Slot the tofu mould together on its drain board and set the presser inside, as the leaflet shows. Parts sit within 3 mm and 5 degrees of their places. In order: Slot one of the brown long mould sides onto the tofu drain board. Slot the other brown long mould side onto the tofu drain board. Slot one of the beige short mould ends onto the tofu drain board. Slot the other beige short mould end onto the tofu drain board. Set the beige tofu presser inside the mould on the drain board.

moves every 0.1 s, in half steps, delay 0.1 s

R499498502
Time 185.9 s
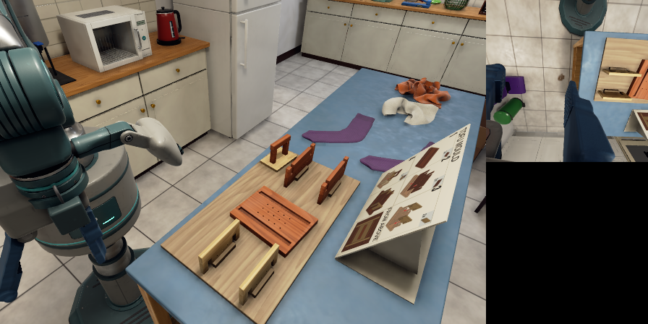C539 R445588309501600500578500563090e394488380

B499504500
B495514500
B491528500
B487541500
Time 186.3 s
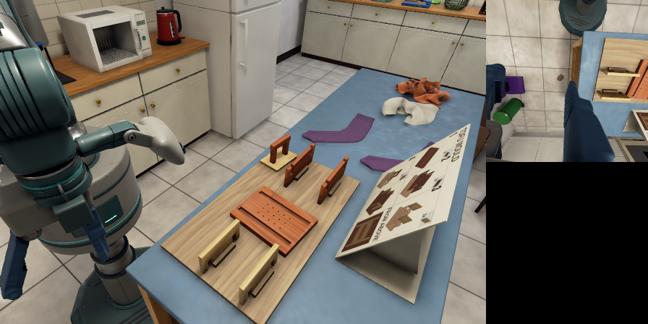C539 R447589311501600500578499563090e395488382

B484551501
B481557501
B480559501
B481558500
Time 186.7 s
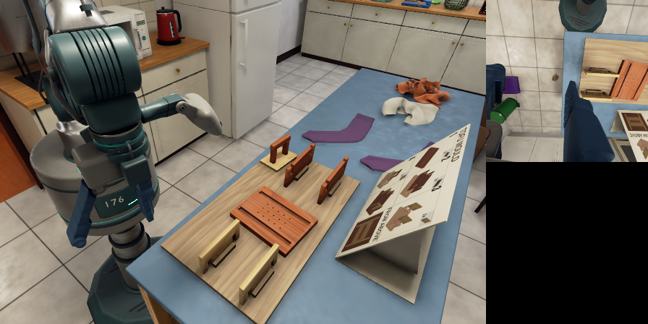C539 R460589331501600500578500563090e407488400

B483553500
B486544501
B490532501
B494518500
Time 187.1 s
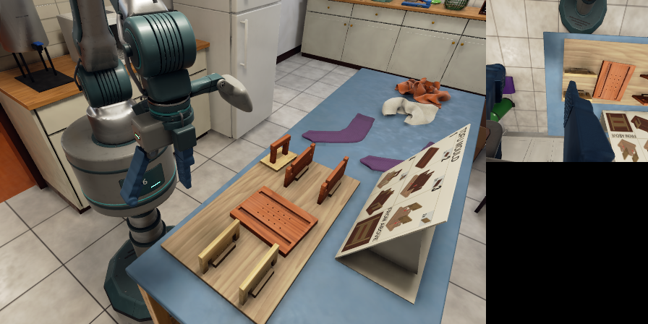C539 R473588350500600500578500563090e419488419

hold
hold
hold
hold
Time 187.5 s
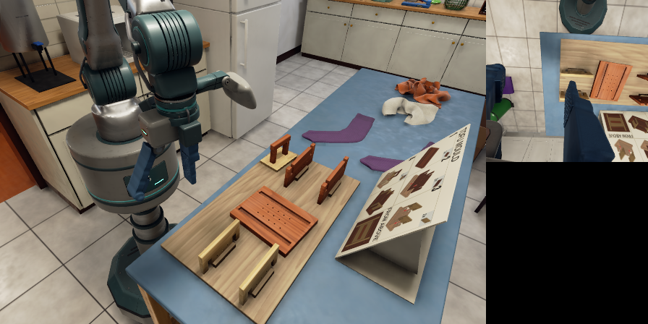C539 R473589351501600500578500563090e422488423

hold
hold
hold
R504500508500494500460
R510504516500488500460
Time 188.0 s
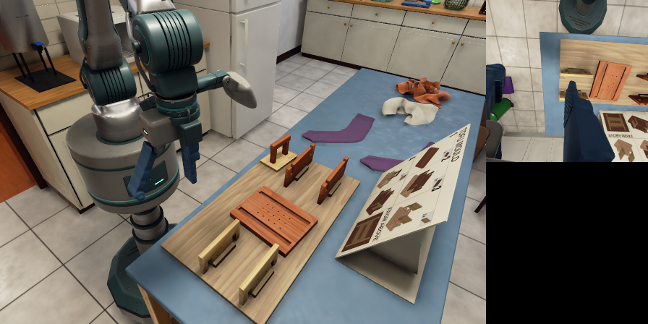C539 R474589352501600500578500563090e422488423

R521512528500478500460
R531518540500470500460
R545524554500464500473
R553528563500460500500
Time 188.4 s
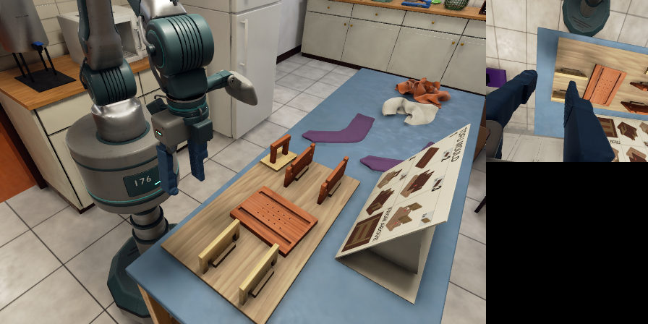C539 R478591357500600500568500574050e423488424

R558530569500460500500
R560530573502460499500
R560532574502460499500
R560532573501462497500
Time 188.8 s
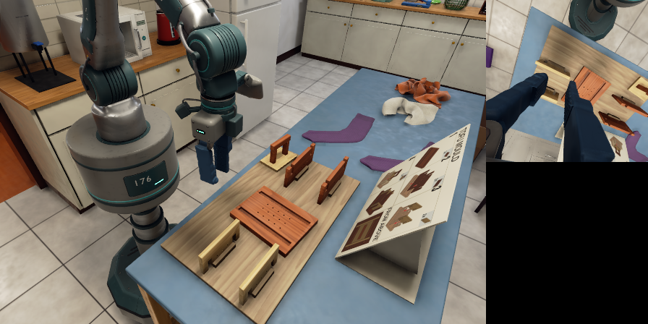C539 R490598370500600500544500590034e428488427

R561532572501462497500
R559530571502460499500
R559530572502460500500
R561532571500460498500
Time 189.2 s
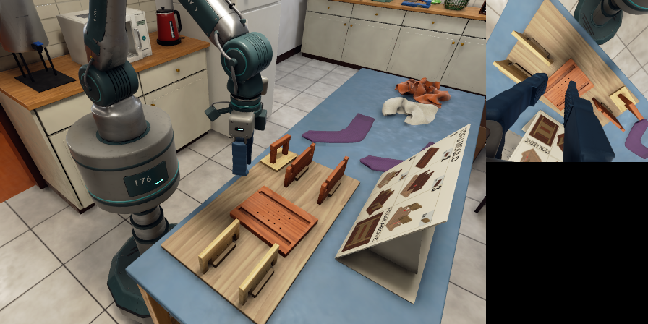C539 R503605385500600500516500599034e436490430

R559532571500462498500
R560532571502462498500
R559530571502460498500
R560530571502460498500
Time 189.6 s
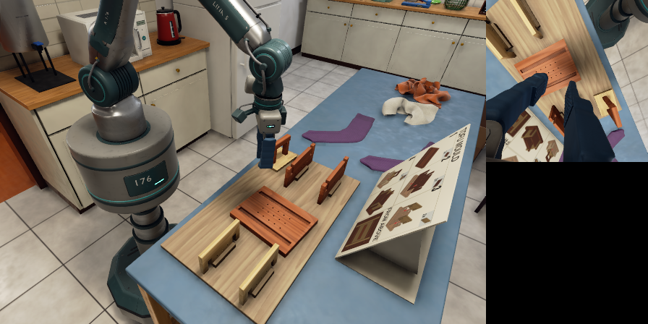C539 R516612400500600500488500599034e445493433

R559530573500460500500
R560532570500462500500
R558532569501462498500
R557532569503460499500
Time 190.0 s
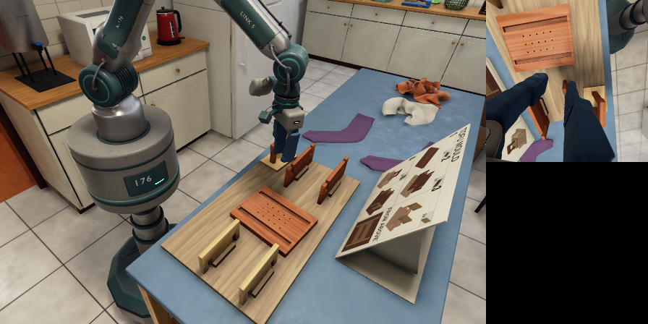C539 R529619415499600499460500592034e456499437

R556530570503460499500
R555530567501462498500
R546530556501462498500
R535530545501466498500
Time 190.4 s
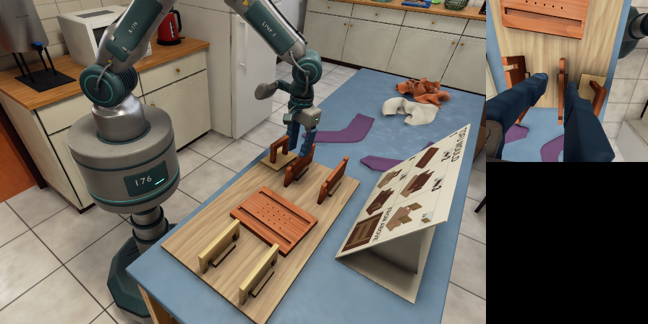C539 R542626430499600500435500576034e466506443

R523526531501474499500
R513520518500484497500
R504512507500492497500
R500506503
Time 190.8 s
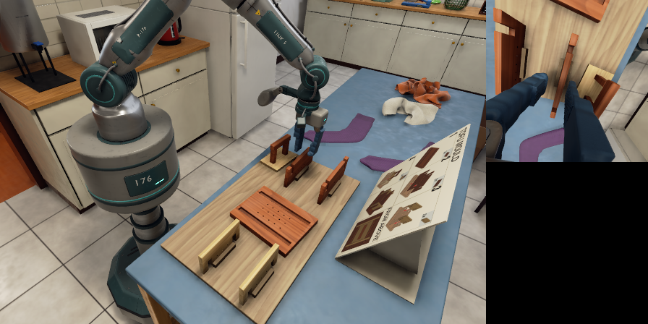C539 R548632437500600500422500562034e472511445

hold
hold
hold
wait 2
R496496501
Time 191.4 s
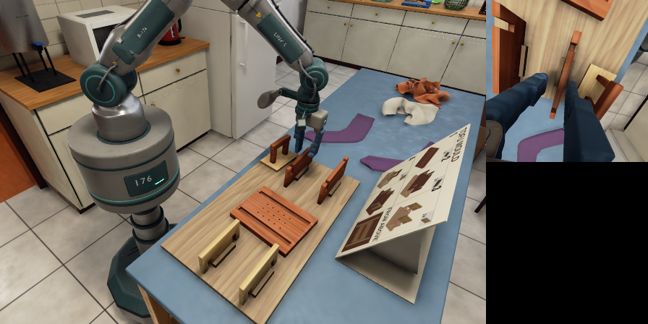C539 R548634437500600500421500561034e472511445

R496494501
hold
R496496501
hold
R497498500
R497506500
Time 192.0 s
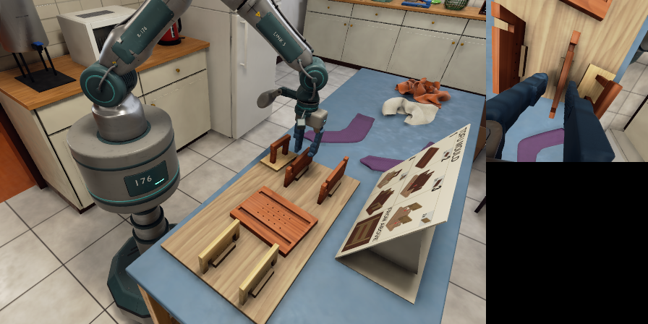C539 R548633437500600500421500561034e472511446

R497518500
R496530501
R496536501
R496534501
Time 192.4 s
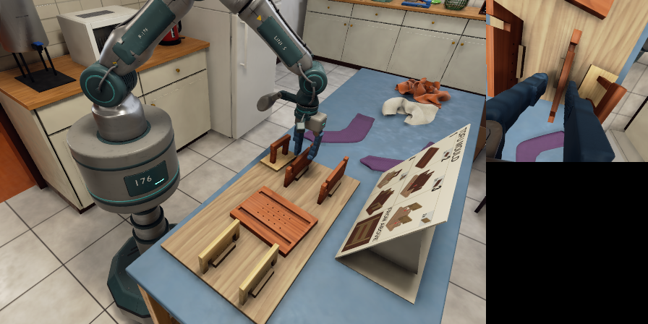C539 R548637437500600500421500561034e474513445

R497528500
R499518498
R503508498
hold
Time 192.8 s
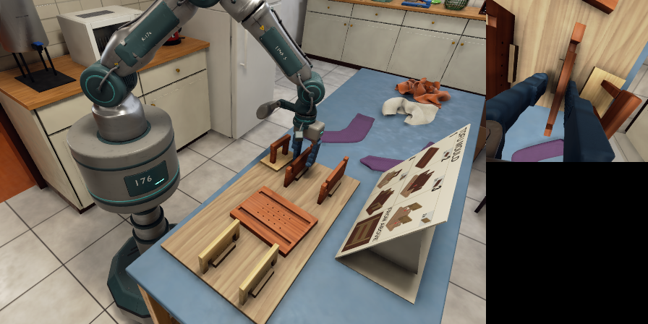C539 R548644437500600500421500561034e477516445

hold
R497498500
R497498500500500500466
hold
hold
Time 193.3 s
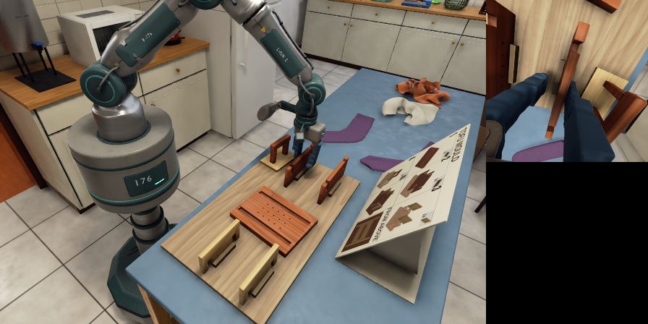C539 R548644437500600500421500561034e477517445

hold
hold
hold
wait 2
R496486501
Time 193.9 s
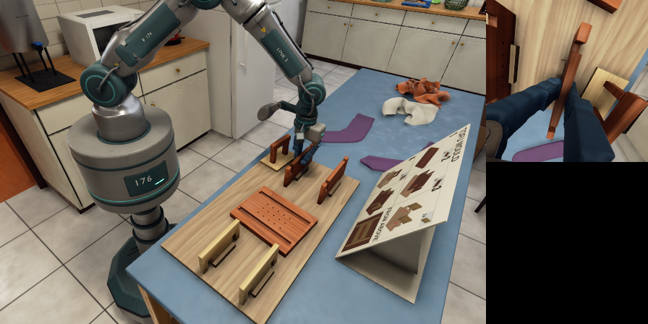C539 R549644437500600500421500561011e477517445

R496472501
R496448498500504500500
R495428497500510500500
R495414491500520500500
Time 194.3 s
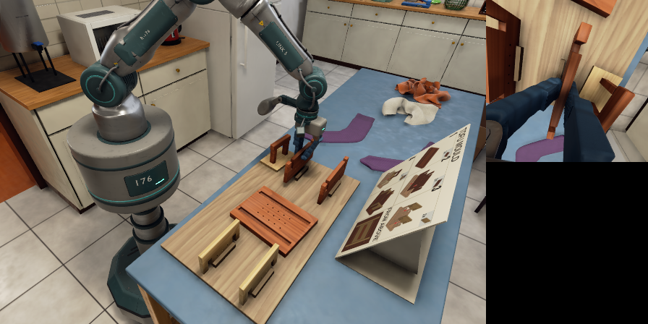C539 R548638437500600500422500563011e475514445

R494416487500530500500
R491432481500536500500
R490452476500538500500
R488474471500538500500
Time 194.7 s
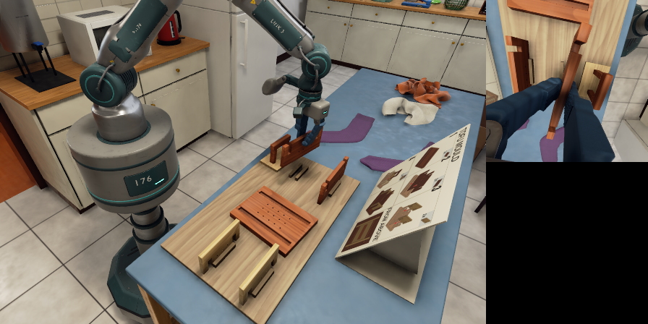C539 R547622433500600500438500578011e468507444

R485490467500538500500
R481496462500538500500
R480496457500538500500
R481496454500536500500
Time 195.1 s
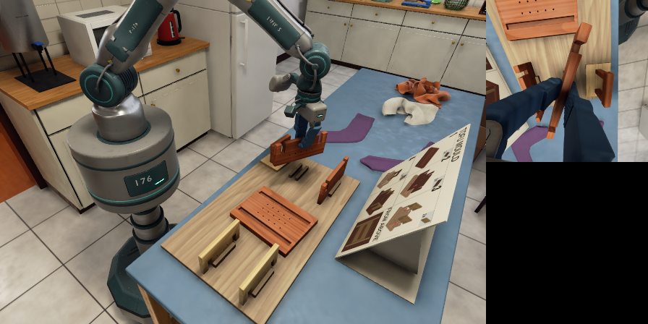C539 R544621426500600500462500593011e465505441

R479498452500536500500
R479498452498538499500
R479496455498538500500
R480496455500538500500
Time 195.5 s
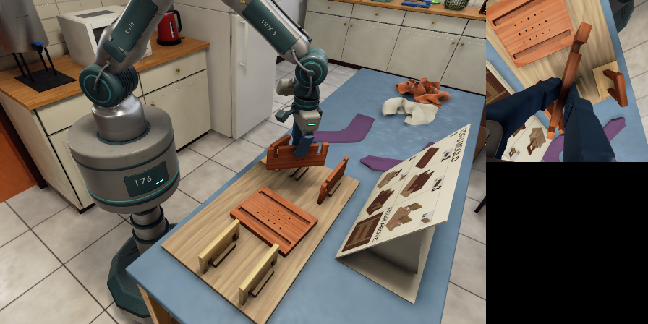C539 R540621416500600500489500599011e463505437

R479496452500538500500
R478498452500538500500
R479500453498538500500
R482506456498538500500
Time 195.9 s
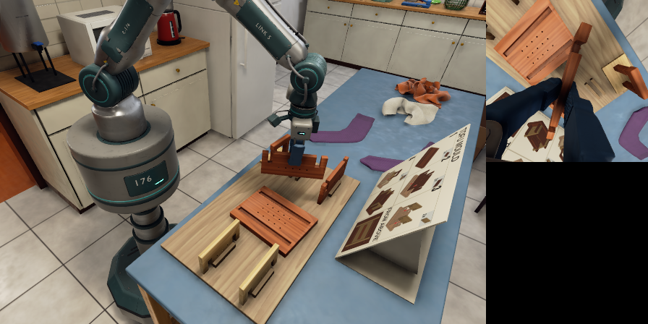C539 R537621406500600501517499599011e462504432

R483512461498538500500
R484518465499538498500
R485524469499538498500
R487526475500538500500
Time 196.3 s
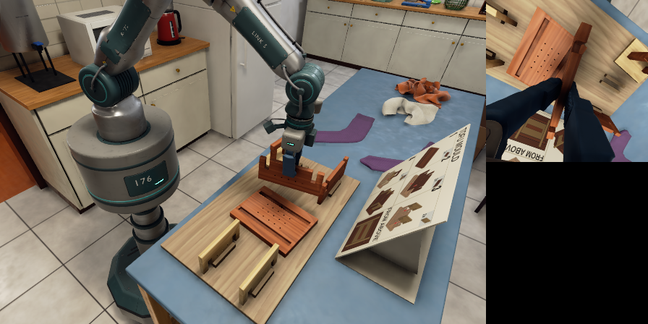C539 R534624398500600500544500590011e461505428

R490528481500536500500
R491526486500532500500
R493526490499524498500
R495526494499514498500
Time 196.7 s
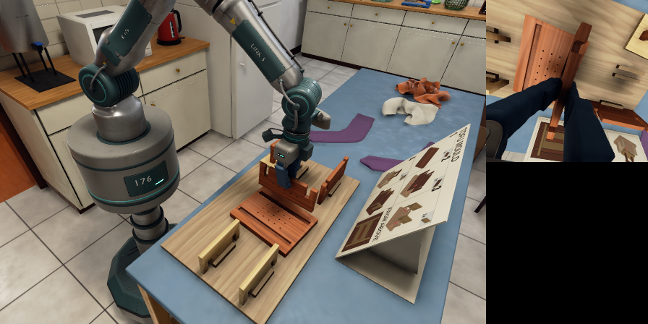C539 R532631394500600501565499576011e463508425

R496526498
R497522500
R496518501500500500500
R497510500
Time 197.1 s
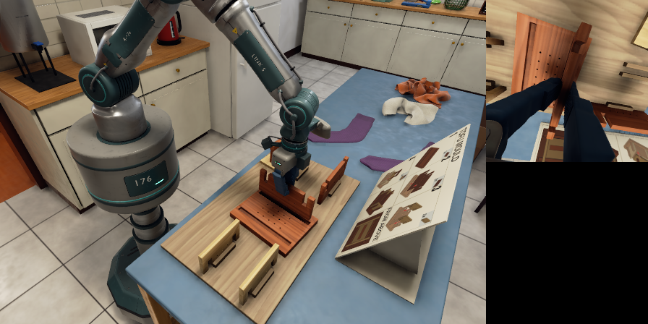C539 R532637393500600500568499573011e465510423

R497504500
R497500500
hold
hold
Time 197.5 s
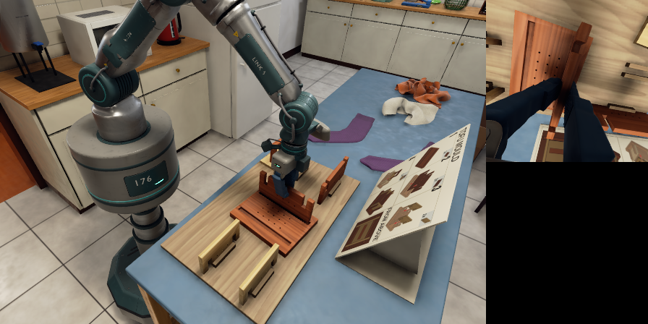C539 R532638393500600500568499573011e466511423

hold
R497498500
R499500499
R499502499
R499504499
R497504500
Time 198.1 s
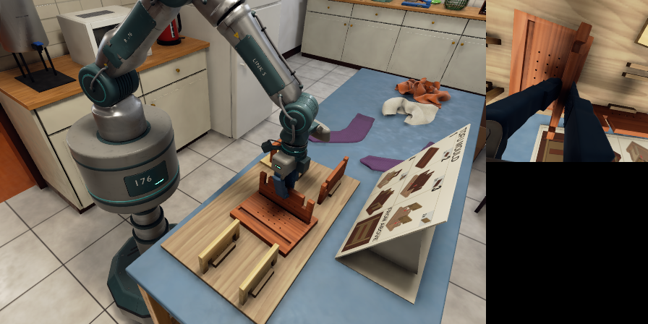C539 R532639393500600501568499573011e467512423

R497506500
R497506500
R497506500
R497506500
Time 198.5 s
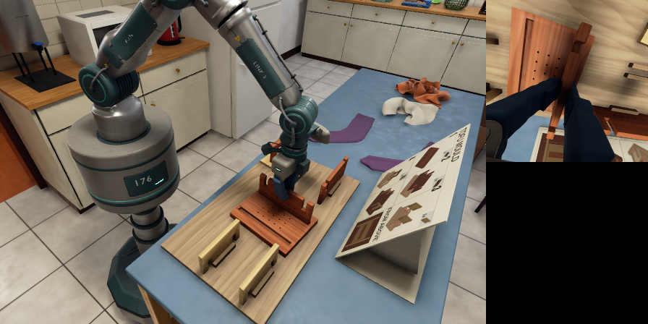C539 R532641393500600501568499573011e467513422

R497504500
R497502500500500500500
hold
hold
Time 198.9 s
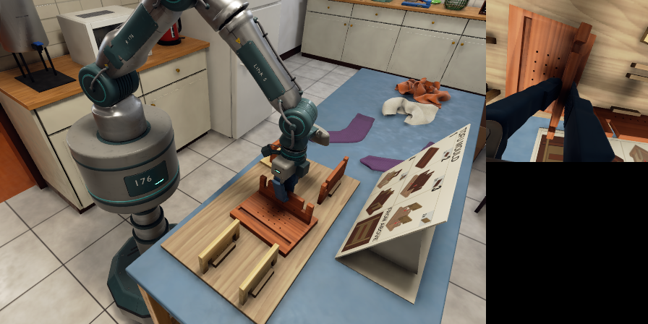C539 R532642393500600500568499573011e468514422

R496500501500500500517
hold
hold
R497498500
hold
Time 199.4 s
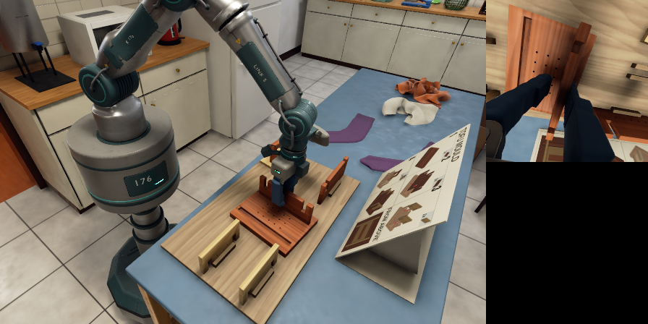C539 R532642393500600501568499573028e468514422

hold
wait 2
R500496503
R501494504
R500486503
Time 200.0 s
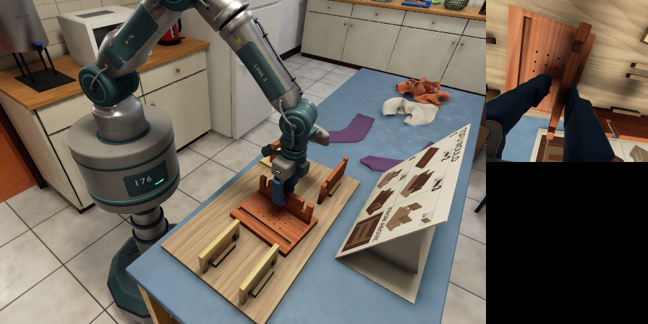C539 R533642393500600500568499573028e468514422

R499474501
R499456501
R499444501500500500506
R500450503500494500500
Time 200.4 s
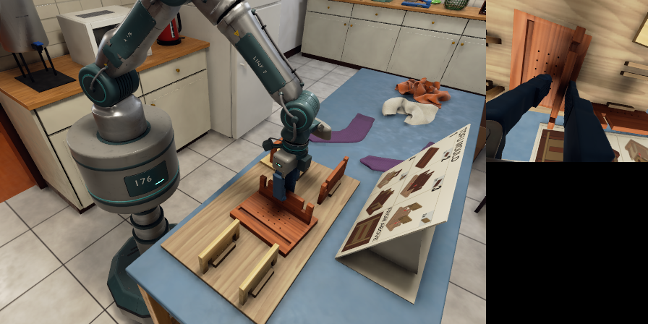C539 R533636393500600500568499573028e466511423

R501466504500484500500
R507486507500474500500
R512494511500466500500
R518498514500462500500
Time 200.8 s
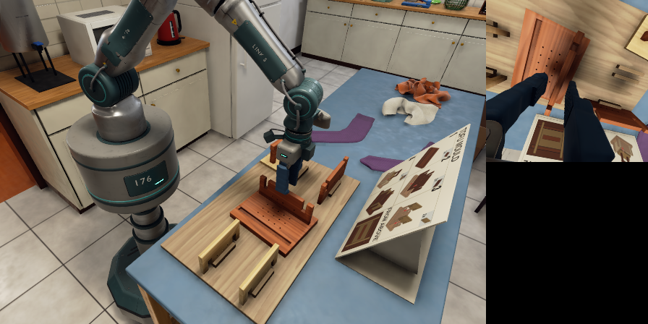C539 R534630395501600500557500582034e464509425

R522498515500462500500
R526500518502462499500
R530500521502462499500
R533500526500462500500
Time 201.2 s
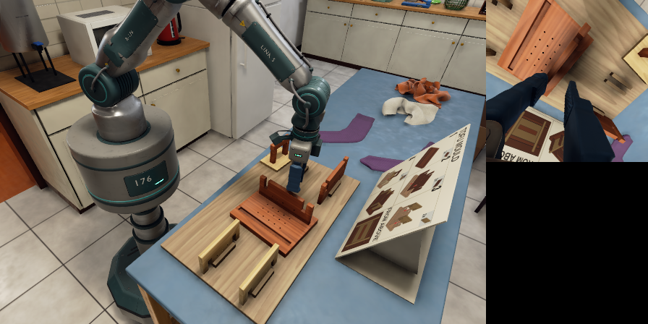C539 R540631398501600501532499595034e467511426

R537500526500462500500
R539500528500460500500
R541498528500460498500
R540500529500462498500
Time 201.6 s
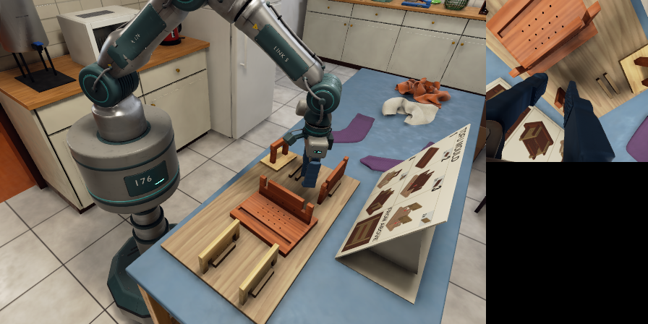C539 R548631403500600500504500600034e472515429

R540498528500462498500
R540500529500462500500
R541498528500462500500
R539500529500462500500
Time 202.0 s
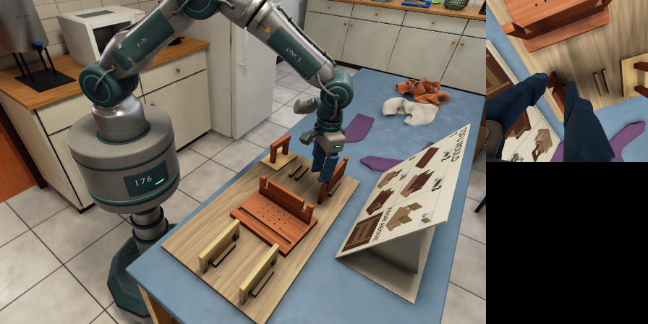C539 R557631410500600500476500597034e477519431

R538500527501462498500
R534500525501462498500
R530498520501460498500
R526498518500460500500
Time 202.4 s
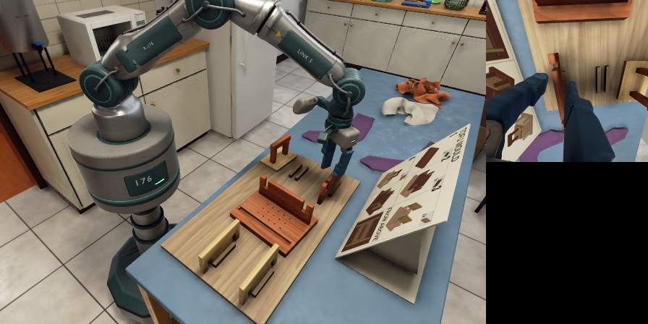C539 R566632415500600500450500586034e481525434

R521500516498462499500
R515500514498464499500
R512498510501466498500
R507498507501474499500
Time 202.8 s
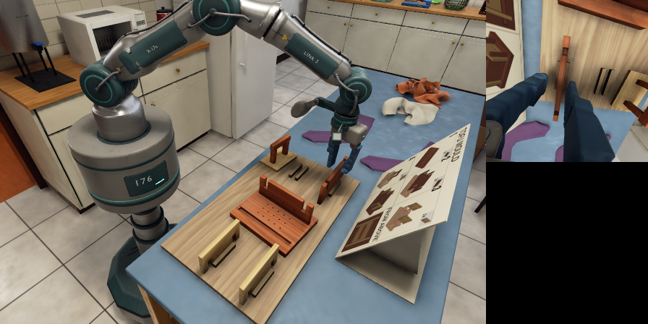C539 R570632418500600500428500569034e484529436

R503500503500484500500
hold
hold
hold
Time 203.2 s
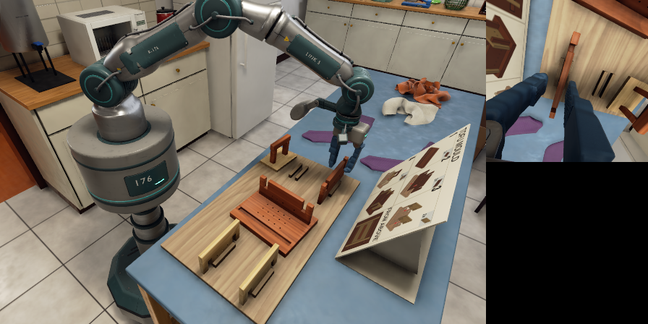C539 R571633419500600500421500561034e485530436

R498506501
R498518501
R498532501
R498534501
R497532500
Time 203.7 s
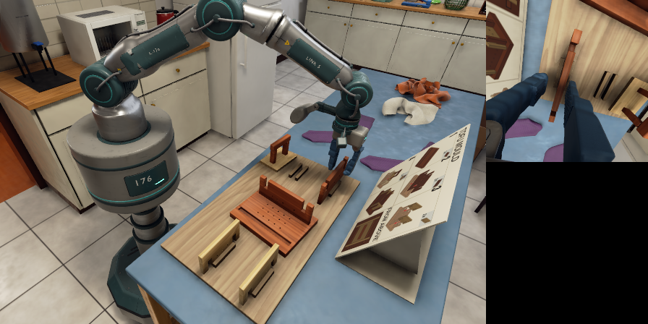C539 R572637419500600500421500562034e487532436

R497526500500500497500
R499516498
R500510497
hold
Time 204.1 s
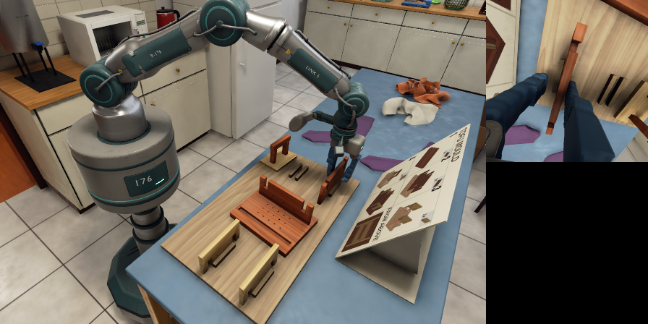C539 R572643419501600500421500562034e488535435

hold
hold
R498496501500500500466
hold
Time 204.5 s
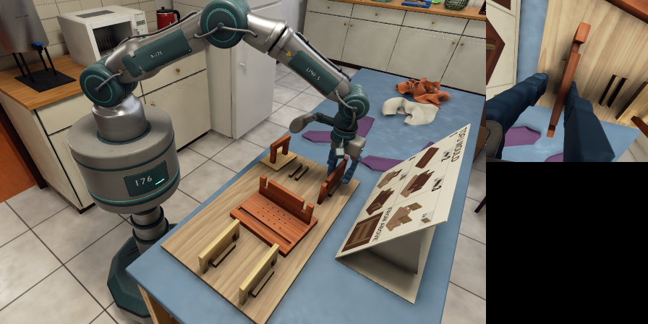C539 R572644418501600500421501562034e488535435

hold
hold
hold
hold
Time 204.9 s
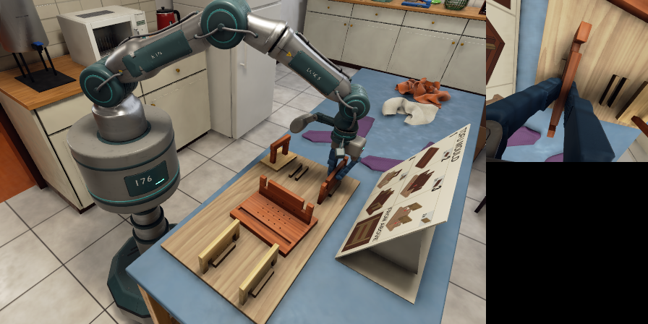C539 R572644418501600500421500562011e489536435

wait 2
R497484500
R496470501
R493448498500504500500
R489428496500510500500
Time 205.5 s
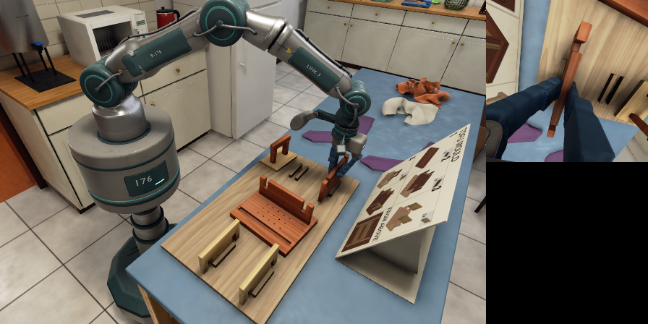C539 R572640418501600500421500562011e488534435

R485410491500520500500
R480408488500528500500
R474420483500534500500
R467438476500538500500
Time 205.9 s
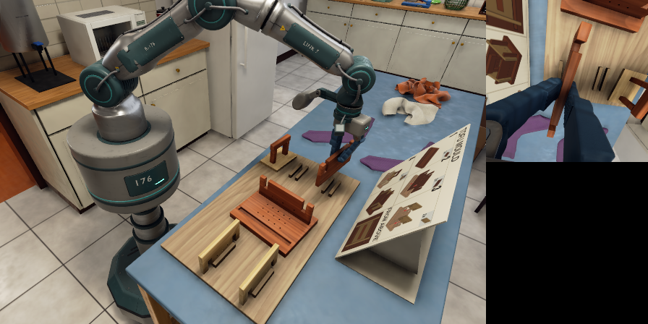C539 R569623416501600500432501574011e482526435

R459460471502538501500
R455480467502538501500
R448492463500538500500
R440496459499538502500
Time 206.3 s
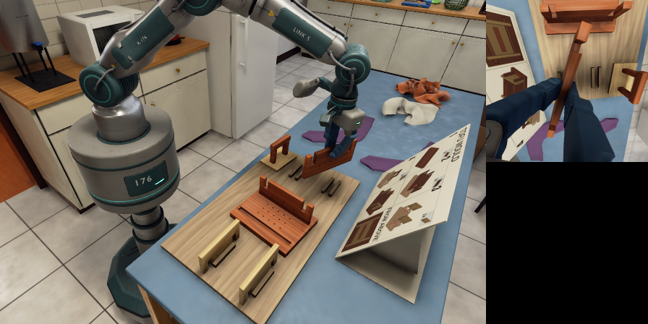C539 R561617410501600501456500590011e476518433

R436494456499538502500
R436494455500538500500
R436496455500538500500
R436498456500538500500
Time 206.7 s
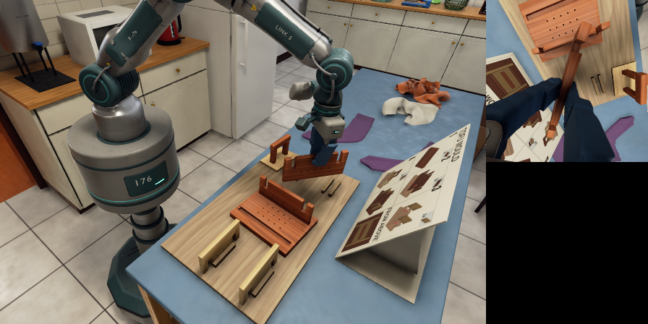C539 R549616401501600500482500598011e468511430

R436496455500538502500
R437496454500538500500
R436498454500538500500
R437502454500538500500
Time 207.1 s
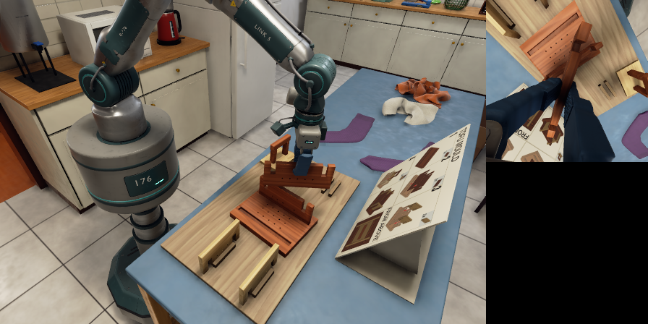C539 R536616391501600501510499599011e461506426

R439510458500538502500
R445518461500538502500
R451524466498538501500
R457528471498538501500
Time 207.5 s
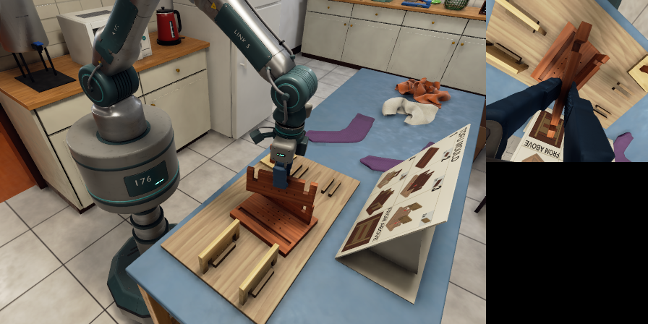C539 R525620382501600501538499593011e455503422

R465532476500538500500
R471534479500536500500
R479532485500532500500
R483532490500524500500
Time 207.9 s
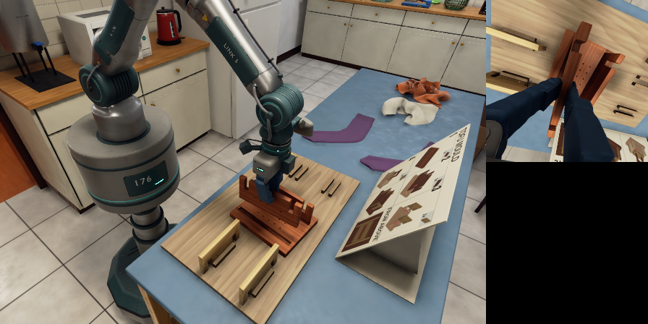C539 R518627377501600501561499579011e454504418

R489532496499514498500
R493532498
R497526500
R497520500500500500500
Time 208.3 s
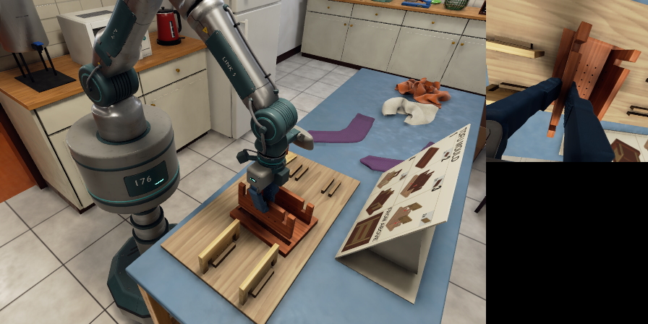C539 R517634376501600500568499573011e456507415

R499514501
R497508500
hold
hold
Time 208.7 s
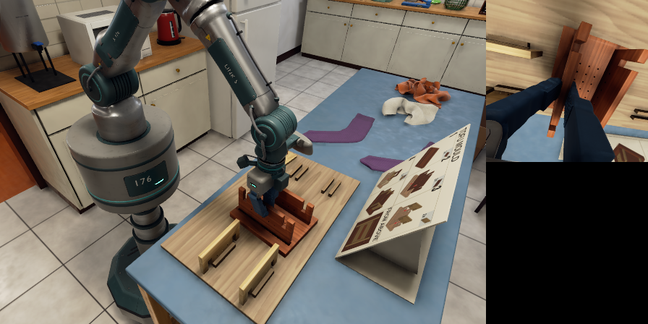C539 R517638376501600500568499573011e458509414

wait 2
R496500501
R496502501
R497504500
R497504500
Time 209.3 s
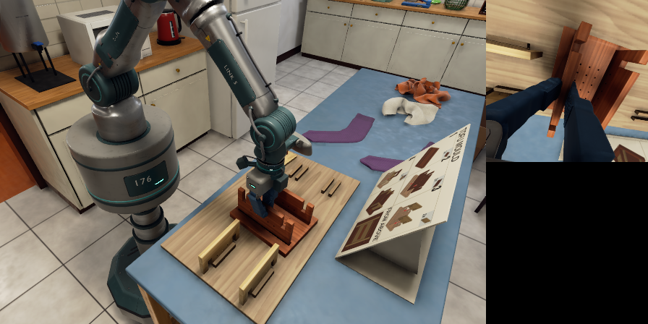C539 R517638376501600500568499573011e458509414

R497506500
R499506501
R499506501
R497506500
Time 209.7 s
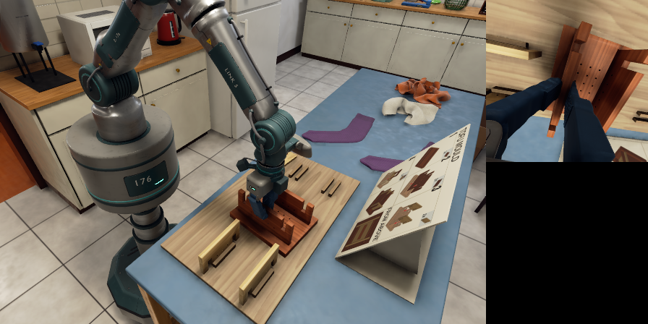C539 R517640376501600501568499573011e459510414

R496506501
hold
R497498500
hold
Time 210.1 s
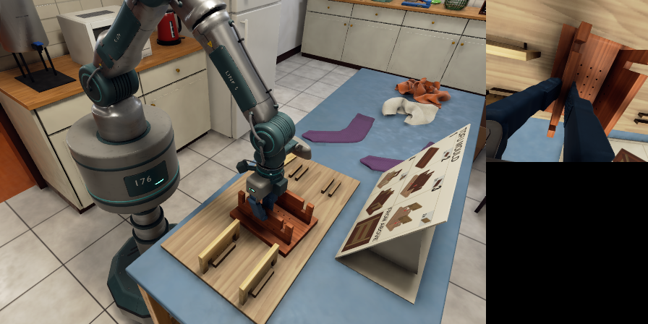C539 R517642376501600500568499573011e459510413

hold
R497498500500500500517
hold
hold
hold
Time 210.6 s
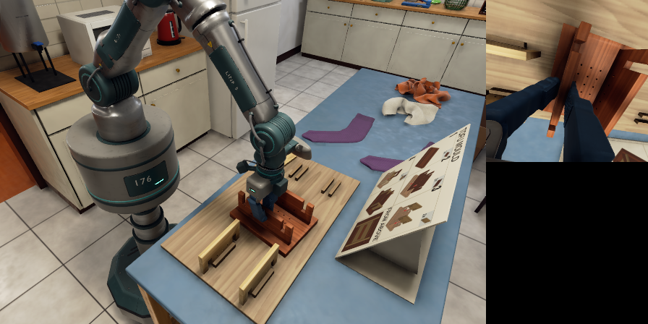C539 R517642376501600501568499573023e459510413

hold
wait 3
R500496503
R501492504
R500484503
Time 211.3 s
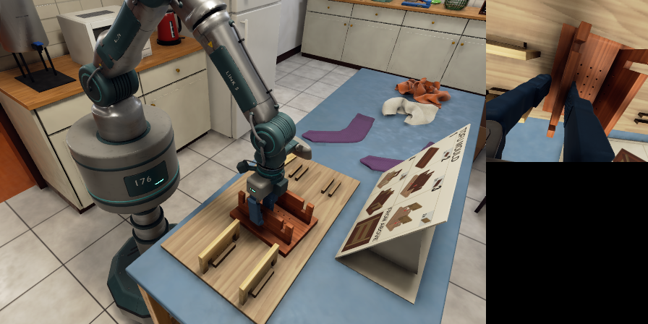C539 R517642376501600501568499573028e460510413

R497476503
R497458503
R497444500500498500506
R497450497500492500500
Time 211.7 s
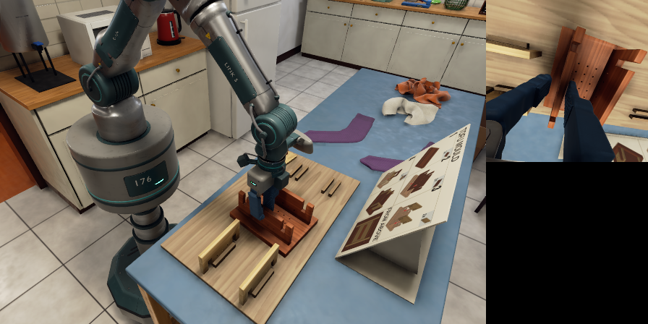C539 R517635376501600500568499573028e458508415

R496468496500486500500
R496486490500476500500
R496494485500466500500
R493500480500462500500
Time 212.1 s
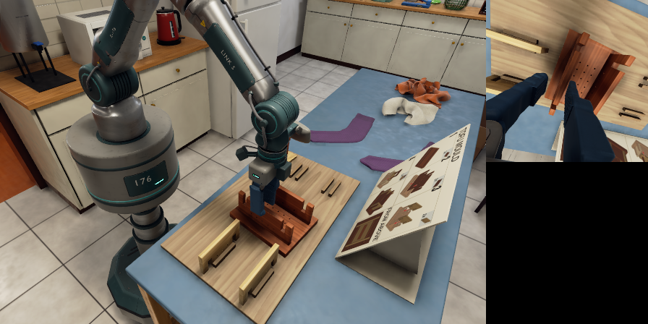C539 R517630375501600500558499582034e455505416

R492500477500462500500
R490500474500462500500
R490502469500462500500
R488502464500462500500
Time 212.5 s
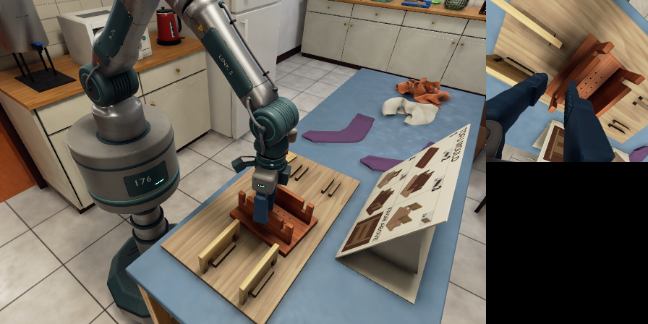C539 R516630370501600501532499595034e455506414

R490502459500460500500
R489502460498460500500
R488502459498462500500
R487502461500462500500
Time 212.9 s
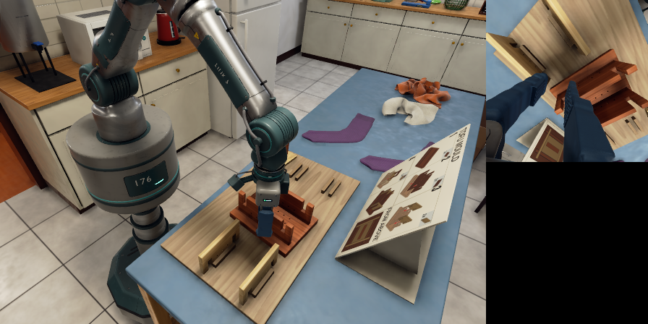C539 R514631361501600500504500600034e454509409

R488502458500462500500
R489502457498462500500
R490500458498462500500
R488502461500462500500
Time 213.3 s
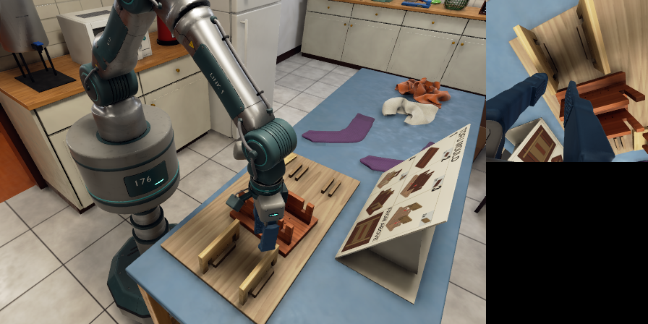C539 R512632352501600500476500597034e454512405

R488502461500462500500
R490502464498462499500
R492502468498462499500
R492502473498462499500
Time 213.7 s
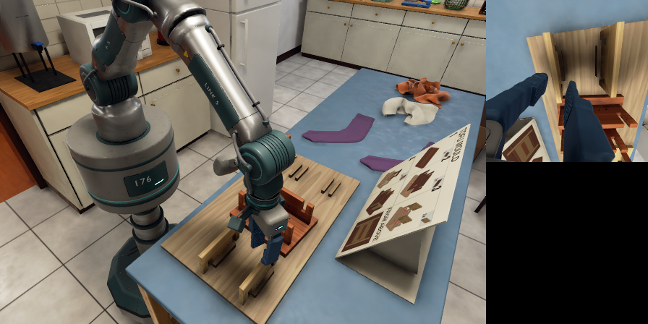C539 R510633344501600501449500586034e454515400

R492502476498462499500
R493502482500464500500
R495502488500466500500
R497500492499474501500
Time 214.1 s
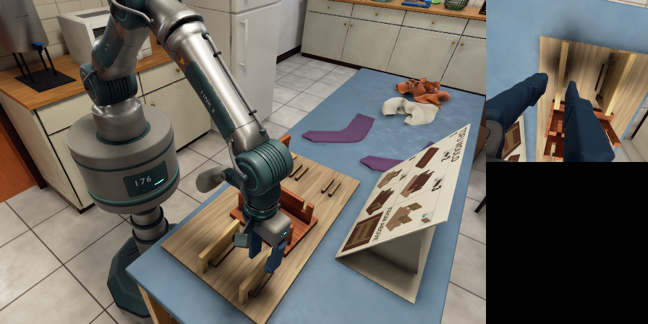C539 R509634339501600501428500569034e453517397

R496500496497484500500
hold
hold
R498498501500500500500
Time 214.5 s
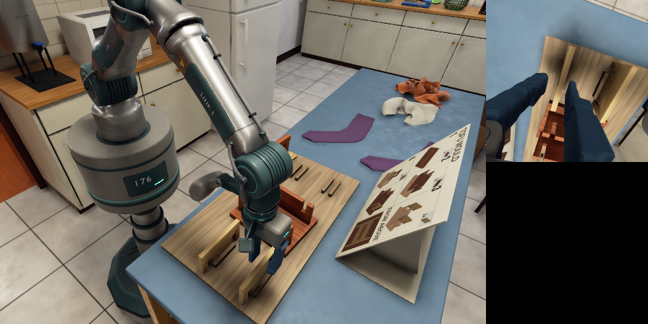C539 R509634338501600500421501561034e453517396

hold
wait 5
R500498503
hold
hold
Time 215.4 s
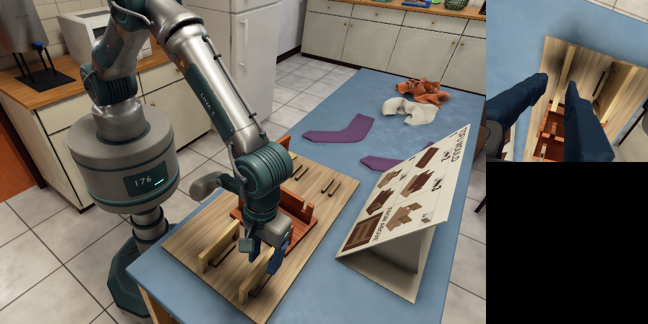C539 R509635338501600500421501561034e453517396

hold
R498508501
R500520500
R500530500
R500534500
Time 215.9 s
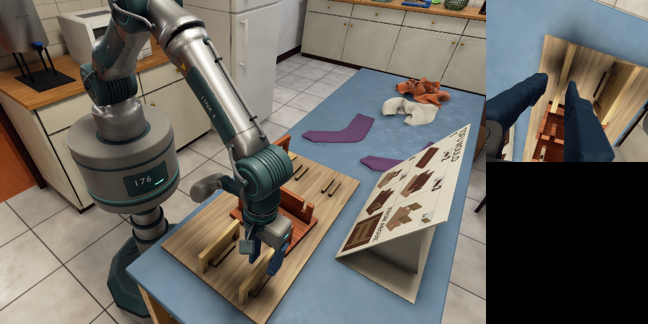C539 R509637338501600500421501561034e454519396

R498534501
R498528501
R500518500
R503510498
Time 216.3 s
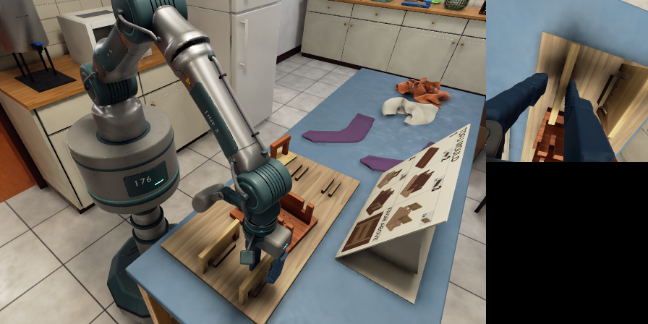C539 R509644338501600500421501561034e456522394

hold
hold
hold
R498496501500500500466
hold
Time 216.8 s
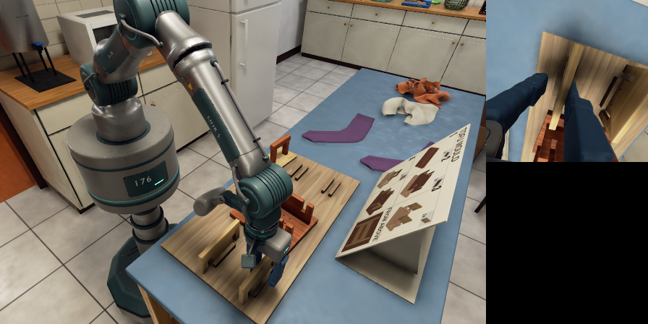C539 R510646338501600500421501561034e457524393

R498498501
hold
hold
hold
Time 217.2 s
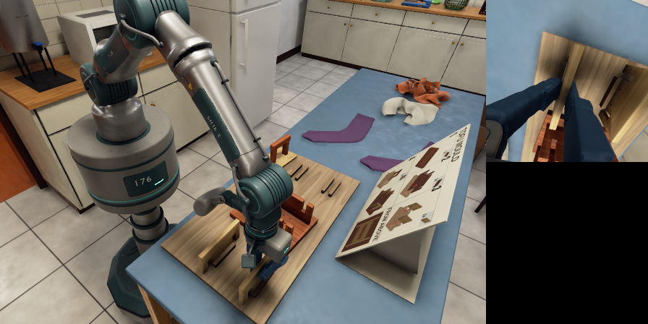C539 R510646338501600500421501561011e457524393

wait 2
R498488501
R498474501
R498450501
R500428503
R503412510
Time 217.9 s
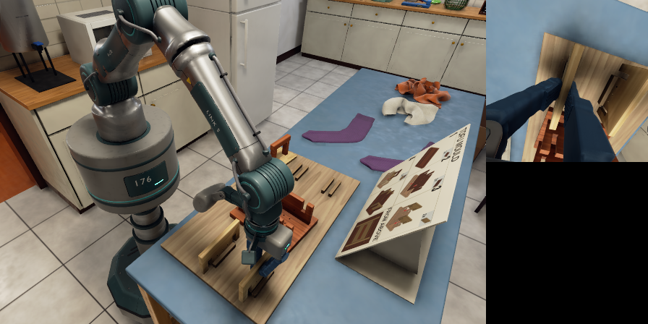C539 R510641338501600500421501561011e456521394

R510406520
R523410536500502500500
R535420551500504500500
R546442568500506500500
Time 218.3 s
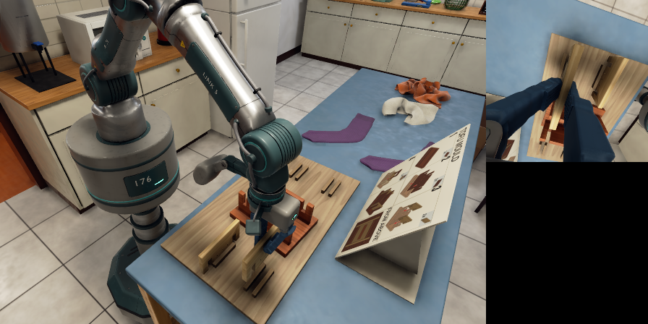C539 R512623342501600500421501562011e452513401

R554464580
R557484585503504500500
R556496586503506500500
R551504578502506499500
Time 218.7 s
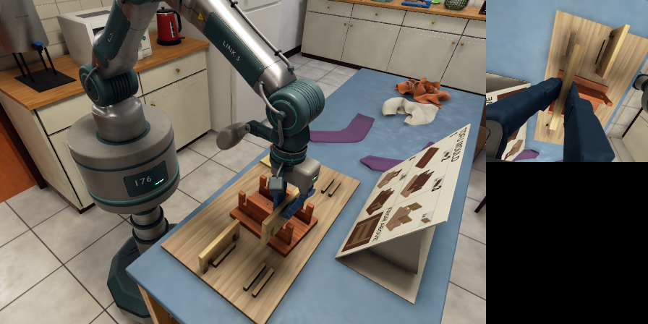C539 R523614357500600500424500565011e455509410

R542508567502504499500
R530512548501502499500
R520514534501502499500
R509516519
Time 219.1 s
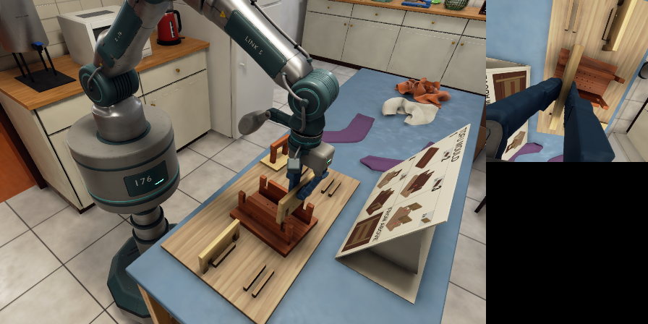C539 R533616371500600500426500567011e460509416

R502516509
R499514501
R497510500
R496506501
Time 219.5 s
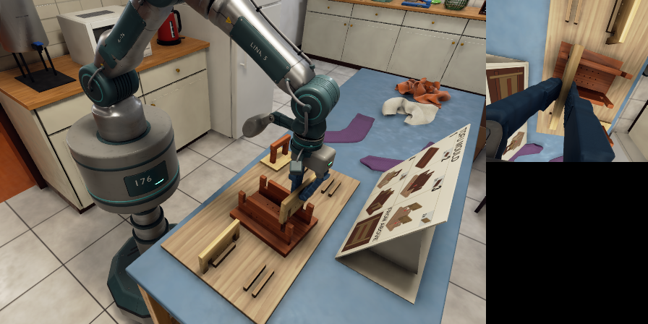C539 R535620373501600501426500568011e462511416

R496502501
hold
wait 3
R496498498
hold
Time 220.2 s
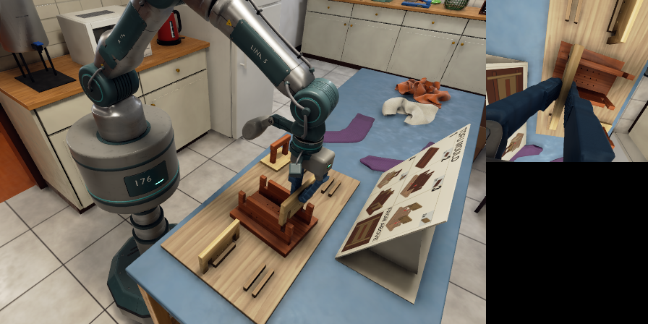C539 R534622374501600501426500568011e462511416

hold
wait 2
R497498500
R497500500500502500500
R497502500
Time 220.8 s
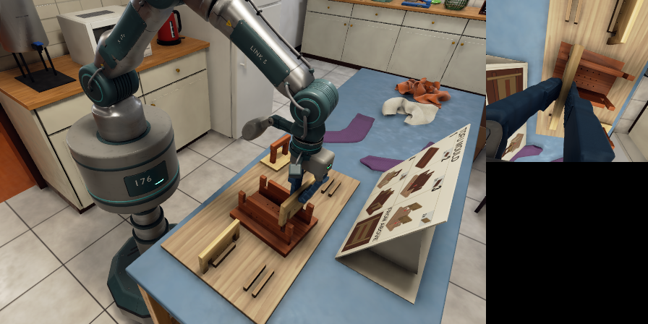C539 R534622373501600501426500568011e462511416

R496504501
R496506501
R497508500
R497508500
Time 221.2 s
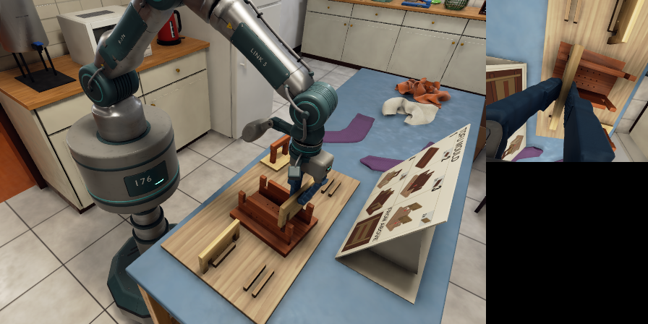C539 R534624373500600501427500568011e463512416

R497508500
R496508501
R497508500
R497506500
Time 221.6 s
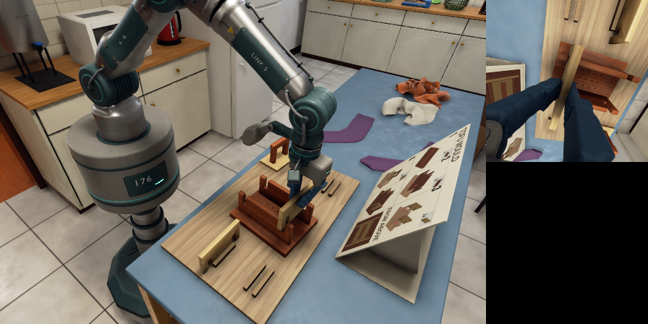C539 R534626373500600501427500568011e463513415

R499506501
R499508501
R497508500
R497508500
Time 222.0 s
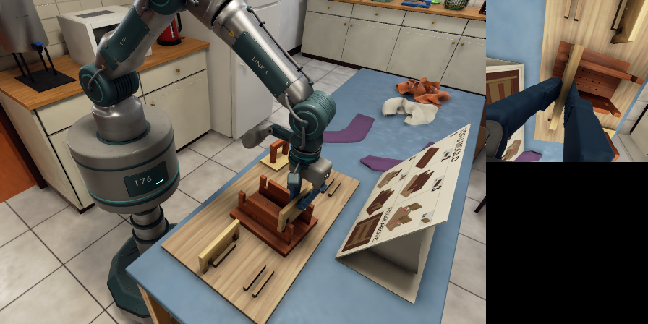C539 R534628373500600501427500568011e464514415

R496508501
R496508501
R497508500
R497508500
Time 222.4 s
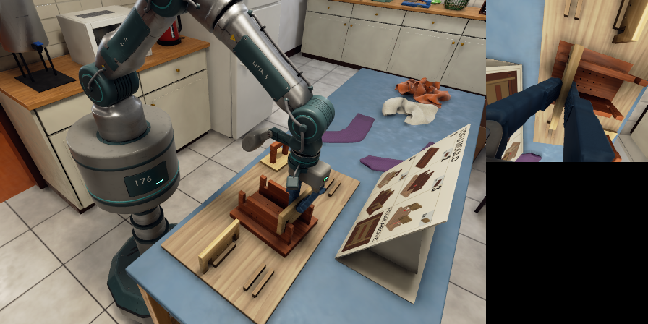C539 R534631373500600501427500568011e465515414

R497508500
R497506500
R497508500
R497508500
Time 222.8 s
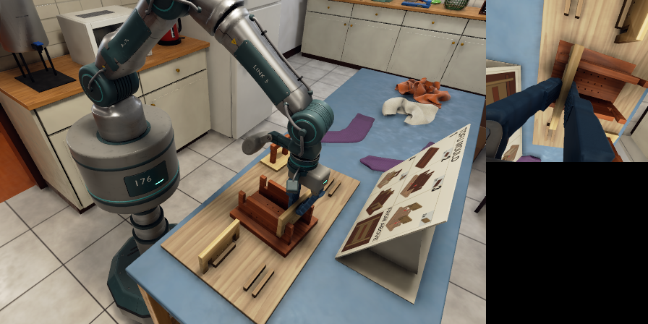C539 R534633373501600501427500568011e466516414

R496508501
R496508501
R496508501
R499508501
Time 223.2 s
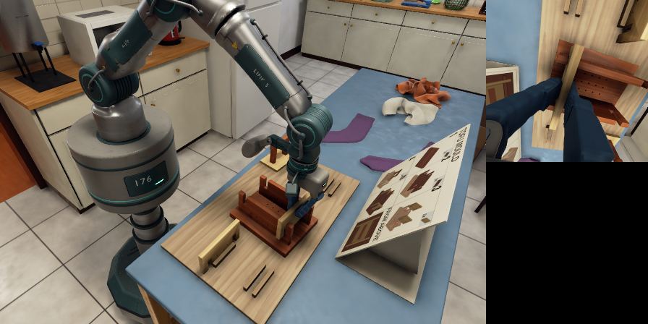C539 R534635373501600501427500568011e466517413

R499508501
R497508500
R497508500
R497508500
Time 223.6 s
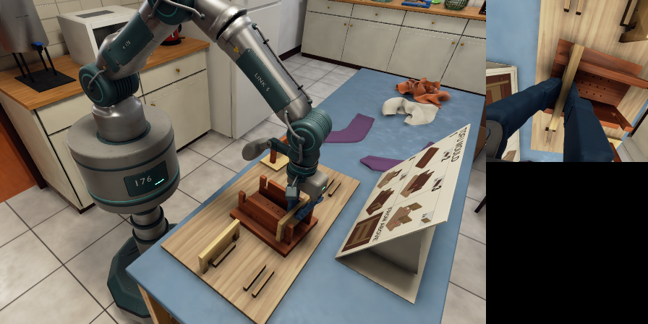C539 R534638373500600501427500568011e467518413

R497508500
R496508501
R496508501
R497506500
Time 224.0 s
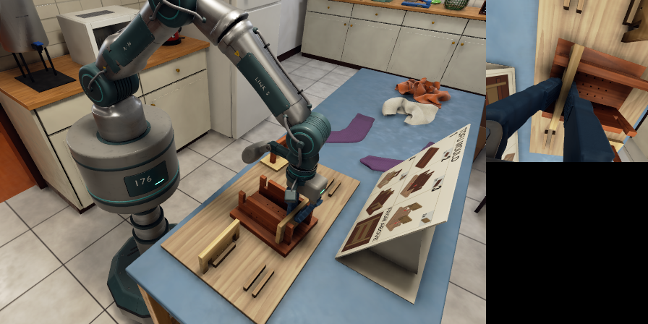C539 R534640373500600501427500568011e468519412

R497502500
hold
hold
R499498501500500500517
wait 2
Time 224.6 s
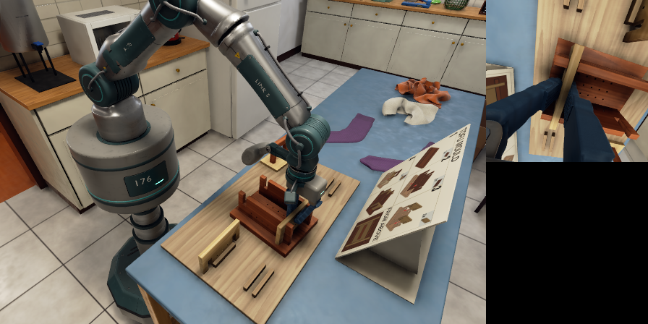C539 R534641373500600501427500568011e468520412

hold
hold
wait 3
R494496503
R493494504
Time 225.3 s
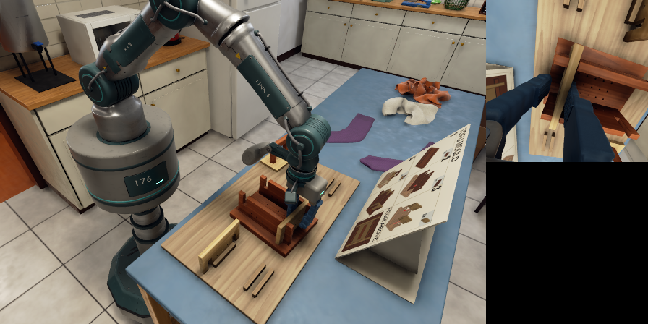C539 R534641373500600501427500568028e469520412

R494486503
R496476501
R497458500
R494444500500500500506
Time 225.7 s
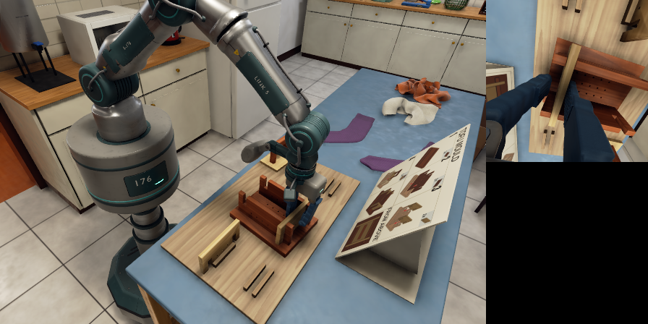C539 R534639374500600501427500568028e467518413

R486450497
R473468492
R455486484500498500500
R438496481500496500500
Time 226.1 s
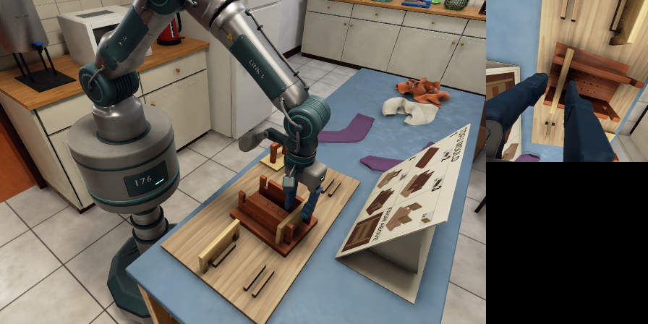C539 R531630373500600500427500568034e463513414

R419500474500496500500
R404502469500494500500
R396504465500494500500
R396506466498494501500
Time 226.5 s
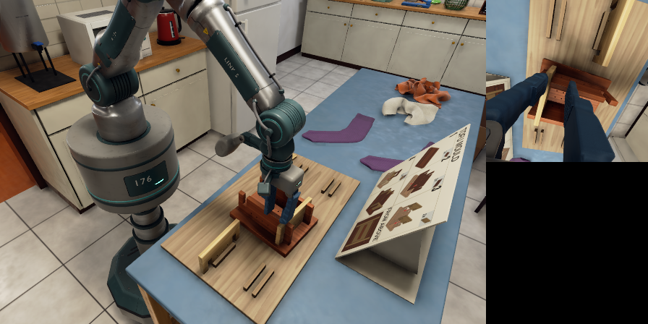C539 R516631367501600500425500566034e455507412

R399508468498496501500
R403508469498496501500
R417508472
R437508479500496503500
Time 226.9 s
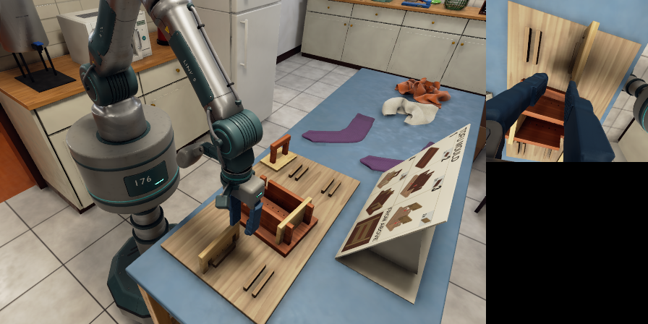C539 R495633360501600500422501563034e445503409

R459506487
R474504493
R488502497500500500500
hold
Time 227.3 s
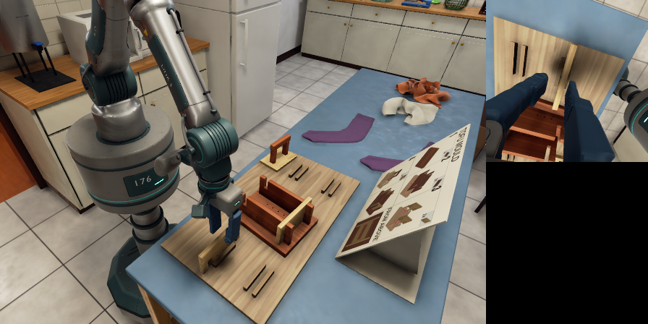C539 R486634357500600500421500562034e441502407

hold
hold
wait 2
R500498503
hold
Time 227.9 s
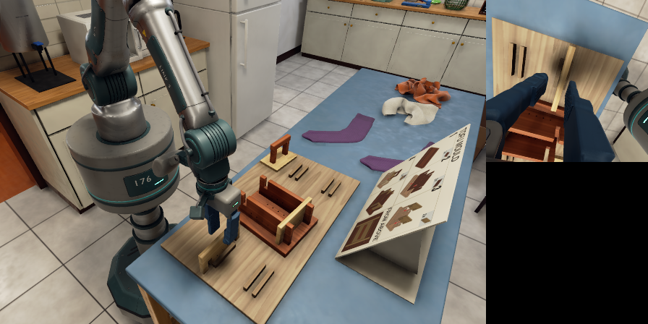C539 R485635356500600500421500562034e441502406

R500498503
hold
hold
R498508501
R498520501
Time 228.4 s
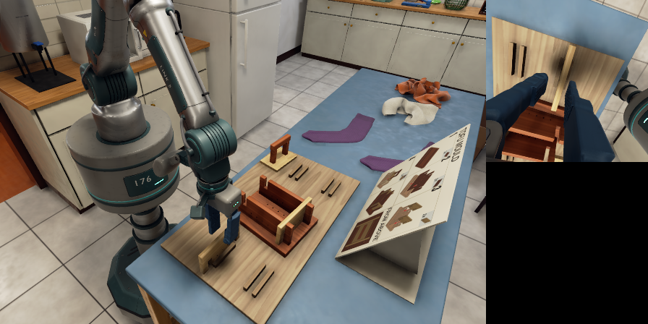C539 R485635357500600500421500562034e441502406

R498532501
R498536501
R500534503
R500528503
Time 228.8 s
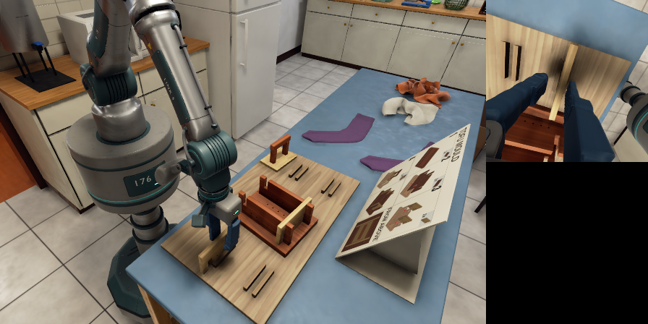C539 R485642357500600500421500562034e443505404

R502518499
R503508498
R502502499
hold
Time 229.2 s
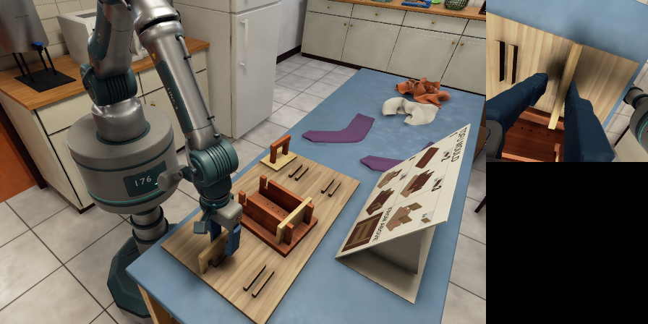C539 R486646356500600500421500562034e445508401

R498498501499500498466
hold
hold
hold
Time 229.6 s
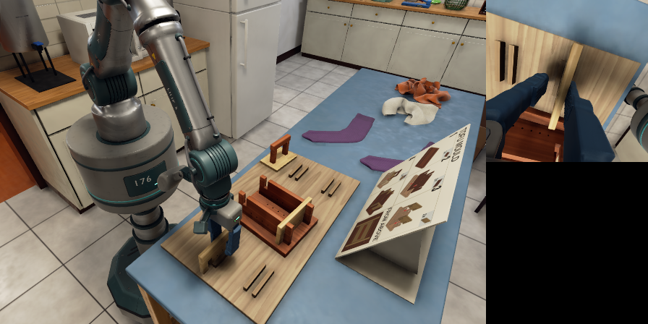C539 R486646356501600500421501562026e445508401

hold
hold
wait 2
R498488501
R500474503
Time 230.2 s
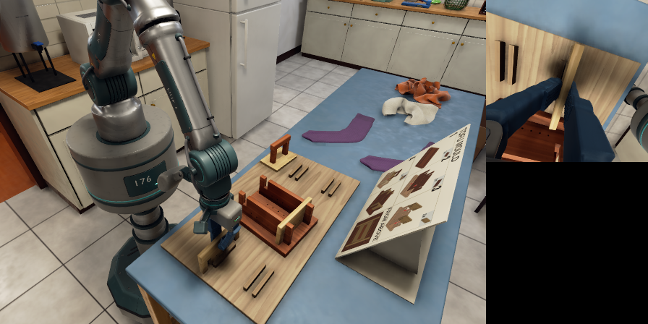C539 R486646356501600500421501562011e445508401

R502452506
R506434513
R514418527501502502500
R522412541
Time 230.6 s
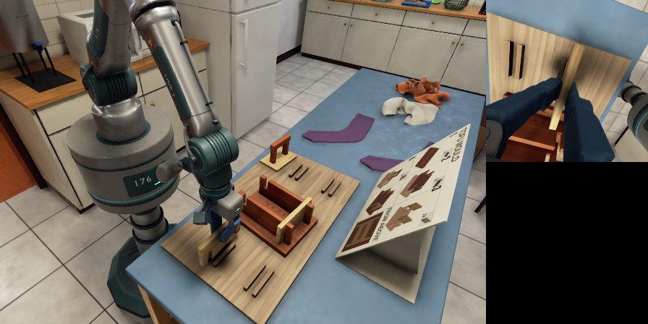C539 R487637357501600500421501562011e442503406

R534416555500504500500
R538426564500504500500
R545440574500504500500
R549454581503504500500
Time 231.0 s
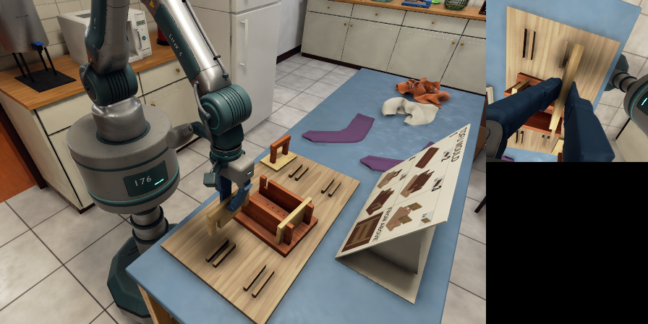C539 R493621368500600499423501564011e439495418

R551474585503506500500
R550490583502506499500
R545502575502504499500
R535508563
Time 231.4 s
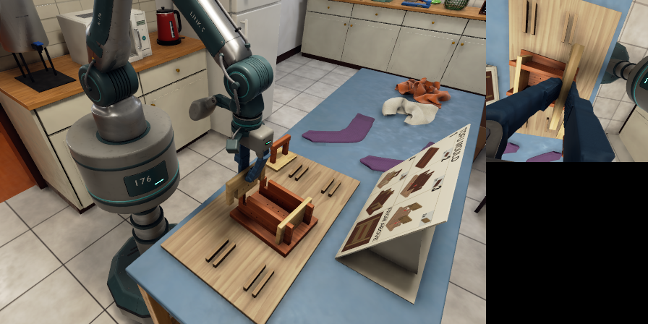C539 R504615385500600500426500567011e440493427

R525514545501502499500
R514516530
R506516516501502499500
R501518507
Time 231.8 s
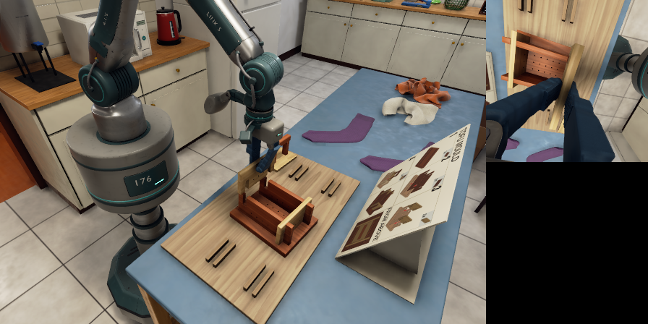C539 R510617395500600500427500568011e444494430

R499516501
R497512500
R497506500
R497504500
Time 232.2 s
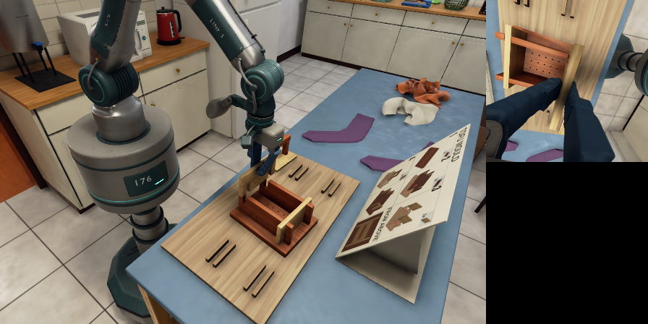C539 R511621396500600501427500568011e446495429

hold
hold
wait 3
R494496500
hold
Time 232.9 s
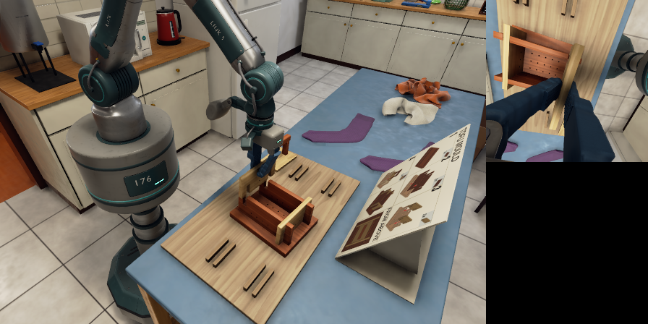C539 R511622396500600501427500568011e447495429

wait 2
R497498500
R497500500
R497502500
R497504500
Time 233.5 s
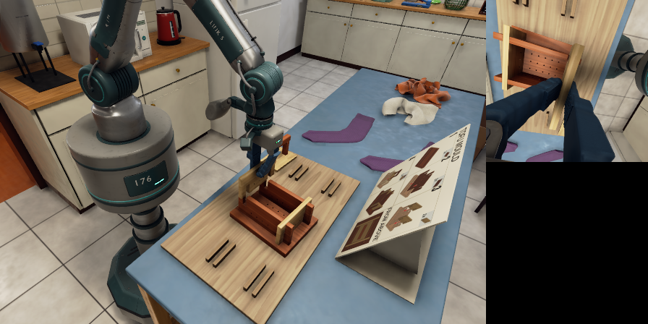C539 R510622396500600501427500568011e446495429

R497504500
R497506500
R497508500
R497508500
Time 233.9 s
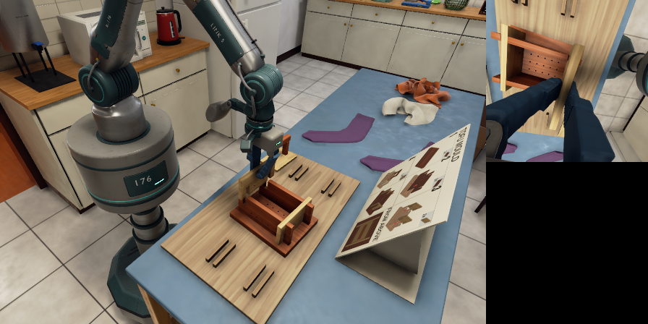C539 R510624396500600501427500568011e447496428

R499508501
R497508503
R496508501
R497508500
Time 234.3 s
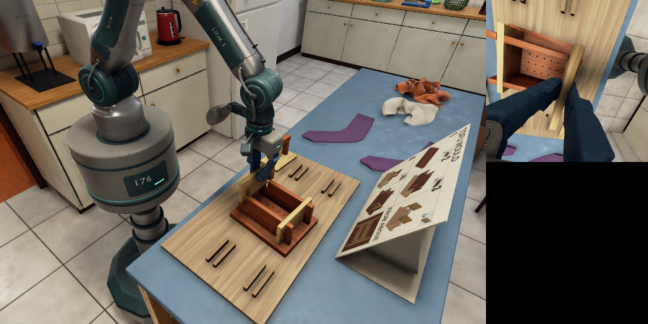C539 R510626396500600501427500568011e449497428

R497508500
R497508500
R497508500
R497508500
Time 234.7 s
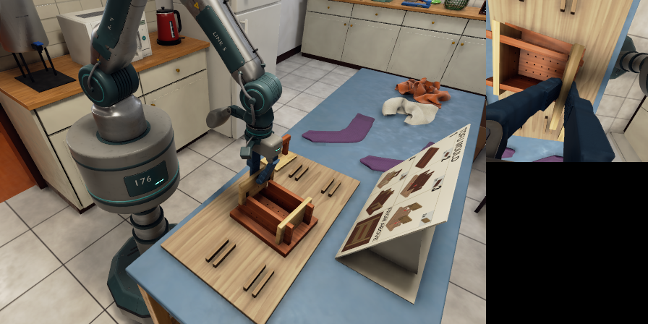C539 R510629396500600500427500568011e450498427

R497508500
R497508500
R497508500
R499508501
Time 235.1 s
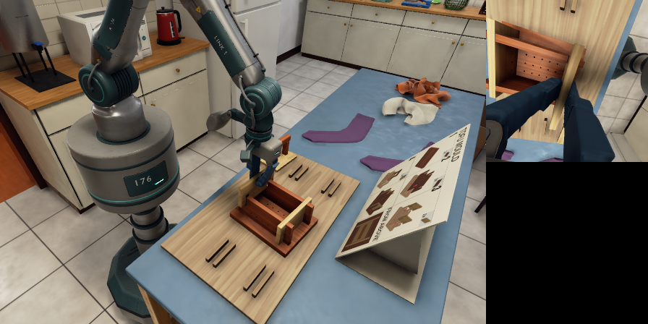C539 R510631396500600501427500568011e451499426

R499508501
R496508501
R496508501
R497506500
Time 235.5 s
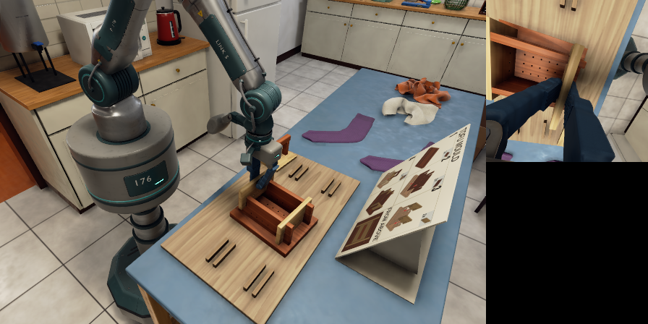C539 R510633396500600500427500568011e452500426

R497508500
R497508500
R497508500
R497508500
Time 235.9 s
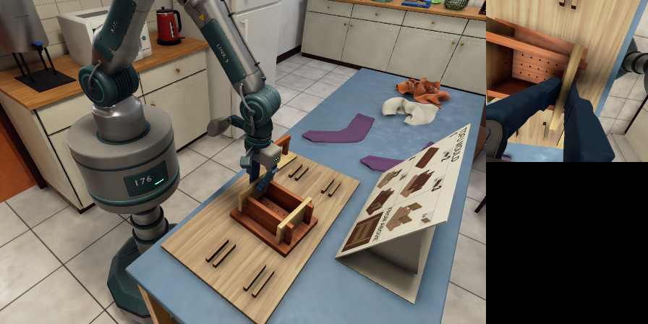C539 R510636396500600501427500568011e453501425

R497508500
R496508501
R496508501
R497508500
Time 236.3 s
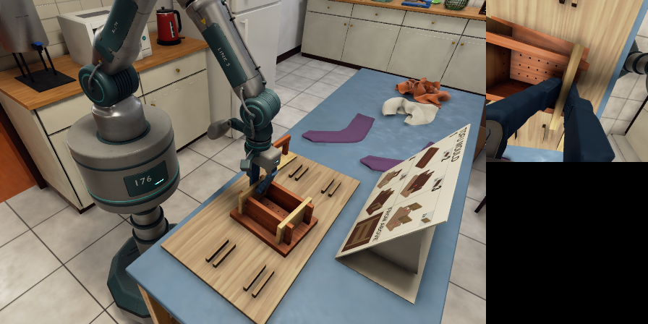C539 R510638396500600501427500568011e455502424

R497508500
R497508500
R497508500
R497506500
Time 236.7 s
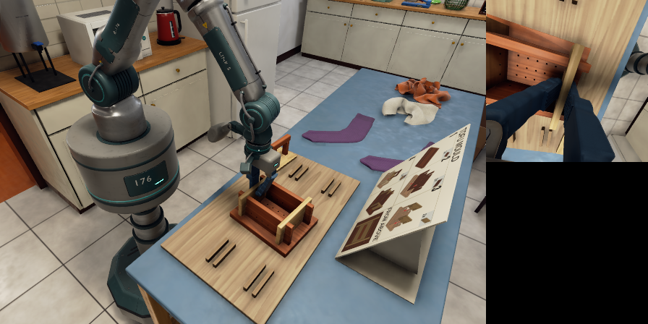C539 R510640396500600501427500568011e456503424

R497504500
hold
hold
R497498500500500500517
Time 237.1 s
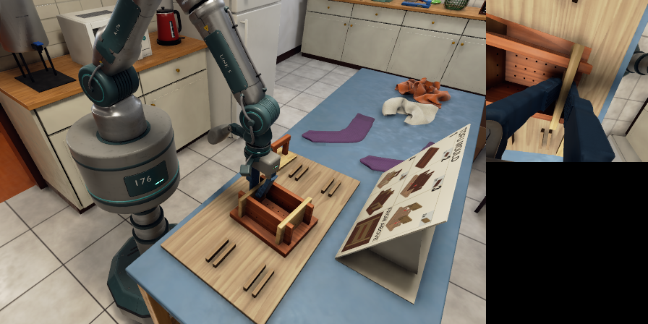C539 R510641396500600501427500568011e457503423

hold
hold
hold
hold
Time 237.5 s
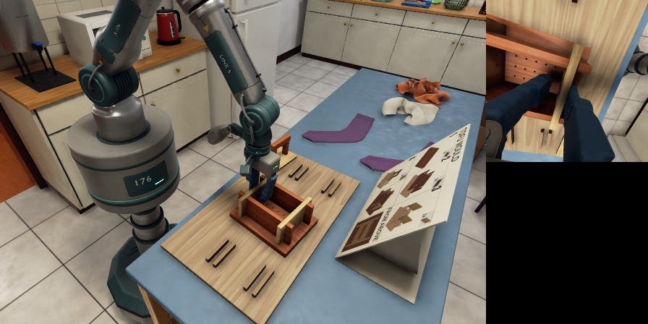C539 R510642396500600501427500568028e457503423

hold
R497496503
R494494505
R493486504
R494476503
R497454500
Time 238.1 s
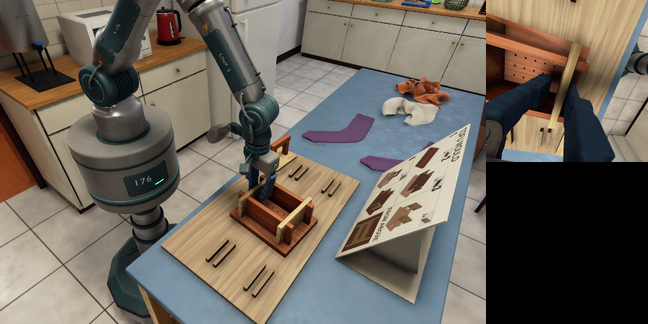C539 R510641396500600501427500568028e456503424

R499436501500500500512
R502436511
R506448524
R514470541
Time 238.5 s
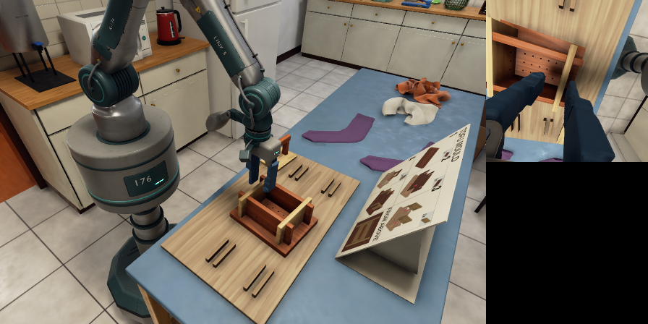C539 R510630397500600500427500568040e450498427

R519486559
R527496579
R531498592500502500500
R534502600
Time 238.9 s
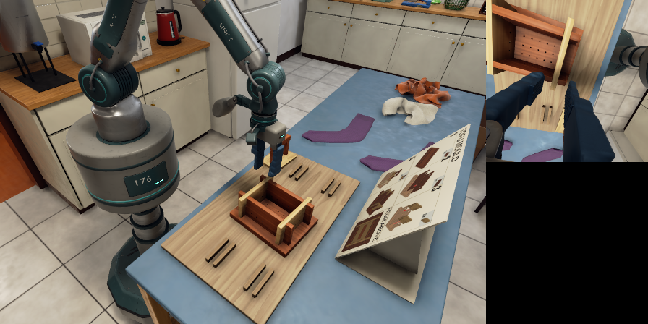C539 R514626409500600500427500568040e450496434

R536502601
R536502601501500499500
R535502600
R533502598
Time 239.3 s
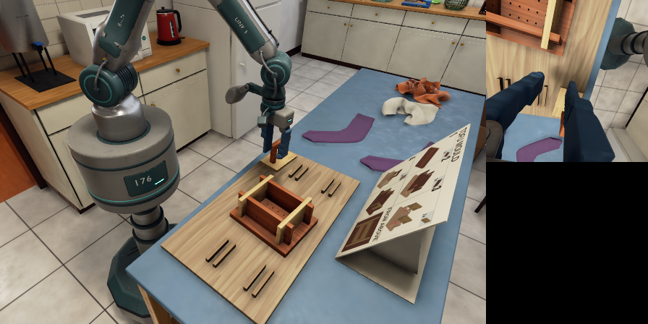C539 R522627430500600500428500569040e454497443

R531502593
R527502580501500499500
R519502563
R512500541
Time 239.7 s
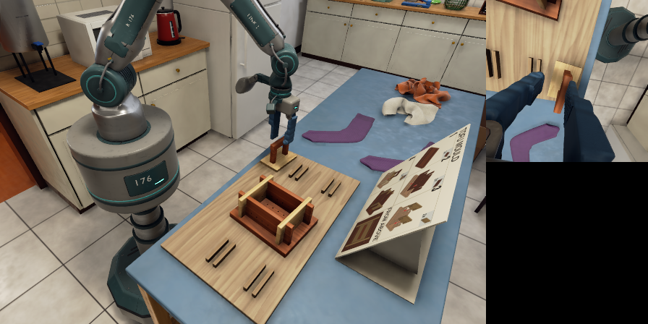C539 R529628449500600500428500569040e459499452

R507500524
R503500511501502499500
hold
hold
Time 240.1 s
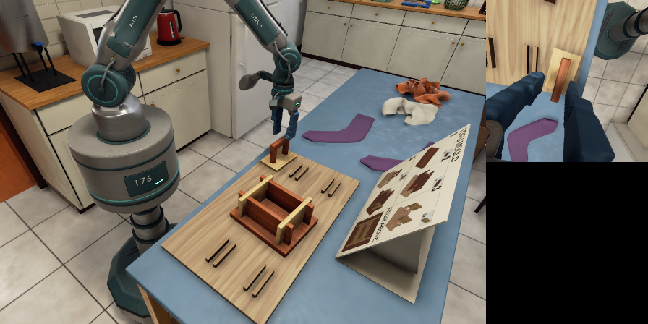C539 R531628455500600500428500570040e460500454

hold
R499508499
R499520499
R499530499
R497534500
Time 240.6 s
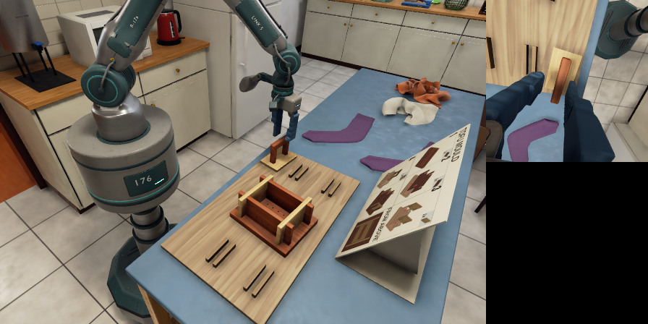C539 R532631455500600500428500570040e462501454

R497532500
R497528500
R500518497
R500510497
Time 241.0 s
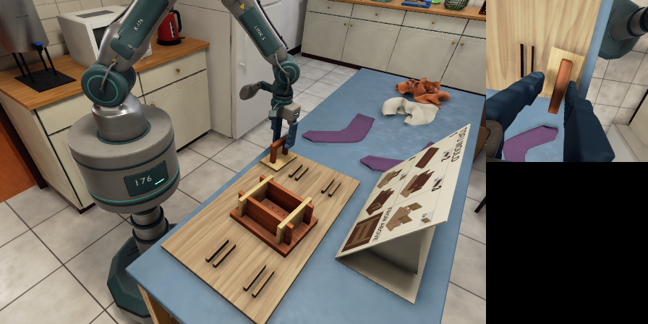C539 R532638455500600500428500570040e466505454

R500502497
hold
hold
R497496500500500500460
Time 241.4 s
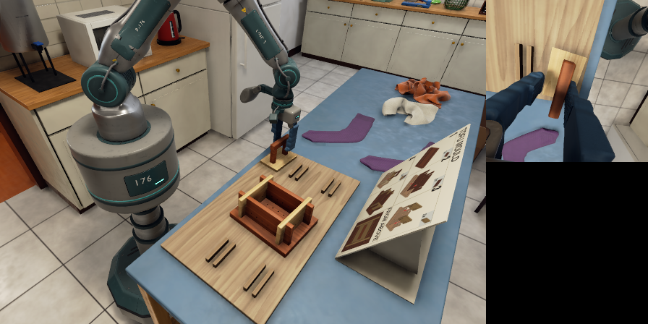C539 R532640454500600500428500570040e467506454

hold
hold
hold
hold
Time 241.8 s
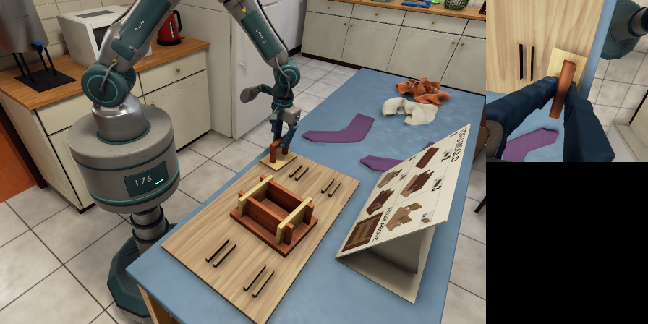C539 R532639454500600500428500570017e467506454

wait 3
R497486497501504499500
R497472491501512499500
R494448483500522500500
R494428475500530500500
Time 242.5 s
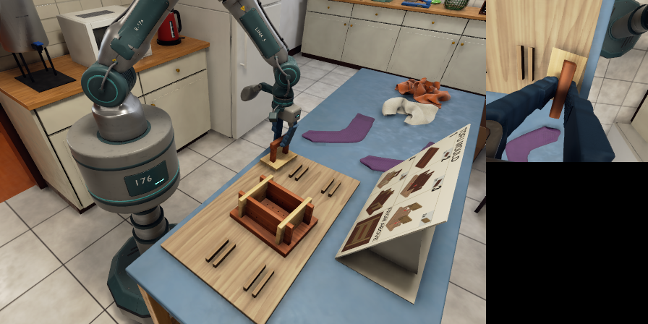C539 R532637454501600501431500573017e465504453

R495410466498536499500
R494404458500538500500
R494410448500538500500
R490422440499538502500
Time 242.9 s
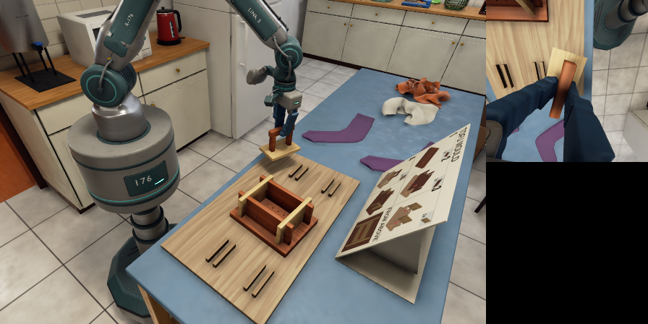C539 R531620447501600501451500587017e456497450

R489446430499538502500
R489468423500538500500
R488486417498538499500
R487494415498540500500
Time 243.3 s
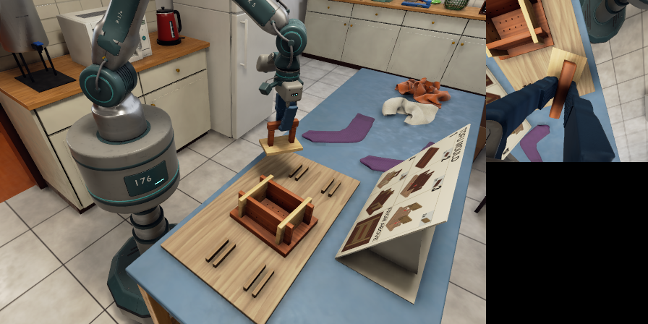C539 R530609433501600502477499597017e450494445

R487500417498540500500
R487504417500538500500
R489506416498538500500
R489506416498538500500
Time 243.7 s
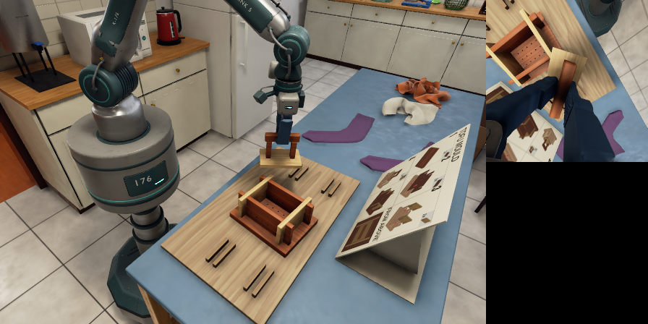C539 R528609415501600501505499600017e450495438

R488506421498538500500
R487506427500538500500
R491504436499540498500
R491506446497540499500
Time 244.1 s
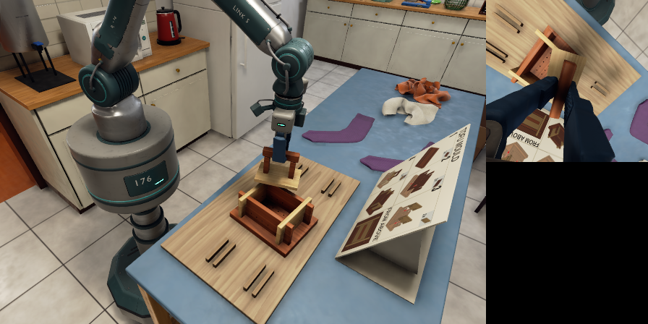C539 R526611398501600501533498594017e451497430

R493506455498538501500
R494506463498536501500
R494506471500532500500
R493506480499524498500
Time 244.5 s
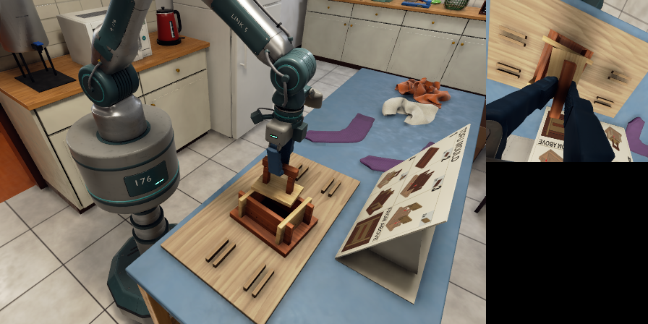C539 R525613388500600501558499581017e452500426

R495504491499514498500
R497504497
R497504500500502500500
R497504500
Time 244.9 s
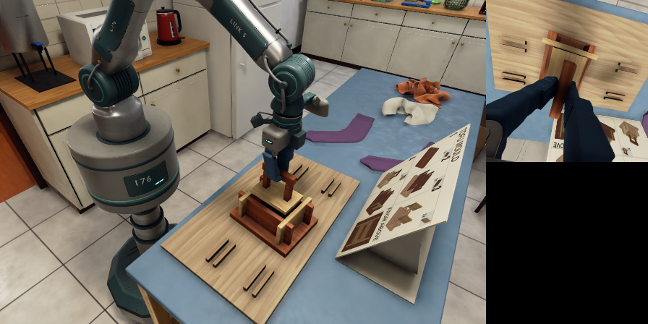C539 R525615385501600501568499574017e453501424

hold
R497500500
hold
hold
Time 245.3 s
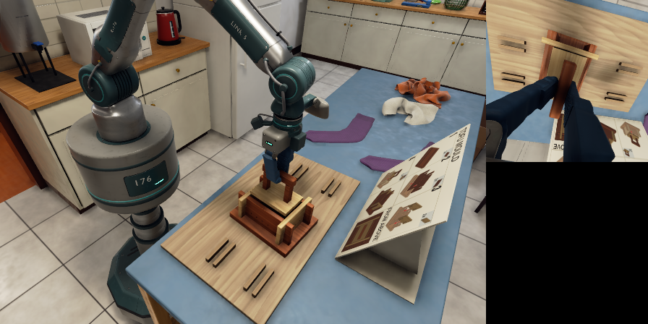C539 R525616385501600501568499573017e453501424

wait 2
R496500501
R496502501
R497504500
R499504501
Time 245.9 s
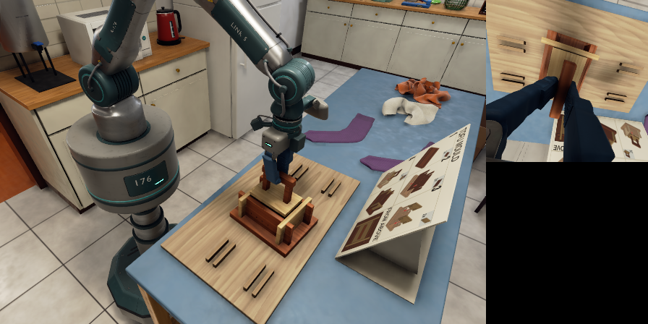C539 R525616385501600501568499573017e453501424

R499506501
R496508501
R497508500
R497508500
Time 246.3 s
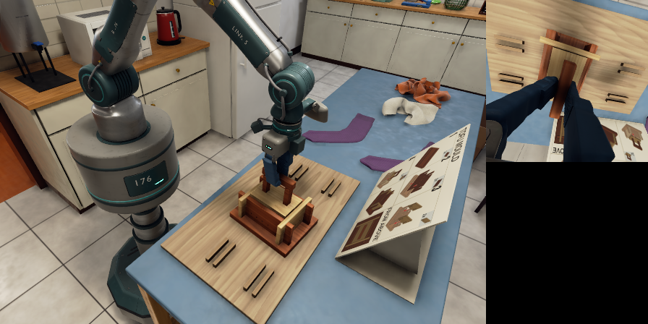C539 R525619385501600501568499573017e454502423

R497508500
R496508501
R496508501
R497508500
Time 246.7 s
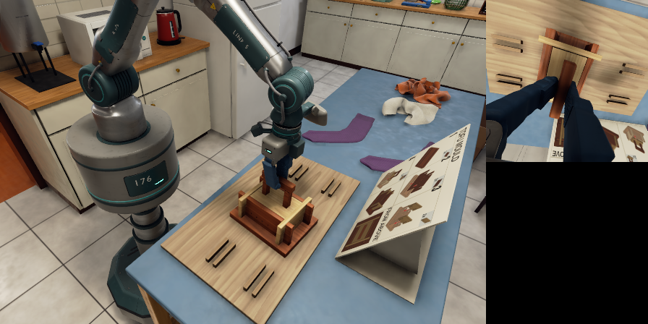C539 R525621385501600501568499573017e455503423

R497508500
R497508500
R496508501
R497506500
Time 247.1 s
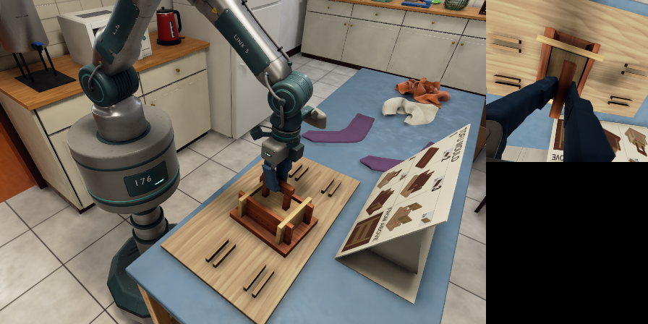C539 R525623385501600501568499573017e456504422

R497506500
R497508500
R497508500
R497508500
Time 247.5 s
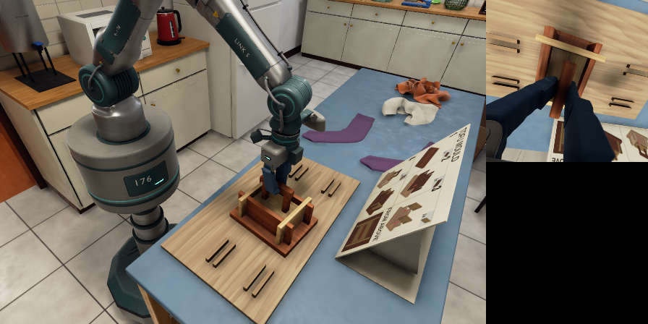C539 R525626385501600501568499573017e457504422

R497508500
R496508501
R497508500
R499508501
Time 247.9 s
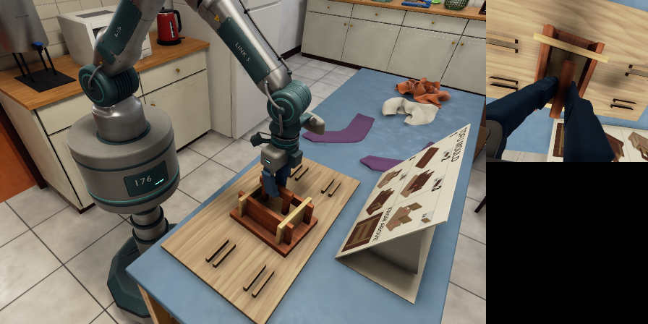C539 R525628385501600501568499573017e458505421

R499508501
R497506500
R497506500
R496508501
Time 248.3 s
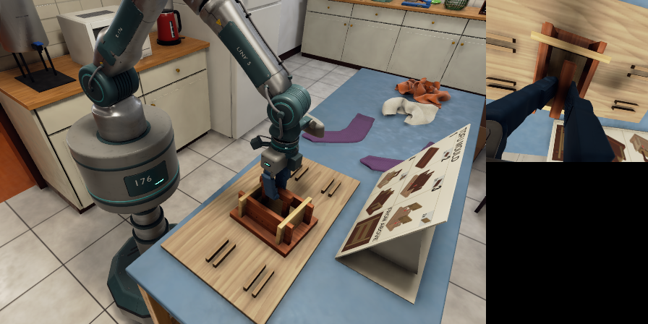C539 R525630385501600501568499573017e459506421

R496508501
R497508500
R497508500
R497508500
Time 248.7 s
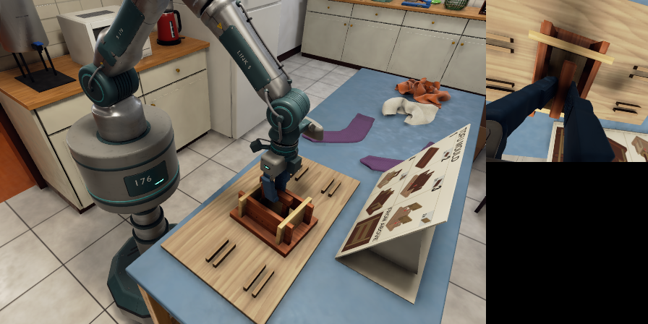C539 R525633385501600501568499573017e460507420

R497508500
R497506500
R496504501
R496500501
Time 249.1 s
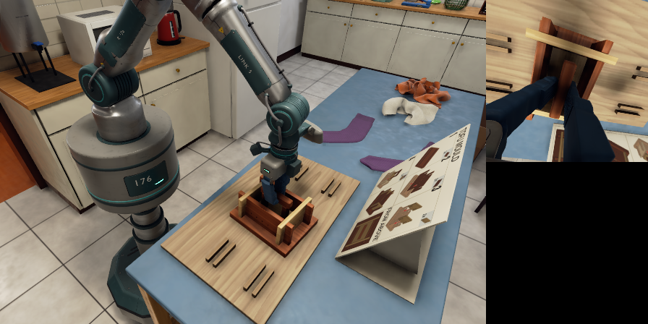C539 R525635385501600501568499573017e461508420

hold
hold
R497500500500500500511
hold
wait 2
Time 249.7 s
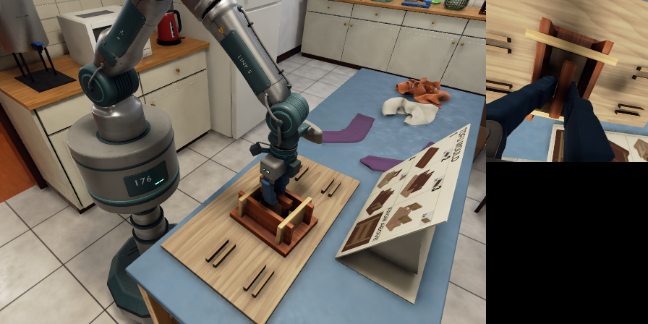C539 R525635385501600501568499573026e461508419

hold
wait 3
R500496503
R501494504
R501488504
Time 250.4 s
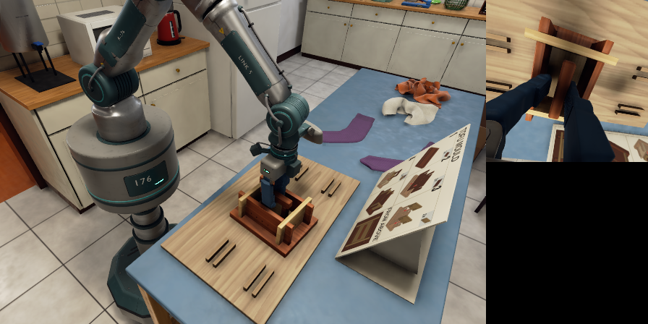C539 R525635385501600501568499573028e461508420

R499478501
R494458500
R490440498
R482424498
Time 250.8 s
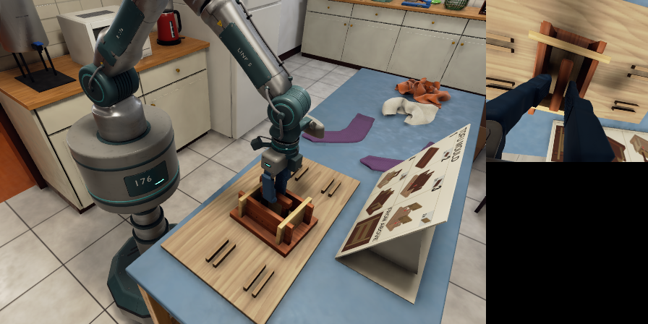C539 R525629386501600501568499573028e459507421

R475416496
R469418496
R469430496
R476450495
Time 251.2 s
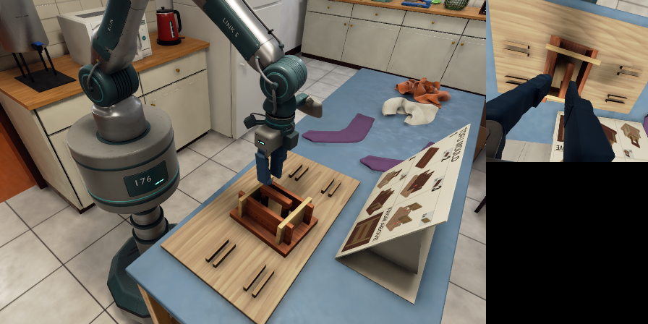C539 R520613385501600501568499573028e450499424

R483470497
R493486498
R496494501
hold
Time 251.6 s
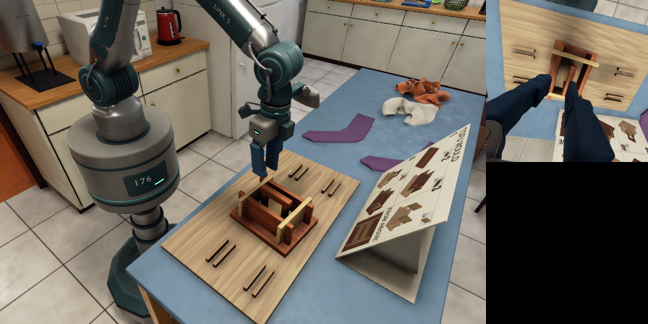C539 R518608384501600501568499573028e446496426

hold
hold
hold
hold
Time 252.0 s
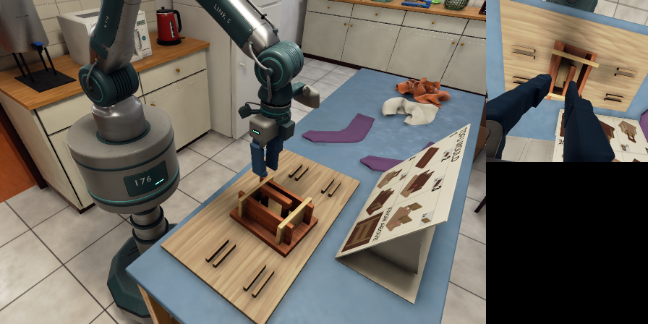C539 R518608384501600501568499573028e446496426

hold
hold
hold
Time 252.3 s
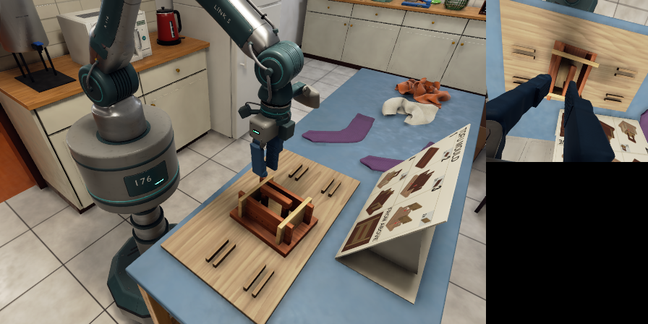C539 R518608384501600501568499573028e446496426

hold
R497496500
done
